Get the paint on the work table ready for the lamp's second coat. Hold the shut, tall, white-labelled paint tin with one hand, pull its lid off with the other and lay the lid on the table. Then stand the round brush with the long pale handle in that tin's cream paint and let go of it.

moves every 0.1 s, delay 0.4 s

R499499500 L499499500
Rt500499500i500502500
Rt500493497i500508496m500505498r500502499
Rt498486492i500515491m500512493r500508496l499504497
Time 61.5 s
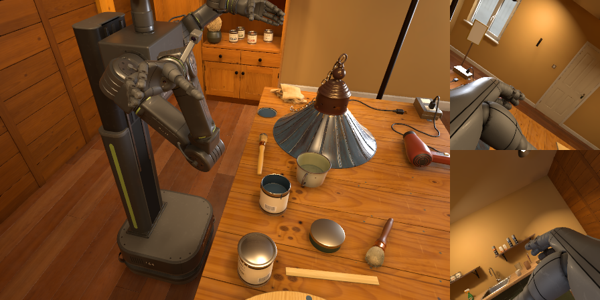C538 R476550351550507414422462451081t513490603i518589604m503590605r489590602l476588586e482630415 L528554478531524408405500468081t513510603i518411604m503410605r489410602l476412586e508555582

R498500501t500483488i500517489m500517489r500514492l499508494
Rt499486489i500516488m500514490r500515490l498515487
Ri500511490m500511491l499513488
Rt501496496i500506493r500508493l498511488
Rr500505495l499505494
Ri500501499l499503496
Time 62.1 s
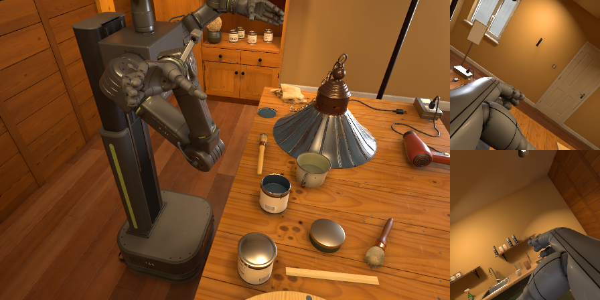C538 R476550351550507414422462451081t512477597i518599599m503600599r489597599l476590584e482630415 L528553477531524408405500468081t513510603i518411604m503410605r489410602l476412586e508555581

Lt500501500i500498500
Lt500507497i500492496m500495498r500498499
Lt500514492i500488493m500490494r500492496l499496497
Lt499517489i500483489m500482488r500486492l499491493
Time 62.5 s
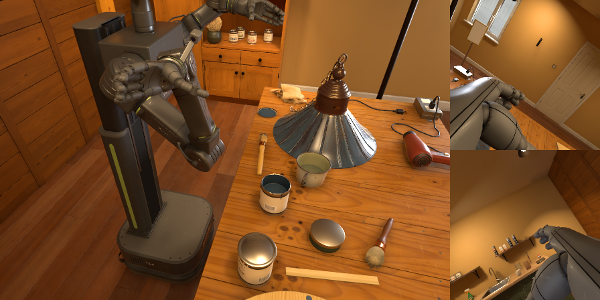C538 R476551351550507414422462451081t512469589i518610590m503611591r489609589l474604571e482630415 L528553478531524408405500468081t513510603i518411604m503410605r489410602l476412586e508555582

Lt499515488i500484488m500487490r500485490l498485486
Lt500509492m500491493l499487488
Li500493493m500494495r500494495l499491491
Li500497496r500495495
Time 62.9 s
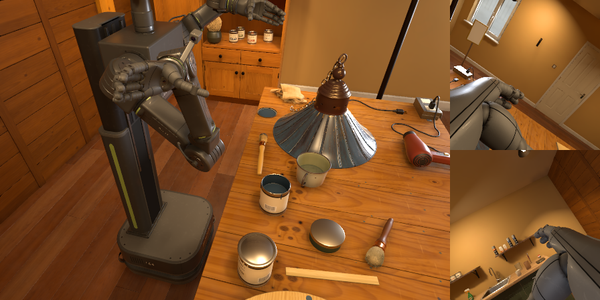C538 R476551351550507414422462451081t513469589i518610590m503611591r489611588l474605569e482630415 L528553478531524408405500468081t513516601i518407602m503406603r489408601l476412585e508555582

Ri500499501m500499501l500500501 Ll499497497
R499502500t500504504i500494504m500495504r500495504l502497505 L498501499501501499500l499497496
R500506501i500494504 L497504496502502498500l499497496e500498498
R501514501t500504504i500495504m500495504r500496504l501496504 L496509489505505497500e499494496
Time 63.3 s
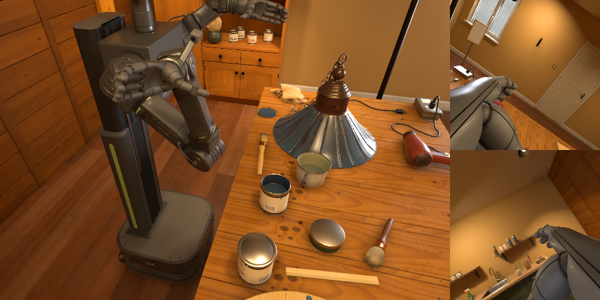C538 R476551351550507414422462451081t513469589i518610590m503611591r489611588l474605569e482630415 L528553478531524408405500468081t512531590i518391591m503392593r489393591l475399575e508555582

R503523502r500498502 L494514482507508495500e501493492
R504532502i500501500m500501500 L493520475510511494500
R506540502t500507504i500496502m500497501e472537522 L491525469513514492500
R507545503t499500500i500499500m500499500l500502498e460542516 L491528466515515491500
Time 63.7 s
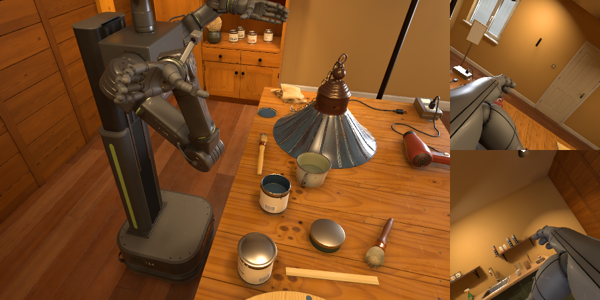C538 R476551351550507414422462451081t513471592i518606593m503607594r489607590l475603573e482631415 L528554477531525408405501469081t513531589i518390590m503389591r489389588l475397572e508555581

R507548503t500506503i500495502m500497501e449543508 L490530464516516490500
R507549503t500497498i500502499m500501500e446540507 L490530463516517490500e517507473
R507549503t500498499e444535505 L490530463515517490500e516507471
R507548503501499500500e447529509 L490531463515517491500
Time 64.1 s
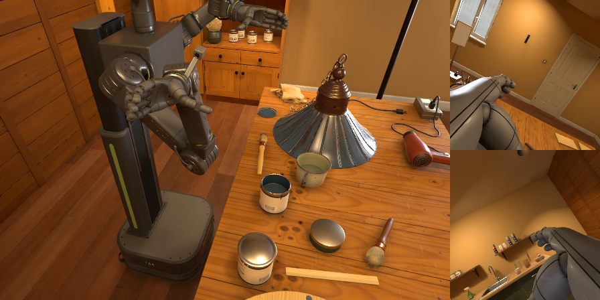C538 R478560352550507414422462451081t513475594i518604594m503606595r489606592l476599577e477640421 L526560470523532408403509479081t513531589i518390589m503389591r489389588l475396571e509553578

R508548503501498500500e451524512 L490531464515517490500
R507548503502496500500e451520509 L490531464516517490500
R507547503503495499500e454516510 L490531464516517490500
R507547502505492499500e453512505 L490531464516516490500
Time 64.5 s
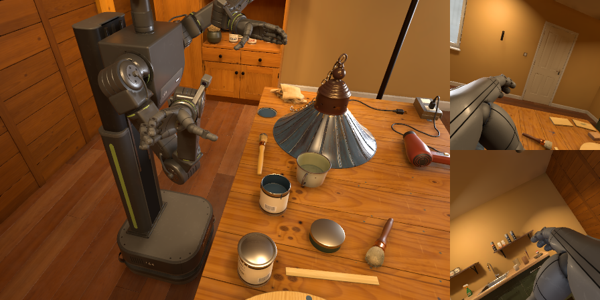C538 R481576352550507414421462451081t513476595i518603595m503604596r489605592l476601575e460653423 L523570458510547412402522500081t513531589i518390589m503389591r489389588l474396571e514554569

R507546502507490498500e453509502 L490532464515516490500
R507545502508488498500e455507502 L490532464515516490500
R506545502509486498500e452504497 L490532464515516490500
R506544501509485498500e448500489 L490532464516516490500
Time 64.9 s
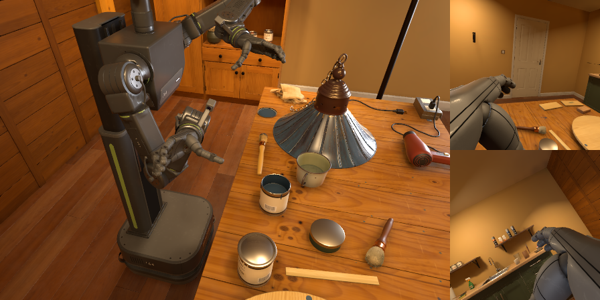C538 R484591353553508416423463448081t513475594i518604594m503605596r489605592l476601575e444660427 L520581447500561421407530523081t513531589i518390589m503389591r489389588l474395571e518554559

R506544501509485499500e447496485 L490532464516517490500
R507544501509485499500e453495490 L489533465516517490500
R508544501509485498500e461495498 L490533465515517490500
R508544501509485498500e467495503 L490534466515516490500
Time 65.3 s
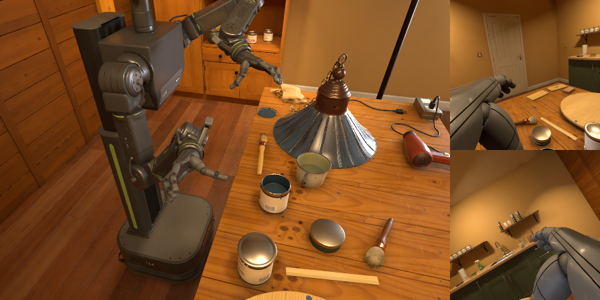C538 R487606354563513423429469437081t513474594i518604594m503605596r489605592l476601575e429663427 L517592435495574433417534544081t513531589i518390589m503389591r489389587l474395571e519553546

R508544501509485498500e471495503 L491534467515516490500e485497450
R508544500509485498500e473494502 L491535467515516490500e486504451
R508544500509485498500e476494499 L491535467515516490500e489513453
R509543499509485498500e482495501 L490536468515516490500e491521455
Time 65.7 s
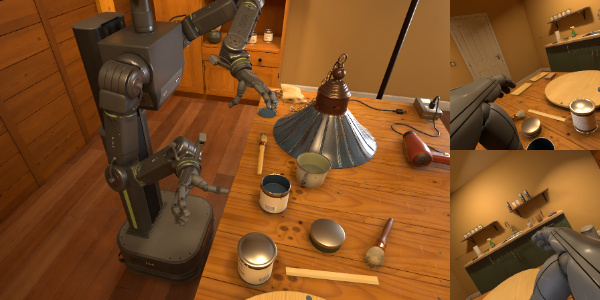C538 R489621354575518436440477423081t513474594i518604594m503605596r489605592l476601575e413662424 L514603424492585449431533565081t513531589i518390589m503389591r489389587l474395571e517551532

R510543499509485498500e485495499 L490537469515516490500e492528457
R510540499508486498500e488495496 L491536472515515491500e494532461
R510537498507488498500e490494491 L491534476513514492500e495535465
R508530499506490499500e492495490 L493528481511512493500e496533473
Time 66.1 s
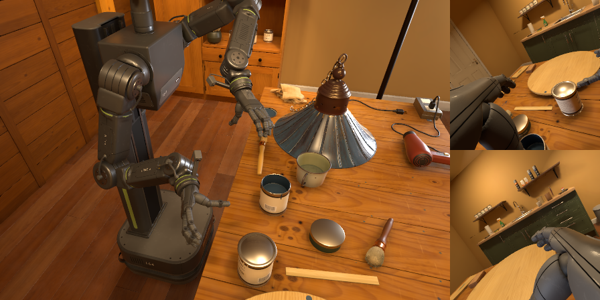C538 R493635354585522452454486412081t513474594i518604594m503605596r489605592l476601575e404660425 L511615413494594466448526581081t513531589i518390589m503389591r489389587l474395571e513551516

R506522499505492499500 L494521487508509495500e497527481
R504513500 L496513493505506496500e498519488
hold
hold
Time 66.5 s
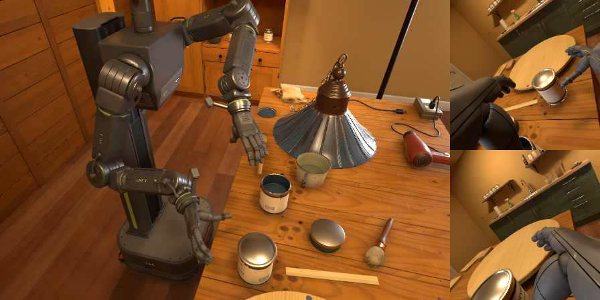C538 R497649354592523468468495405081t513474594i518604594m503605596r489605592l476601575e400658425 L509627404499598483465516592081t513531589i518390589m503389591r489389587l474395571e511560503

hold
R499499501
hold
hold
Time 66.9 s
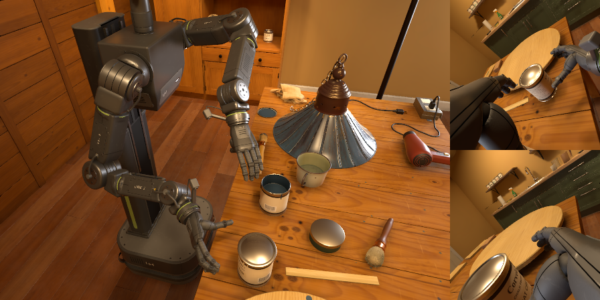C538 R499655354594524475474500403081t513474594i518604594m503605596r489605592l476601575e398658423 L508633400503599490473510596081t513531589i518390589m503389591r489389587l474395571e510567498

hold
R499498502 L499499502
L499498502
hold
hold
L499499502
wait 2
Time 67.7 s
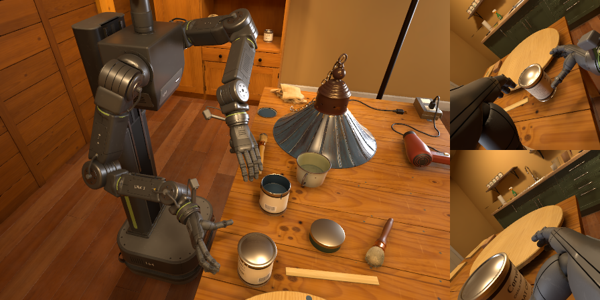C538 R499655354594524475474500403081t513474594i518604594m503605596r489605592l476601575e398658423 L507633400503599490473510596081t513531589i518390589m503389591r489389587l474395571e510567498

R502501501
R506503500
R513508498
R520512496
R526516495
R529518494t500503502i500498502m500497502r500497502l501497503
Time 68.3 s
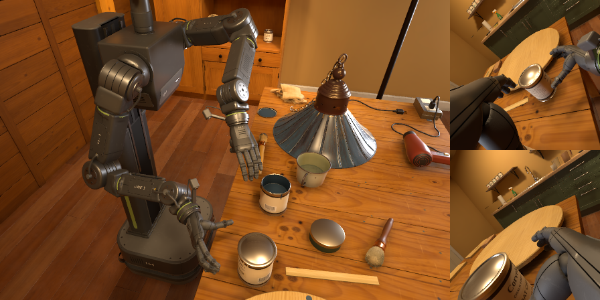C538 R499655354594524475474500403081t513474594i518604594m503605596r489605592l476601575e398658423 L507633401503599490473510596081t513531589i518390589m503389591r489389587l474395571e510567498

R529516494t500505503i500496503m500495503r500495504l501495504
R527513494i500495503m500495503l501495504e529503495
R523508495t500503502i500495503m500496503r500496503e523501493
R517505497i500496503m500496503r500495503l500497503e518500493
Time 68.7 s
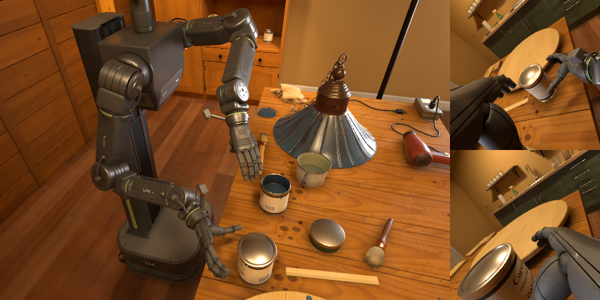C538 R506659352594524475474500403081t513474594i518604594m503605596r489605592l476601575e405660423 L507633401503599490473510596081t513531589i518390589m503389591r489389587l474395571e510567498

R511502498t500501501i500497503m500496503r500494503l500494505e512500496
R506500499t500502501i500496503m500495503r500495503e508500498
Rt500503502i500494504m500495503r500495503l500495504e504500498
Rt500504502i500492504m500495503r500496503l500496503
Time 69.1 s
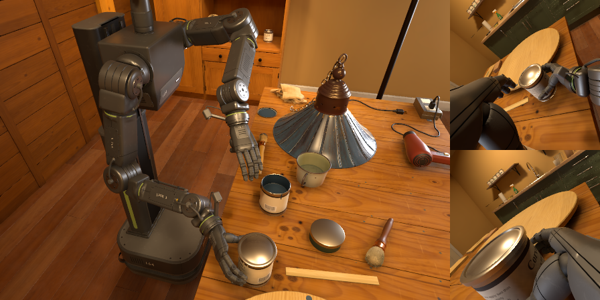C538 R514664350594524475474500403081t512479597i517599598m503599599r489600596l477596579e414661422 L507633401503599490473510596081t513531589i518390589m503389591r489389587l474395571e510567498

R500499501m500495503r500495502l500496503
Rt500504502i500498501m500495502r500495501l500496503
Rt500504502m500495500r500495501l500497502
Rt500504502m500495500r500495500l500497502
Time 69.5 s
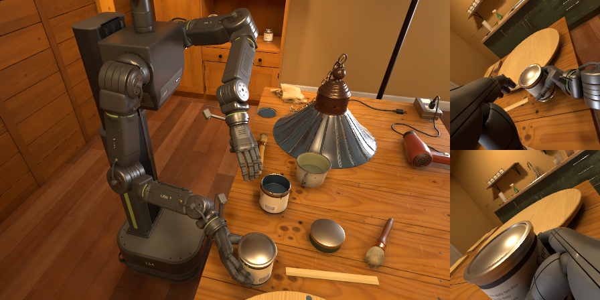C538 R516664350594524475474500403081t512482599i517595602m503593603r490594600l477590584e417661422 L507633401503599490474510596081t513531589i518390589m503389591r489389587l474395571e510567498

Rt500504502m500495500r500494500l500499501
Rt500504502m500494500r500495500l500497502
Rt500502501i500498500m500499500r500499500l500498501
Rt501523504i500486504m500494501r500496501
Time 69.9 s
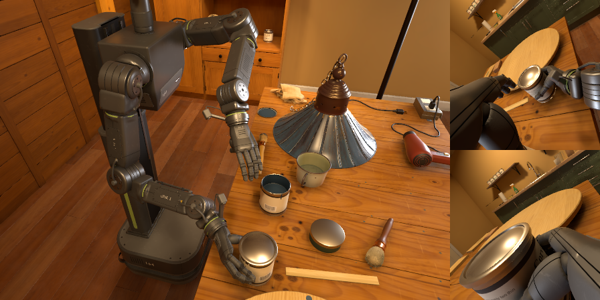C538 R517664350594524475474500403081t512487602i518592603m503587605r490588602l477585587e417661421 L507633401503599490474510596081t513531589i518390589m503389591r489389587l474395571e510567498

Rt502548501i499474505m500488501r500494501
Rt504564491i499466503m500480500r500490501
R499498501i499466502m500479499r500489501
R499496501t504564489i499462500m500474497r501489501l500497501
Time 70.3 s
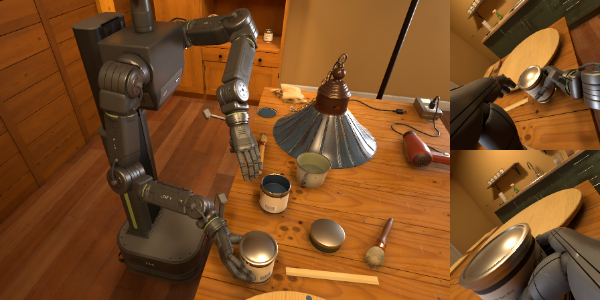C538 R517664350594524475474500403081t512486602i518590604m503585605r490585602l477582589e417661421 L507633401503599490473510596081t513531589i518390589m503389591r489389587l474395571e510567498

R499492502500499500500r501488501l500496502
R499488505
R498485513500497500500
R496485524500495500500
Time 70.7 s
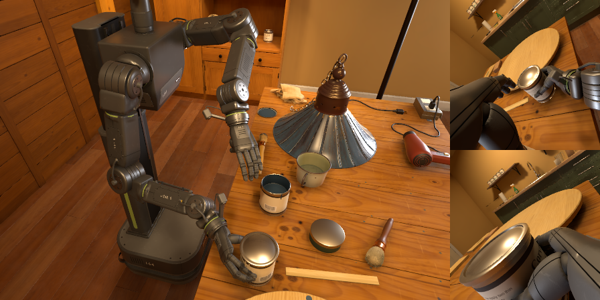C538 R517664350594524475474500403079t513494604i517586605m503585605r489584602l477582589e417661421 L507633401503599490473510596081t513531589i518390589m503389591r489389587l474395571e510567498

R495487535500492500500t503564489i501465500l500497501
R493491545500490500500
R493495551500488499500e473497512
R493498555500488499500m501478498l500501500e472497514
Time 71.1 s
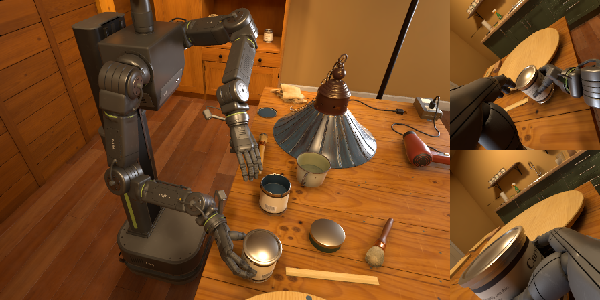C538 R516661352594524477476500403077t512494604i516584605m502583605r489582602l477579590e416661421 L508633400503599490474510596081t513531589i518390589m503389591r489389587l474395571e510567498

R493499557500487499500
R492499558500487500500t507565489i500467500
R493500556500487500500l500497501
R493502552500488500500e476493508
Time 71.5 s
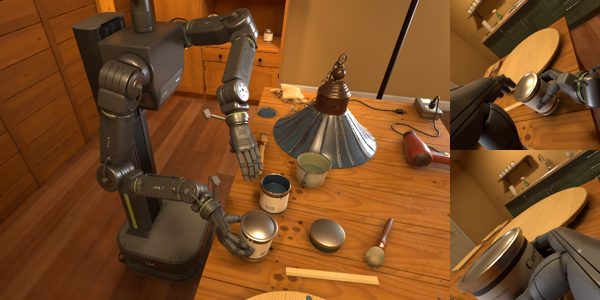C538 R515659366596524487486500401077t510493604i517583606m503582605r490582602l477577591e409661423 L507633401503599490473510596081t513531589i518390589m503389591r489389587l474395571e510567498

R494505544500490499500e480493503
R495508534500492499500r500491501l500502499
R497510524500494499500
R498511514e495498503
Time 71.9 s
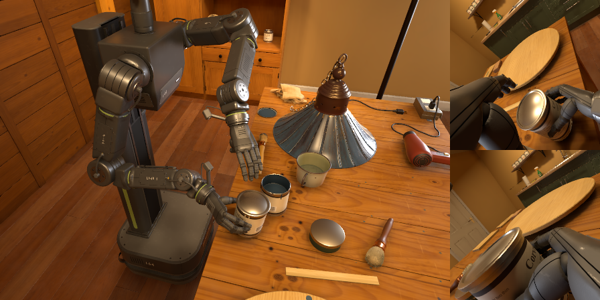C538 R512659384597525500500500400077t510493604i517583606m503582605r490581602l477577591e400659429 L507633401503599490474510596081t513531589i518390589m503389591r489389587l474395571e510567498

R499509507e498499499
R499507503e499498495
Re499499494
R500503501
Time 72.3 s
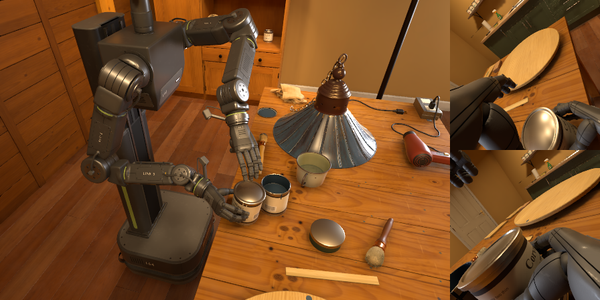C538 R511662394597524508508500400077t511493604i517583606m503582605r489581602l477578590e394658431 L507633401503599490474510596081t513531589i518390589m503389591r489389587l474395571e510567498

hold
Rt506564489i499468500r499492500
hold
hold
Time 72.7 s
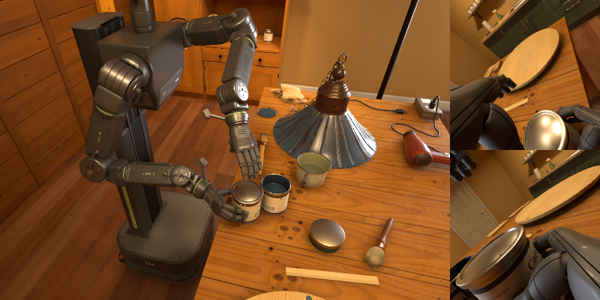C538 R511664395597523509509499400077t512493604i518583606m504582605r490581603l477579590e394657431 L507633401503599490474510596081t513531589i518390589m503389591r489389587l474395571e510567498

R500499501500500500500
Rr500491501
hold
hold
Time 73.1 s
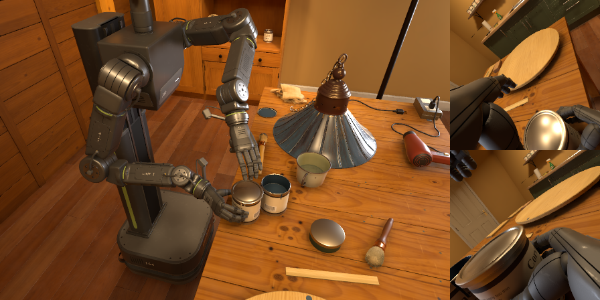C538 R511664395597523509509499400077t513493604i519583606m504582605r489581602l477579590e393657431 L507633401503599490474510596081t513531589i518390589m503389591r489389587l474395571e510567498

R499499501500500500500
hold
hold
hold
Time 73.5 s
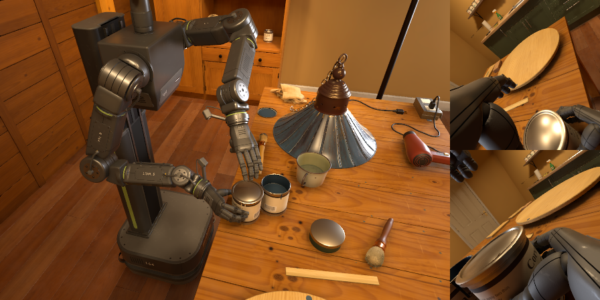C538 R511664395597523509509498400077t513493604i518583606m504582605r489580602l477579590e393657431 L507633401503599490473510596081t513531589i518390589m503389591r489389587l474395571e510567498

R499498501500500500500
hold
hold
Rt503564489i499468500r501491500
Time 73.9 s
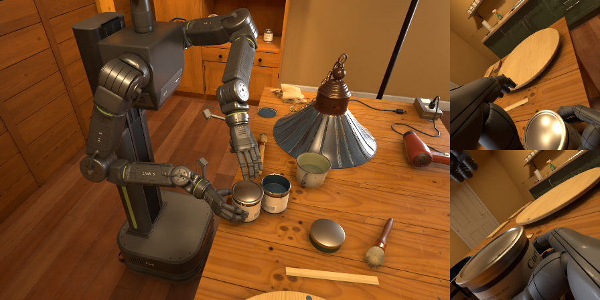C538 R511664395597523508509498400077t513493604i518583606m503582605r489580603l477579590e393657431 L507633401503599490473510596081t513531589i518390589m503389591r489389587l474395571e510567498

R499500501t502552496i499474501m501483499r501493500
R500501501501500501500t500520503i500490502m500493500r500497500
R500503501502500501500t500499500i501500500m500501500r500501500
R501503501t500499500i500501500r500501500l500501500
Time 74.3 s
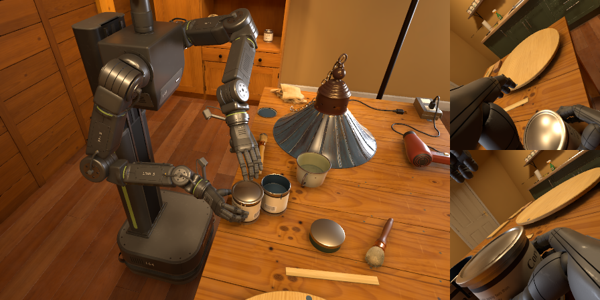C538 R511664395597523508509498400077t513493604i518583606m503582605r489580603l477579590e393657431 L508633401503599490473510596081t513531589i518390589m503389591r489389587l474395571e510567498

Rt501500500i500502500m500502500r500502500
Rt501500500i499502499m500503500r500503500l500502499
R500500501t500498499i500505498m500506500r500506500l500505498
Rt499492496i500511494m500511497r500513497l500510495
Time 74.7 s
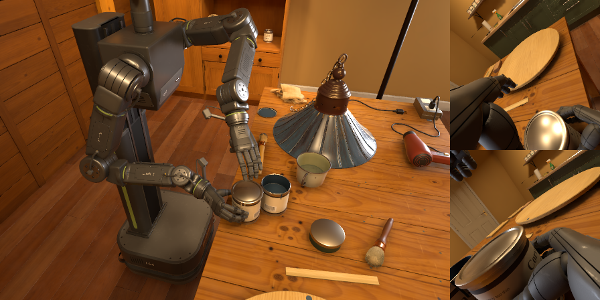C538 R511664395597524509509499400081t512490603i518584606m503583605r489581602l477579590e393657431 L507633401503599490474510596081t513531589i518390589m503389591r489389587l474395571e510567498

Rt499492495i500514492l499515491
Rt499496497i500510494r501508497l499511493
Ri500502498
Rt501502501m500501499
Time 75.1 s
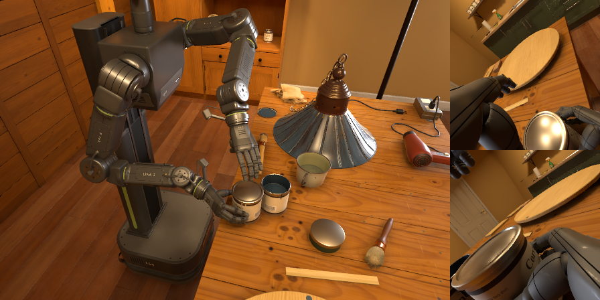C538 R511665395597524509509500400081t514488603i518586605m503587605r489586602l477581589e394657431 L507633401503599490474510596081t513531589i518390589m503389591r489389587l474395571e510567498

hold
Ri500499501
hold
Rt499500500
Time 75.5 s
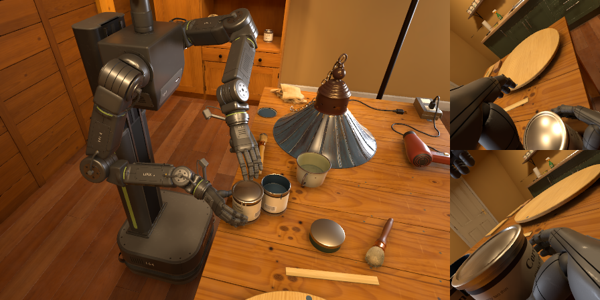C538 R511665395597524509509500400081t513483599i518597600m503595603r490596599l476594582e394657431 L507633401503599490473510596081t513531589i518390589m503389591r489389587l474395571e510567498

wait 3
R500498501
hold
R502498502
R504498502
R505498503
R505499502
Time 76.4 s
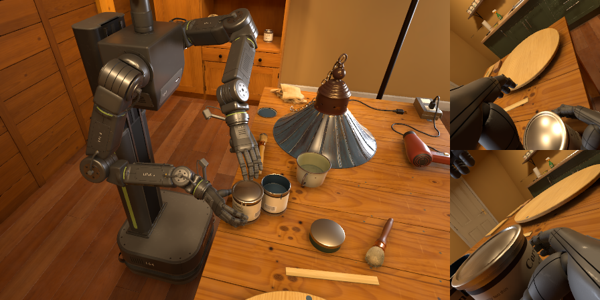C538 R511665395597524509509500400081t513484600i518595601m503596602r490596599l476594581e394657431 L507633401503599490473510596081t513531589i518390589m503389591r489389587l474395571e510567498

R503499502
hold
hold
Rt500502501i500497502m500498501r500497502l500499501
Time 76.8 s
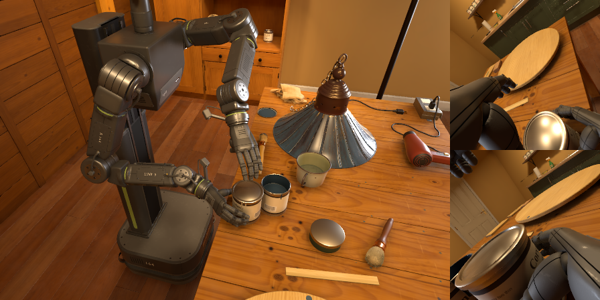C538 R512664395597524509509500400081t513484600i518595601m503596602r490596599l476594581e395658430 L507633401503599490474510596081t513531589i518390589m503389591r489389587l474395571e510567498

R500499501t500504503i500494504m500495503r500494503l500496503
Ri500493504r500494503l500495503
Rt500505502i500492503m500495502r500494502l501493505
Rt500502501i500498501m500495501r500495501
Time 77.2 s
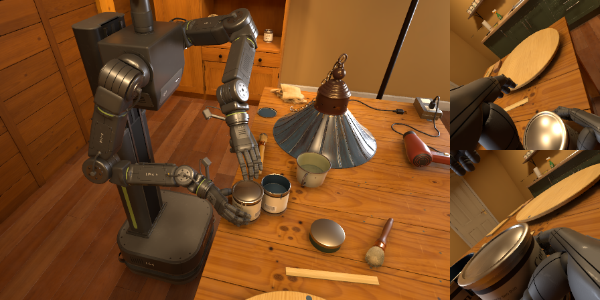C538 R513664396597524509509500400081t513484600i518595601m503596602r490596599l476594581e396658430 L507633401503599490473510596081t513531589i518390589m503389591r489389587l474395571e510567498

Ri500501500m500495501r500495500l500498502
Rm500495500r500496500l500499501
Rm500495500r500496500l500498501
Rm500495500r500496500l500496502
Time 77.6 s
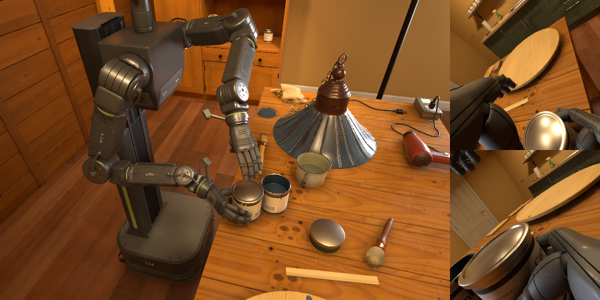C538 R513664396597524509509500400081t513487602i518589604m503590605r490589602l477588586e396658430 L507633401503599490474510596081t513531589i518390589m503389591r489389587l474395571e510567498

Rt500523505i500489503r500498500
Rt502548503i499476505m500489501r500495501
Rt504569492i499465503m500483500r500492501
Rm500482499r500491501
Ri499466502m500481499r500491501
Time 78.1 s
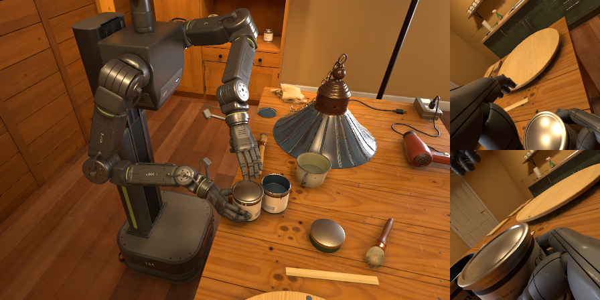C538 R513664396597524509509500400081t512485601i518590604m503585605r490583602l477584588e396658430 L507633401503599490473510596081t513531589i518390589m503389591r489389587l474395571e510567498

hold
hold
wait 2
L501504501
L502509500e504514500
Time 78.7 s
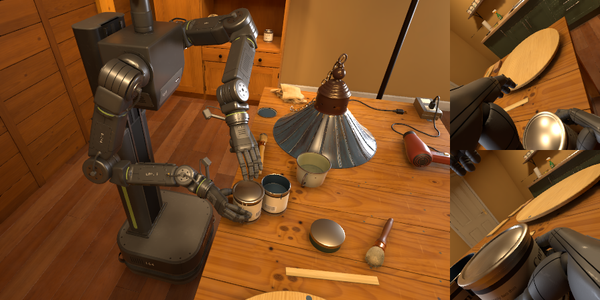C538 R513664396597524509509500400081t512491603i517588604m503583605r490582603l477582589e396658430 L507633401503599490473510596081t513531589i518390589m503389591r489389587l474395571e510567498

L505519500e506523500
L507527499e508534501
L509534498e508544501
L509538497e506549500
Re501500500 L508538497e503549499
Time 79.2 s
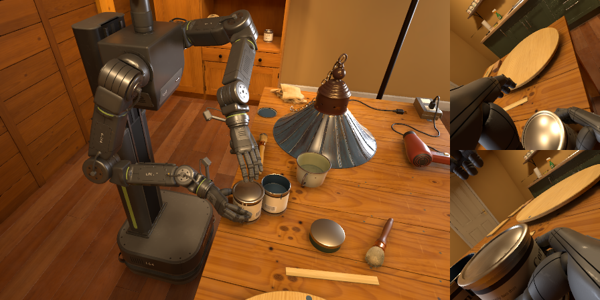C538 R513664396597524509509500400081t513491603i517588604m503583605r490582603l477582589e396658430 L508634401503599490474510596081t513531589i518390589m503389591r489389587l474395571e510568498

L506535497e500545500
Rt503563491i500465503 L503529498e498536499
L502522498t500498502i500503503m500503503r500503503l501503504e497528500
L501515498t500496504i500505504m500505504r500505504l502505505e497521500
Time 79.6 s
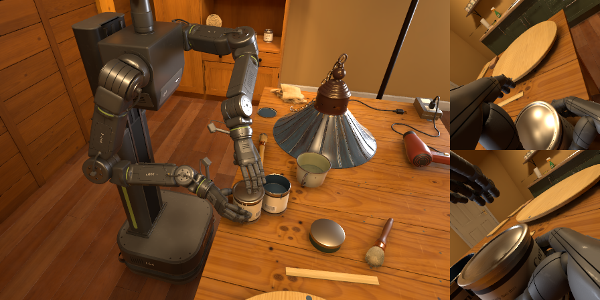C538 R513664396597524509509500400081t512491603i517588604m503583605r490582603l477582589e396658430 L511645400503599490474510596081t513531589i518390589m503389591r489389587l474395571e513581498

L500510499m500505504l502505505e497516499
Lt500497503i500505504m500505504r500505504l501504504
L499502501t500498502m500505504r500504504
Lt500498501i500504503m500505504r500504503l500503503
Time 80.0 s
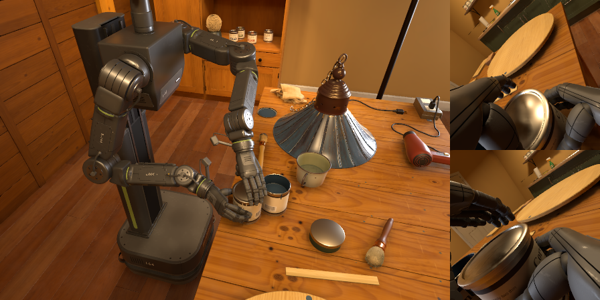C538 R513664396597524509509500400081t512491603i518588604m503583605r490582603l477582589e396658430 L512655398503599490474510596081t513530590i518391591m503390592r489390589l475397572e513593498

Lt500497501i500505503m500505503r500505504l500504503
Lt500496502i500505503m500505503r500506504l500504504
Li500499500m500505504l500504504
Lt500497502m500505503r500506503l500505504
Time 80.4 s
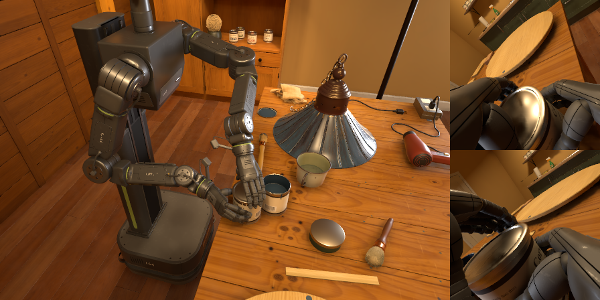C538 R513664396597524509509500400081t512491603i518588604m503583605r490583603l477582589e396658431 L512657398503599490474510596081t513526594i518397595m503397597r489396594l476402577e512597498

L500500501t500497502m500505503r500501500
Lt500496503m500501500l500506504
Lt500496502m500500499
Lt500496502
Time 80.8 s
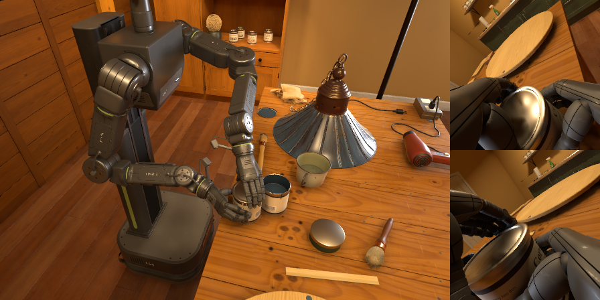C538 R513664396597524509509500400081t512491603i518588605m503583605r490582603l477582589e396658431 L512657398503599490474510596081t513522596i518398597m503402601r489402598l476406582e512597498

R500500501 Lt500497502r500499500l500499499
R500501501 Lt500497502
Lt500497502m500499500
R500502501t502562492i499465503r500490501 Lt500495503
R500503501 Lt500495502
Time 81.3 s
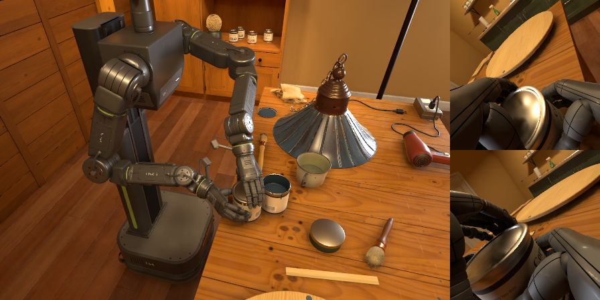C538 R513664396597524509509500400081t512491603i518588605m503583606r490582603l477582589e396658431 L512657398503599490474510596081t513517599i518397596m503403601r489402597l476411585e512597498

Lt500494502
R500504500 Lt500498501i500503501m500501500r500501500l501499499
Lt500476504i500513505m500507501r500504501l501500500
R500504500 Lt502453500i499523508m500513503r500506502
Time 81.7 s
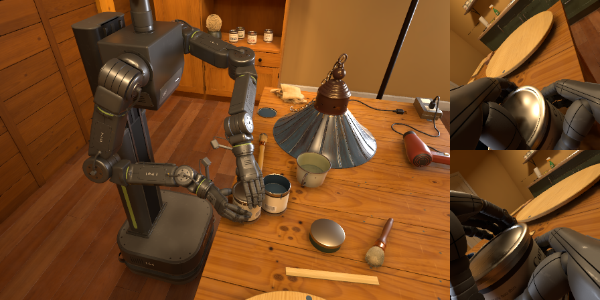C538 R513664396597524509509500400081t513491603i518588605m503583606r490582603l477582589e396658431 L512657398503599490473510596081t513514602i518397596m503402601r489401597l476410584e512597498

Lt504436490i499530507m500518503r501508503l500502501
Lt503443489i499529506m500518502r501509503
Li498530506m501519502r502510503
Li498529506
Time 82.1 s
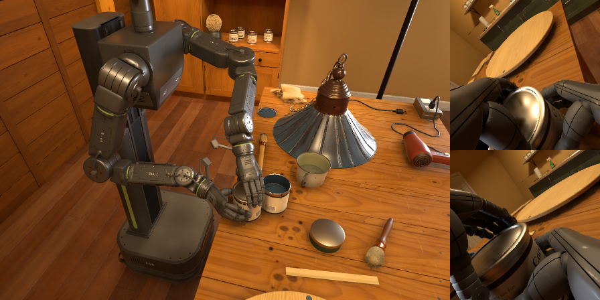C538 R513665396597524509509499400081t514491603i519588605m504583606r490582603l477582589e396658431 L512657398503599490473510596081t512508604i518400597m503403601r489402597l476409583e512597497

Lm501519502l500501501
Rt499562492r500491501
L500499499
R500504500 L500497499e500504501
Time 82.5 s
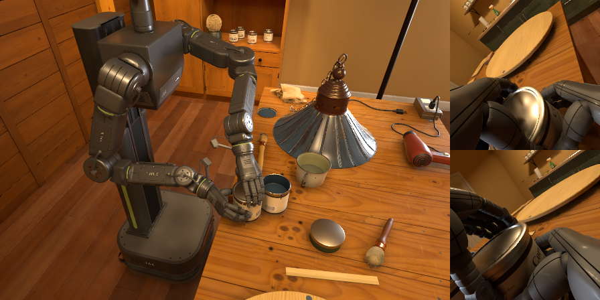C538 R513665396597524509509499400081t514491603i519588605m504583606r490582603l477582589e396658431 L512656398503599490474510596080t514497605i519403598m503405601r488404598l476410584e512597498

L500494499e501504503
R500505500 L500490500e502504504
L500486500t501448488i497528506r504510503l501502501e502502503
L500483500e502499504
R499505501t502566490m500483499r500493500 L499481501t503446487i498528506m501516502r502506502l500501500e502499503
L499486501e501501503
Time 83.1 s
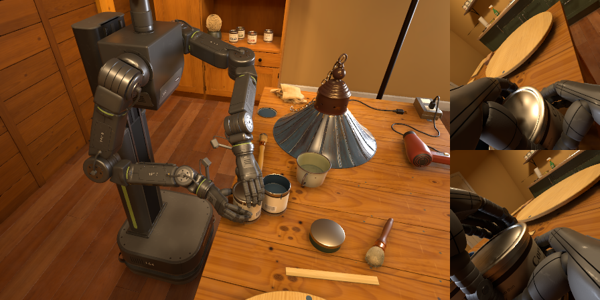C538 R513665396597524509510499400081t514491603i519588605m504583606r490582603l477582589e396658431 L512656398503599490474510596081t514497606i519403598m503405601r488404598l476410584e512598498

L500493500e500503502
Le499504500
L500498500
Rm499483499r499492501
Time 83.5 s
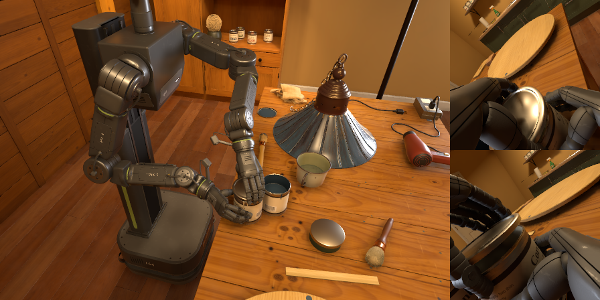C538 R513665396597524509509499400081t516491604i519588605m504583606r490582603l477582589e396658431 L512652398503599490474510596080t514497606i519403598m502405601r488404598l476410584e513599499

hold
hold
Rt499558494i497470503m499485499r500493501 L500497501t499455492i498524506m501514502r502506502l501501501
R500503502t498548499i498475504m499488500r500494500 L500493502t497464496i498520506m501511502r502505502e501504502
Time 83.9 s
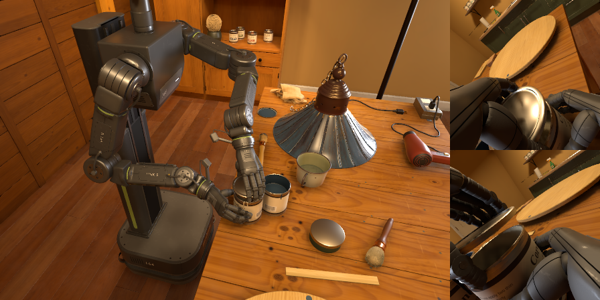C538 R513665396597524509509499400081t517491604i520588605m505583606r490582602l477582589e396658431 L512651398503599490473510596080t515496606i519403598m502405601r488403598l476410583e512600499

R500502502t497540502i498480504m499491500r500495500 L500488506499499501500t496473499i498515505m501509502r502503501e504506506
R500501502t497535502i498483503m499492500r500496500 L501485511499498503500t496478500i498514505m501509502e508504514
R499499502t497532503i498486503m499493500 L501484522498495506500t497482501i499513505m501508502e514502523
Rt497530503i498487503 L503485534497492509500t499482501i499512505m501507502r502503501l500501501e519503534
R499498502t497527503i498487503m500494500 L503493545496489512500t500483501i499510504m501506501r502502501
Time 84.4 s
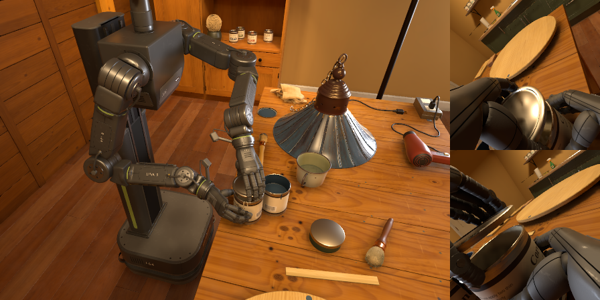C538 R513665396597524509509499400081t516491604i519587605m504583606r490582602l477582589e396658431 L512650398503599490473511596080t515496606i519402598m502404601r488403598l476410584e513600499

Rt498526504i498488503m500494500 L503502553495486514500t501483502
Rt498525504i499489503 L502516554494485516500t501485502i498509504
Rt499525504 L502528550494484516500m500505502l500501500
R499499501500500500500t499525504i499490503 L501540541494485516500t501484502r501502501l500500499
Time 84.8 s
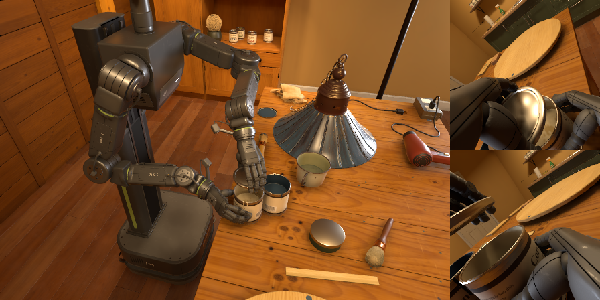C538 R513665396597524509509500400081t515490604i519587605m504583606r490582602l477582589e396658431 L513645403499599488469511594081t512500605i519402598m503404601r488402597l477409584e516601506

Rt500524504 L501548532495485516500i499509504
L501550523495487514500t500484502m501505501
Rm500494500 L500547516496490512500l500500501
Rt500523504 L500540509497493508500t500485502l500501501
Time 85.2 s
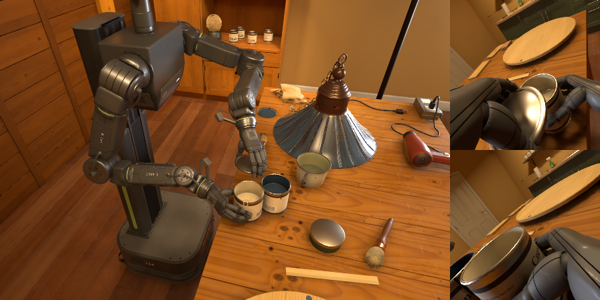C538 R513665396597524509509500400081t514490603i518587605m503584605r490583602l477582589e396658431 L513648419485597480452511587081t513502605i519401598m503403601r489402597l477410584e522608523

L499532505499495505500
L499524503
L499517502
L499511501
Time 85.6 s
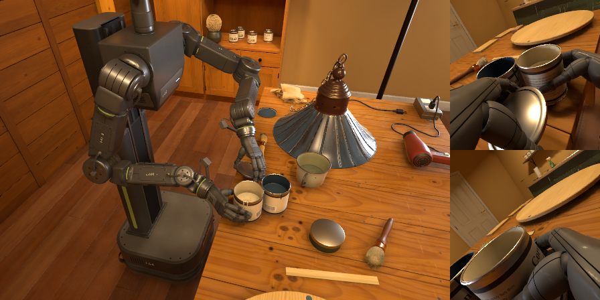C538 R513665396597524509509500400081t514490603i518588605m503584605r490583602l477582589e396658431 L514663427474592472439507579081t514502605i519400598m503403601r488401597l476409583e519620533

L499507501
L499503500499500500500
hold
L500500501m500505501r500503501l500499500
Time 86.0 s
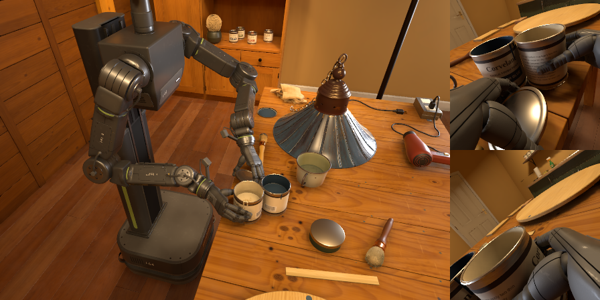C538 R513665396597524509509500400081t514490603i518588605m503584605r490583602l477582589e396658431 L513672428471591470435505576081t514502605i519400598m503403601r488401597l476409583e516626535

Rt501523504i500490503m500495500r500496501
hold
hold
Rt501511502i500495501m500497500r500498500 Lt500492501i499505502m500502500r501501501
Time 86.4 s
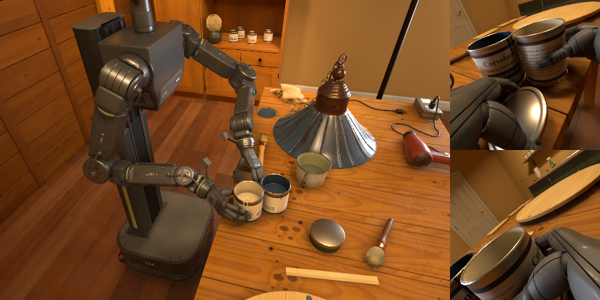C538 R513665396597524509509500400081t514490603i518588605m503584605r490583602l477582589e396658431 L513674428471591469435505576081t514502605i519400598m503403601r488401597l476409583e516627535

Rt500499500i500501500m500499500r500500499 L499499500t499500500i500500501m501500500r501500500
Rm500501500r500501500l500501500 Lt500501499i500499499m500499499r500499499l500499499
Rt500498499i500503499m500502500r500502500l500502499 Lt500502499i500499499m500498499r500498499l500498498
Rt500499499i500502499m500503500r500502500l500502499 Lt500502499i500498498m500498498r500497498l500497497
Rt500498498i500503498m500503500r500503500l500502499 Lt500503499i500497498m500497498r500497498
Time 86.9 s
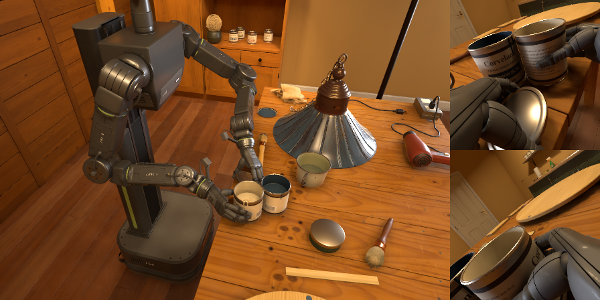C538 R513665396597524509509500400081t514490604i518588605m503584605r489583602l477582589e396658431 L513674428471590469435505576081t514502605i519400598m502403601r488402597l476408583e516627535

R500499501t499492495i500508495m500512495r500512496l499511492 Lt499511495i500496497m500497497r501497497l500494495
Rt499491494i500510494m500513493r500515494l500512492 Lt499514494i499499499m500498499r501499499
Rt499494496m500511494 Lt498513494i499502501r501500500
Rt499498499 Lt498509496i499504503m501500501l499497497
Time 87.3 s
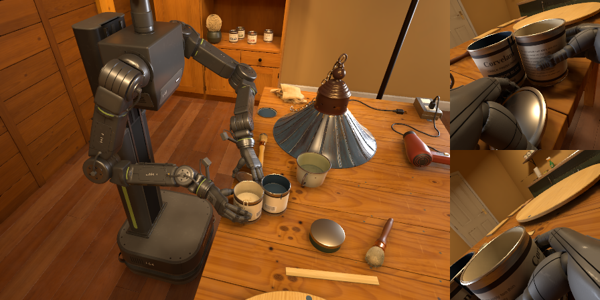C538 R513665396597524509509500400081t514487602i518590604m503586605r489585602l477583588e396658431 L513674428471590469435505576081t514505604i519398596m503401600r488400596l477408583e516627535

Rl499504496 Lt500505497
L500499500
L501499500
L501499499
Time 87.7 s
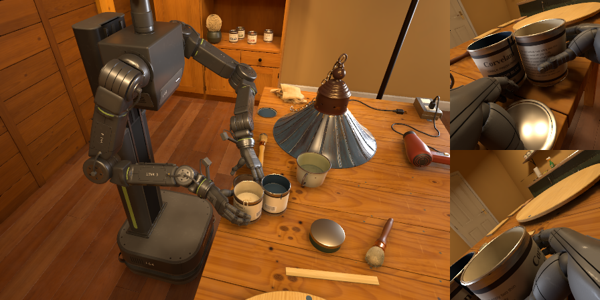C538 R513665396597524509509500400081t513479597i518599598m503599599r489599597l477594582e396658430 L513674428471590469435505576081t513517599i518396595m503398598r489397594l477404579e516627535

R499498501 L501498499
L501498499
R498498500 L501498499
R495498500 L501498499
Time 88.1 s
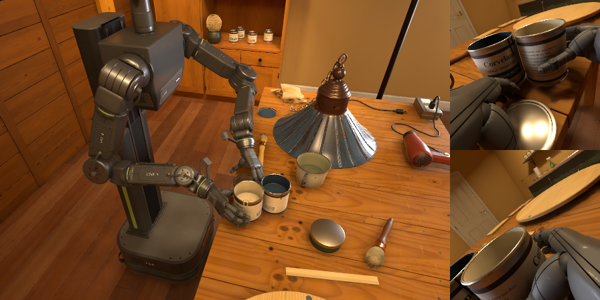C538 R513665396597524509509500400081t513479598i518600598m503601599r489600596l477596580e396658430 L514674428471590469435505576081t513522596i518399597m504398598r489398595l477404579e516627535

R488496500 L501496499
R480493499e481491496 L501493500500499499500
R472489498e473486495 L502485502501496498500
R465484496 L502475506502492497500
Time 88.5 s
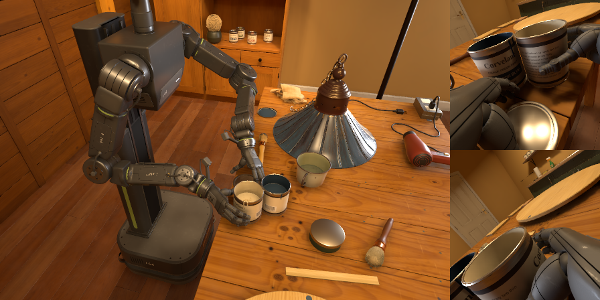C538 R513664396597524509509500400081t513479597i518600598m503601599r489600596l477596580e396658430 L514674427471590469435505576081t513522596i518399597m504398598r489398595l477404579e516626534

R461479491 L503466511503487496500
R460475483 L505459517504483494500
R463473472 L507458524504480493500t500496503i500507504m500506504r501505504l500505504
R468473461e470466464 L510460530505478492500t500489507i500512507m500512507r501511507l500510507e510482510
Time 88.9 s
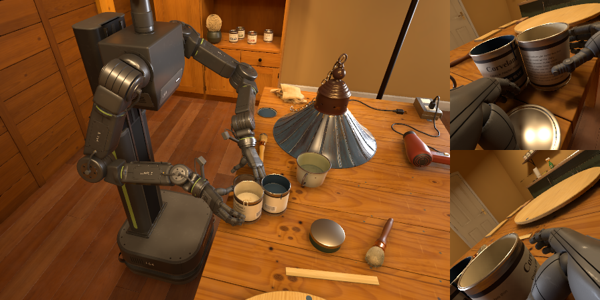C538 R508663395597524509509500400081t513479597i518600598m503601599r489600596l477596580e390656430 L515672427472591469434505575081t513522596i518399597m504398598r489398595l477403579e516626534

R473473451 L512467536505478492500t500489507i500512507m500513506r500512507l500511507e513474511
R477473444 L514474541505477492500t500491505i500512505m500513504r500513504l500510506e515466513
R480474443 L515485543505477492500t500492503i500512502m500512501r500512502l500510505e516459513
R482476447e490470471 L516494544506477492500t500489502i500510501m500511501r500511500l500511503e518440506
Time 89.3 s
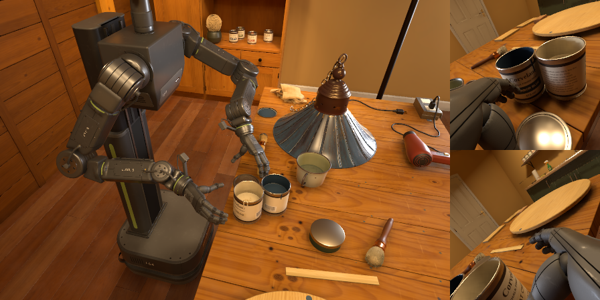C538 R496656390597524509509500400081t513479597i518600598m503601599r489600596l477596580e378648425 L517660432482593468423507564081t513522596i518400598m504399599r489398595l477404580e518623536

R485479456e493477479 L516504542506478492500t500487501i500511500m500512500r500512500l500511502e517425495
R488484467 L516511538506479493500t500489500i500511500m500512500r500512500e512422483
R492490479 L515515531505482494500t500492500i500511500m500511500r500512500l499504500e506435477
R495494489 L512514523504486495500t500492500i500504500m500505500r500505500e501452478
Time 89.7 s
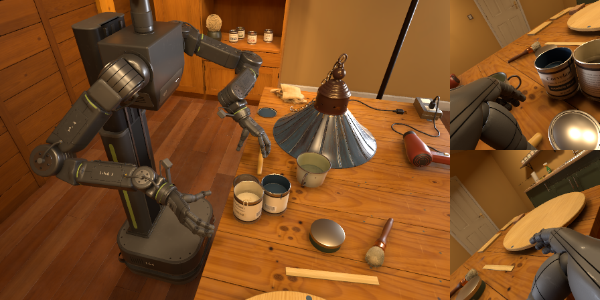C538 R488648373596524510510500401081t513479597i518600598m503601599r489600596l477596580e371635411 L521651443498596471410511543081t513510603i518416606m504415605r490414602l477419589e522614540

L508510515503491497500t500495500m500501500r500504500l500501500e499471483
L504505509t500496500i500503500m500502500e498485488
L502502505501498499500t500501500i500502500
Lt500497500i500502500
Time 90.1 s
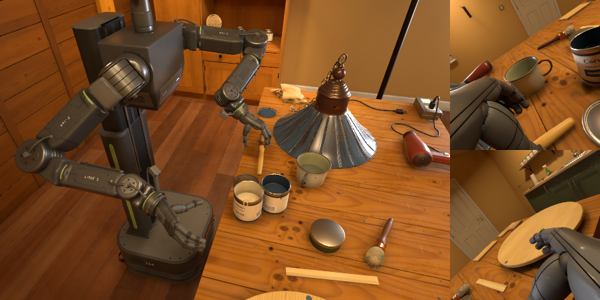C538 R484642361597524510510500400081t513479597i518600598m503601599r489600596l477596580e369628405 L526654455511597477404517523054t513496605i518430606m504430605r490429602l477430591e527592537

Lt500492499i500503499m500502499
Lt500499500i500501500m499500500
L500500501t500497500i500502500m500501500
L500503500t500501500i500499500m500499500e500498497
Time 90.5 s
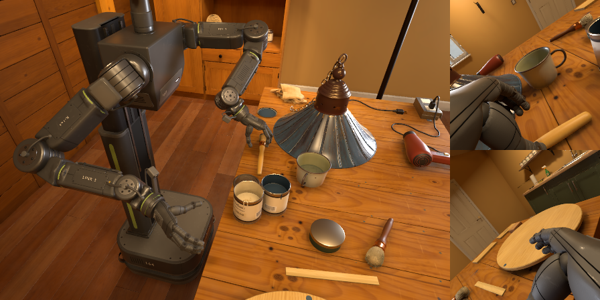C538 R483642360597524509509500400081t513479597i518600598m503601599r489600596l477596580e369628404 L529657459516597480403519516046t513491605i518433606m504433606r490433602l477431591e526585533

L500508500i500499500e499499493
L502515499e498499488
L503523498e498506487
L504527497
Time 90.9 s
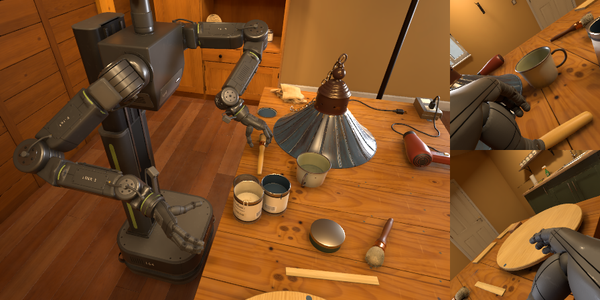C538 R483642360597524509509500400081t513479597i518600598m503601599r489600596l477596580e369628404 L529657459516597480403519515041t513488605i518435605m503434605r490433602l477431591e526584533

L504530497
L503528497
L503523498t500497500i500503500m500503500r500503500l500504500
L501517498t500495500i500505500m500505500r500505500l500506500
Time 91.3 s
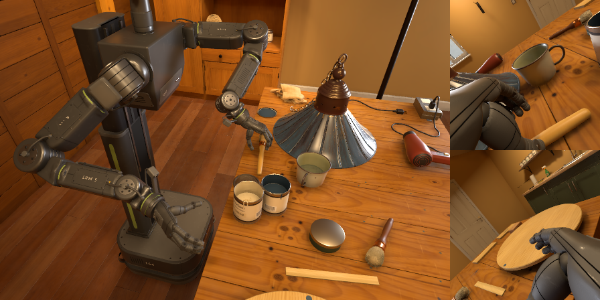C538 R483642360597524509509500400081t513479597i518600598m503601599r489600596l477596580e369628405 L529661458516597480403519516042t513488604i518434605m504433605r490433602l477431591e526584530

L501512499i500505500r500505500l500506500
L500508500t500496500i500505500m500505500r500505500l500506500
Lt500496500i500505500m500505500r500505500l500505500
Lt500496500i500505500m500505500r500505500l500505500
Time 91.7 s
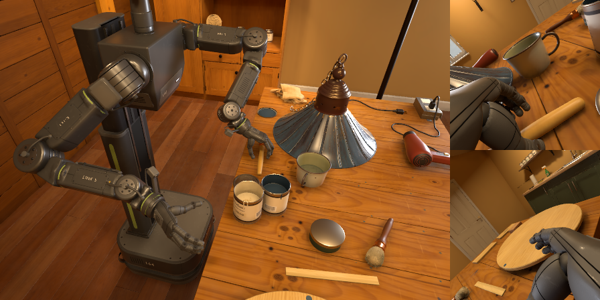C538 R483642360597524509509500400081t513479597i518600598m503601599r489600596l477596580e369628405 L531670457516597480403519516041t513487604i518434605m504434605r490433602l477432591e525590527

L500502501t500496500i500505500m500505500r500505500l500505500
Lt500496500i500505500m500505500r500505500l500505500
L501502501t500495500i500505500m500505500r500505500l500505500
Li500505500m500505500r500505500l500505500
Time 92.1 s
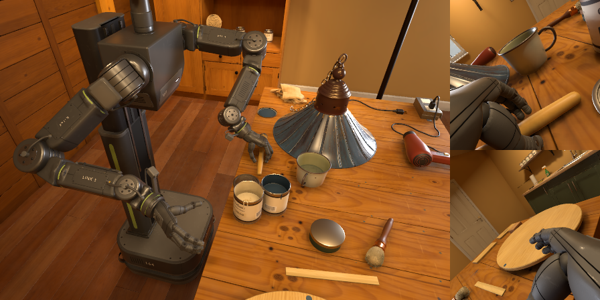C538 R483642360597524509509500400081t513479597i518600598m503601599r489600596l477596580e369628405 L531673456516597480403519516030t513483604i518441605m504440605r490440602l477440591e525592526

L500502501t499495500i500506500m500505500r500505500l500504500
L500502501t499500500i500501500m500505500r500505500l500504500
Lt500491498i500505498m500501499l500503500
Lt501481494i500509496m500503498r500503499
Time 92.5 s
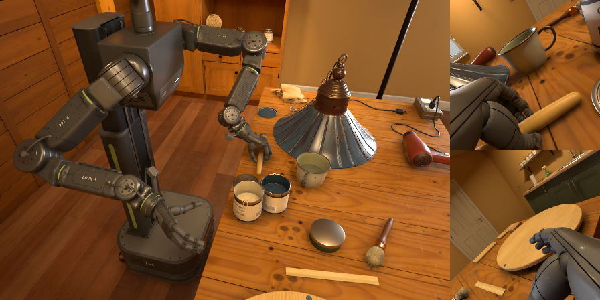C538 R483642360597524509509500400081t513479597i518600598m503601599r489600596l477596580e369628405 L531673456516597480403519516020t513479605i518446605m504446605r490446602l477446592e525593526

Lt502473490i499513495m500505497r500504498l500501500
Li499511495
Lt502474490i499512495m500506497
Li500513495l500502500
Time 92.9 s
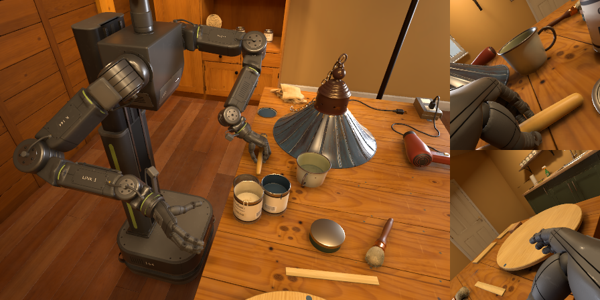C538 R483642360597524509509500400081t513479597i518600598m503601599r489600596l477596580e369628405 L531673456516597480403519516017t513478605i518449606m504449606r490450603l477450592e525593526

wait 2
L500499501
L500493501
L500485501
L500474501
L499463501t500482494i498509497m500504499r501503499l500502499
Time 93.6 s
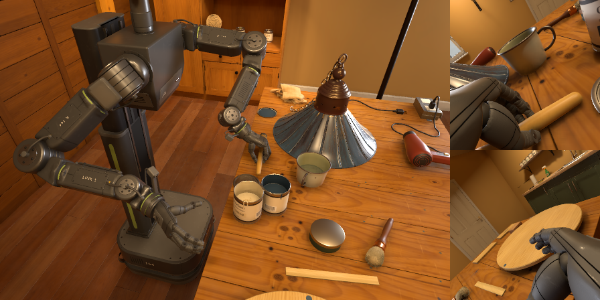C538 R483642360597524509509500400081t513479597i518600598m503601599r489600596l477596580e369628405 L531673456516597480403519516014t513476604i519450605m503449605r489450602l477450592e525593526

L499457502
L499455501t500480493i499511496l500501500
L499460501t501477492i500513496m501506498
L499469501t501475490i500514495m501506497e498473503
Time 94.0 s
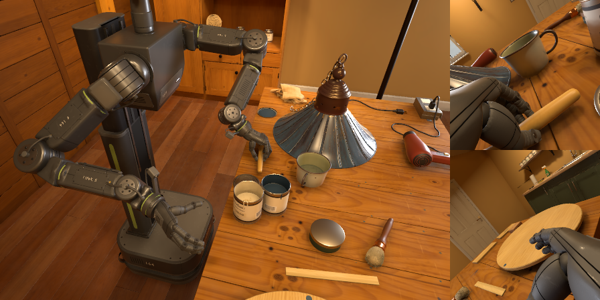C538 R483642360597524509509500400081t513479597i518600598m503601599r489600596l477596580e369628405 L531670456516597480403519516014t514476604i519450605m503449605r489450602l477452592e525590527

L499480501l500501500e497478498
L500489501e498486498
hold
hold
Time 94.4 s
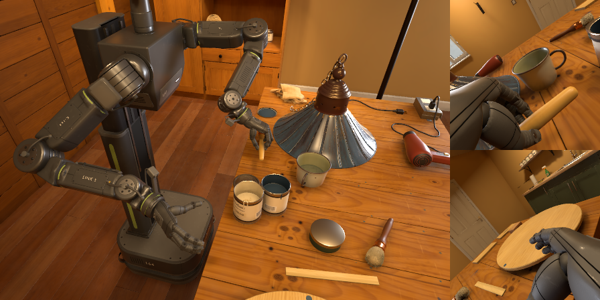C538 R483642360597524509509500400081t513479597i518600598m503601599r489600596l477596580e369628405 L531657456516597480403519515014t514476604i518449605m503449605r490450602l477453592e526581530

hold
L498494500499501501500
L497489498497502502500
L496479495494505503500
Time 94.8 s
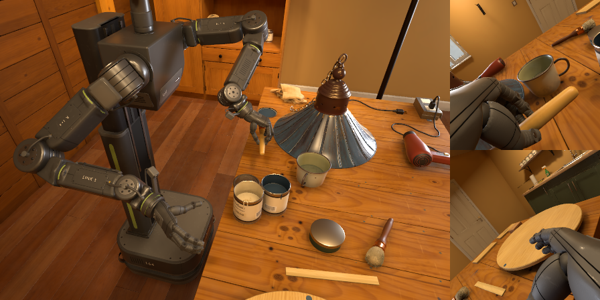C538 R483642360597524509509500400081t513479597i518600598m503601599r489600596l477596580e369628405 L531652456516597480403519515014t514476604i518449606m503449605r490450602l477454592e525576530

L495470492490508505500
L493461488487512506500
L491455484485514508500t500476491r500504499
L488452479484515508500
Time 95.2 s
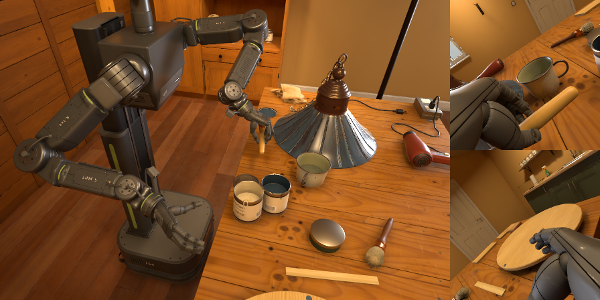C538 R483642360597524509509500400081t513479597i518600598m503601599r489600596l477596580e369628405 L531650456514597478403518516014t514476604i518449606m503449605r490450602l477454592e525575530

L486453475483515509500
L485455471482515509500
L484459469482516509500e499496508
L482462466482516509500
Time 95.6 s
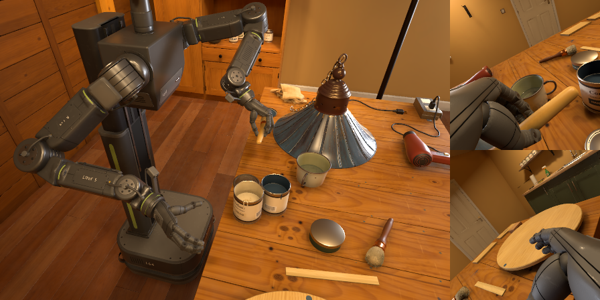C538 R483642360597524509509500400081t513479597i518600598m503601599r489600596l477596580e369628405 L528638451504593464405514526014t514476604i518449606m503449605r490450602l477454592e525571538

L481466463482516509500
L478470460482516509500
L478474458483516509500
L477478456483515509500
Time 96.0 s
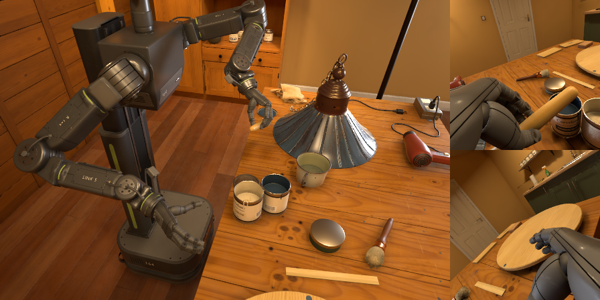C538 R483642360597524509509500400081t513479597i518600598m503601599r489600596l477596580e369628405 L523624441488584448409511540014t514476604i518449606m503449605r489450602l477454592e525568543

L477482454482515509500
L476486453482515510500
L475490452482515510500t499476491i498515494r501505498
L474495451482516510500
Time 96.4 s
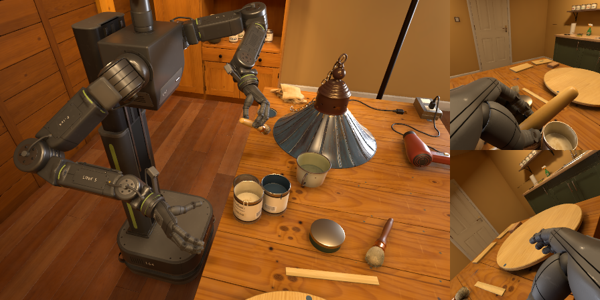C538 R483642360597524509509500400081t513479597i518600598m503601599r489600596l477596580e369628405 L516614427470572437416511553014t514476604i518449606m503449605r489450602l477454592e525570540

L475499451482515509500e492550458
L477501454483514508500e489547460
L479503459485512508500
L483504469489509506500
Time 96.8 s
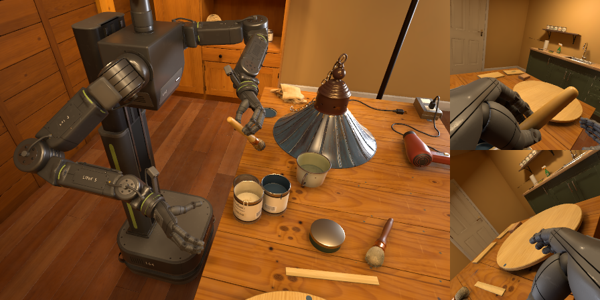C538 R483642360597524509509500400081t513479597i518600598m503601599r489600596l477596580e369628405 L508609412452555432425514564014t514476604i517449605m503449605r490451602l477454592e526579531

L488503478492506504500
L492502488495503502500
Lt498483495i501511497m500504499r500502499
hold
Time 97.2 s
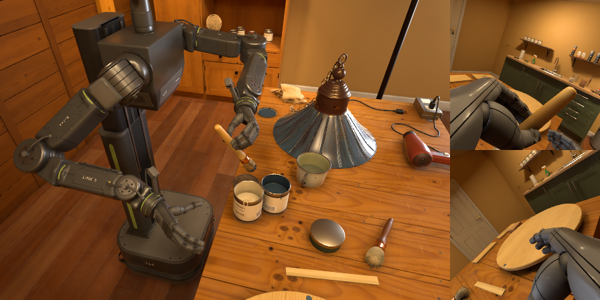C538 R483642360597524509509500400081t513479597i518600598m503601599r489600596l477596580e369628405 L501609397437538432434520573014t514476604i516449605m503450605r490451602l477454592e523592519

hold
Li500510496
hold
L500501501
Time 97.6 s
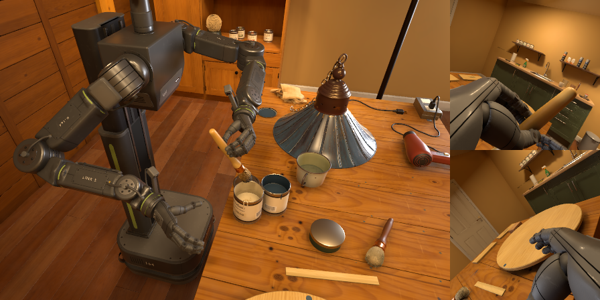C538 R483642360597524509509500400081t513479597i518600598m503601599r489600596l477596580e369628405 L498609392433533433436522574014t513476604i516449606m503450605r490451602l477454592e521596513

L500504501499501501500
L501509502497501502500
L503515502496502502500
L504521502495502502500
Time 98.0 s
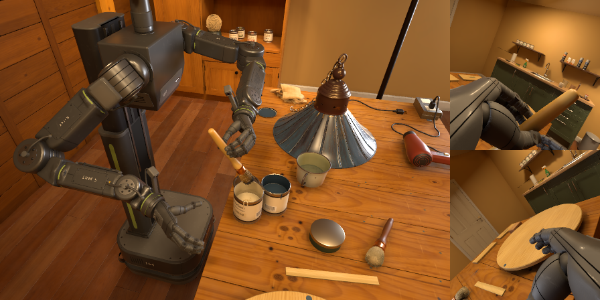C538 R483642360597524509509500400081t513479597i518600598m503601599r489600596l477596580e369628405 L498609392433533433436522574014t512477605i517450605m503450605r490451602l477454592e521597513

L506527502495502502500
L506531502
L506532503497501501500
L505533503
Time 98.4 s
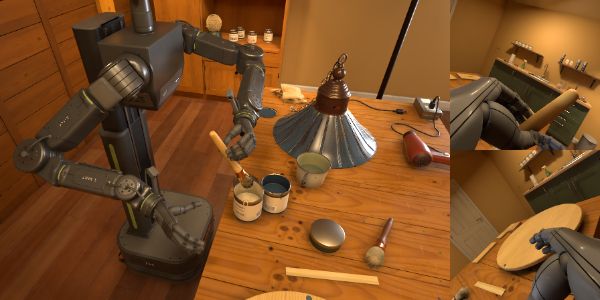C538 R483642360597524509509500400081t513479597i518600598m503601599r489600596l477596580e369628405 L499613392432529433437523574014t512477605i517450605m503450605r490451602l477454592e520600513

L505533503500500499500t500481494i500509497r500502499
L505531503500500498500
L504528503501500497500
L502525502501500497500
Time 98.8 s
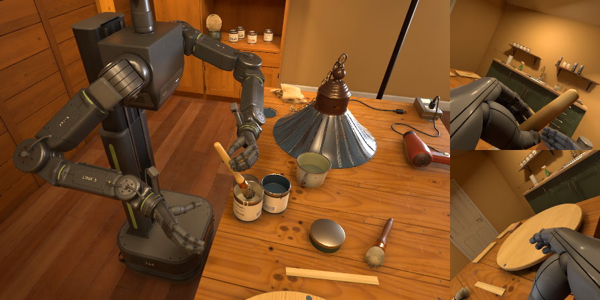C538 R483642360597524509509500400081t513479597i518600598m503601599r489600596l477596580e369628405 L501622393430525433438525574014t512477605i517450605m503450605r490451602l477454592e518607513

L500520502501500496500
L499516501501500496500
L498514501501500495500
L497512500501500495500
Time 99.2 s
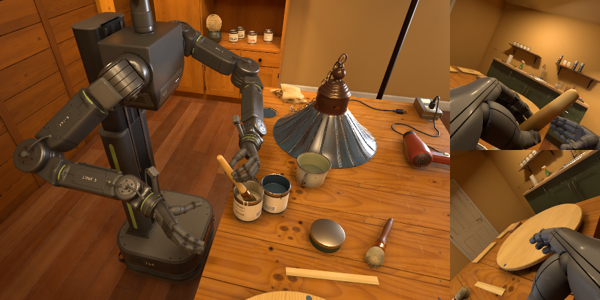C538 R483642360597524509509500400081t513479597i518600598m503601599r489600596l477596580e369628405 L503633393431527433438526574014t512477605i517450605m503450605r490451602l477454592e516612512

L496510500501500496500
L497508500501500497500
L497505501501500497500
L498503501
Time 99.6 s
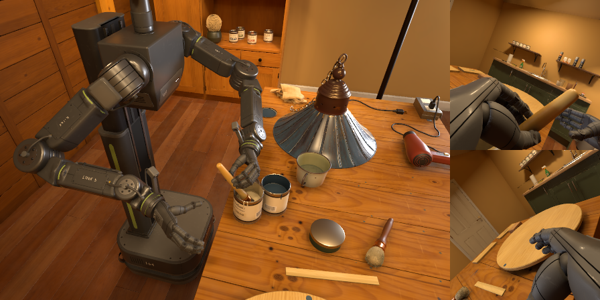C538 R483642360597524509509500400081t513479597i518600598m503601599r489600596l477596580e369628405 L503638393432531434440528575014t512477605i517450605m503450605r490451602l477454592e515614511

hold
Lt501479493i500511496l499500500
Lt501477491i500512495
Lt501474490i500513495m501506497
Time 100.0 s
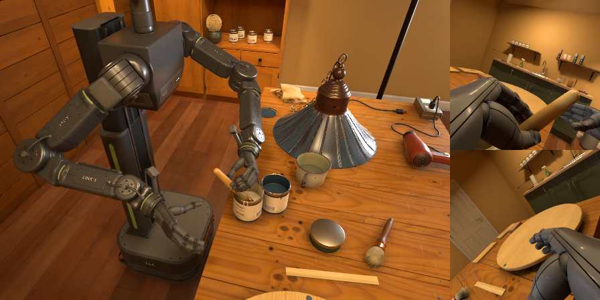C538 R483642360597524509509500400081t513479597i518600598m503601599r489600596l477596580e369628405 L502641393433534434441529575014t513477605i517450605m503450605r490450602l477454592e514616511

Lt501475490
Lt500481494i499510496m500505498
Lt500494499i499504499m499502500r500501500
L498501501t500501500i500499500m499500500r500499500l500499500
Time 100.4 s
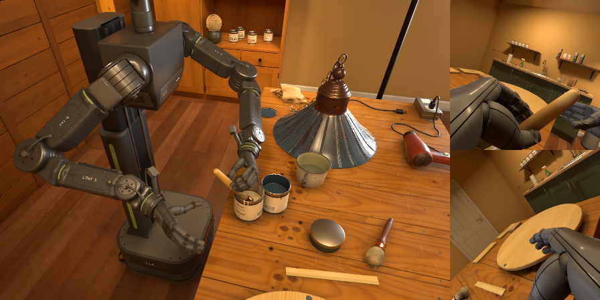C538 R483642360597524509509500400081t513479597i518600598m503601599r489600596l477596580e369628405 L502641393433535434441530575014t513476604i517449605m503449605r490450602l477453592e514615511

Lt500501500i500499500m500499500
L497501501t500502500i500498500m500498500r500498500l500498500
Lt499502500i500498500m500497500r500497500l499497500
L498500501t499505500i500493500m500493500r500492500l499494500
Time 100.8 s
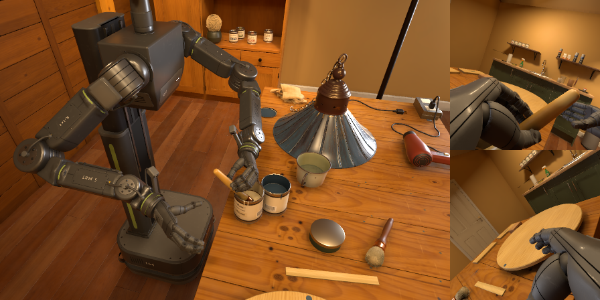C538 R483642360597524509509500400081t513479597i518600598m503601599r489600596l477596580e369628405 L502641393433535434441530575015t513477605i517449606m503449606r489450602l477453592e514615511

L500499502t499509500i500489500m500489500r500489500l499483500
L502497503t500513500i500485500m500485500r500485500l500478499
L506494507i500487500m500487500r500486500l500482500
L510491511
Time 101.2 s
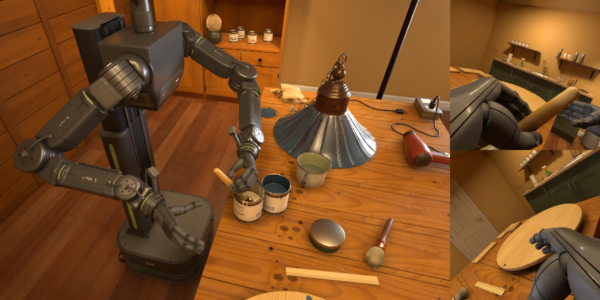C538 R483642360597524509509500400081t513479597i518600598m503601599r489600596l477596580e369628405 L502642393433535434441530575020t513479605i517446606m503446606r489447602l477450592e514616511

L515486517
L520481522t500501500e516478518
L526474527e519470522
L530470531e519466527
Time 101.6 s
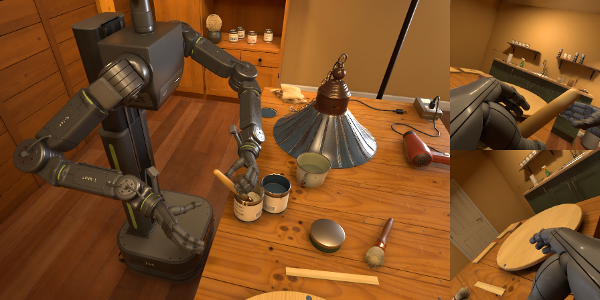C538 R483642360597524509509500400081t513479597i518600598m503601599r489600596l477596580e369628405 L503641394433535434441529575048t513491605i517430606m503431606r489431602l477427592e514616511

L531467532e518462526
L529467531e515463524
L523472525e511470519
L517479518
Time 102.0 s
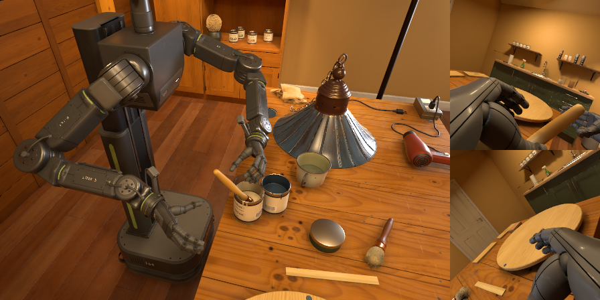C538 R483642360597524509509500400081t513479597i518600598m503601599r489600596l477596580e369628405 L510635400433535434441530575052t513493605i517429606m503429606r489428602l477426592e519610517

L510487511
hold
hold
hold
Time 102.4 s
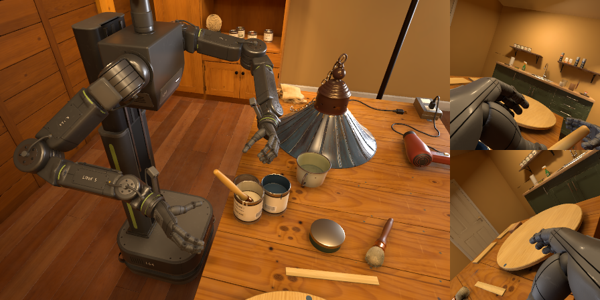C538 R483642360597524509509500400081t513479597i518600598m503601599r489600596l477596580e369628405 L519626409433535434441530575052t513493605i517429606m503429606r489428602l477426592e524599525

hold
hold
hold
hold
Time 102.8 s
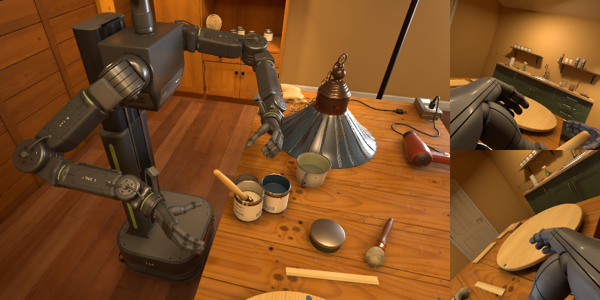C538 R483642360597524509509500400081t513479597i518600598m503601599r489600596l477596580e369628404 L521623411433534434441529575052t513493605i517429606m503429606r489428602l477426592e525595527

hold
hold
hold
hold
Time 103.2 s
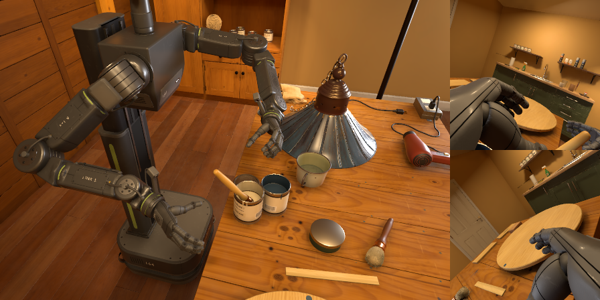C538 R483642360597524509509500400081t513479597i518600598m503601599r489600596l477596580e369628404 L521623411433534434441529575052t513493605i517429606m503429606r489428602l477426592e525595527

hold
hold
hold
hold
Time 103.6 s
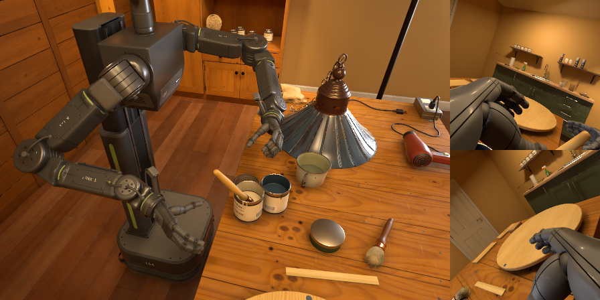C538 R483642360597524509509500400081t513479597i518600598m503601599r489600596l477596580e369628404 L521623411433534434441529575052t513493605i517428606m503429606r489428602l477426592e525595527

hold
hold
hold
hold
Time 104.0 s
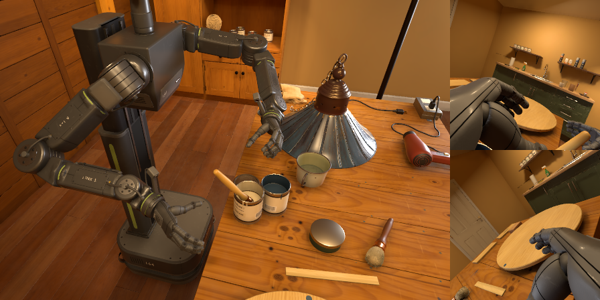C538 R483642360597524509509500400081t513479597i518600598m503601599r489600596l477596580e369628404 L521623411433534434441529575052t513493605i517429606m503429606r489428602l477426592e525595527

done
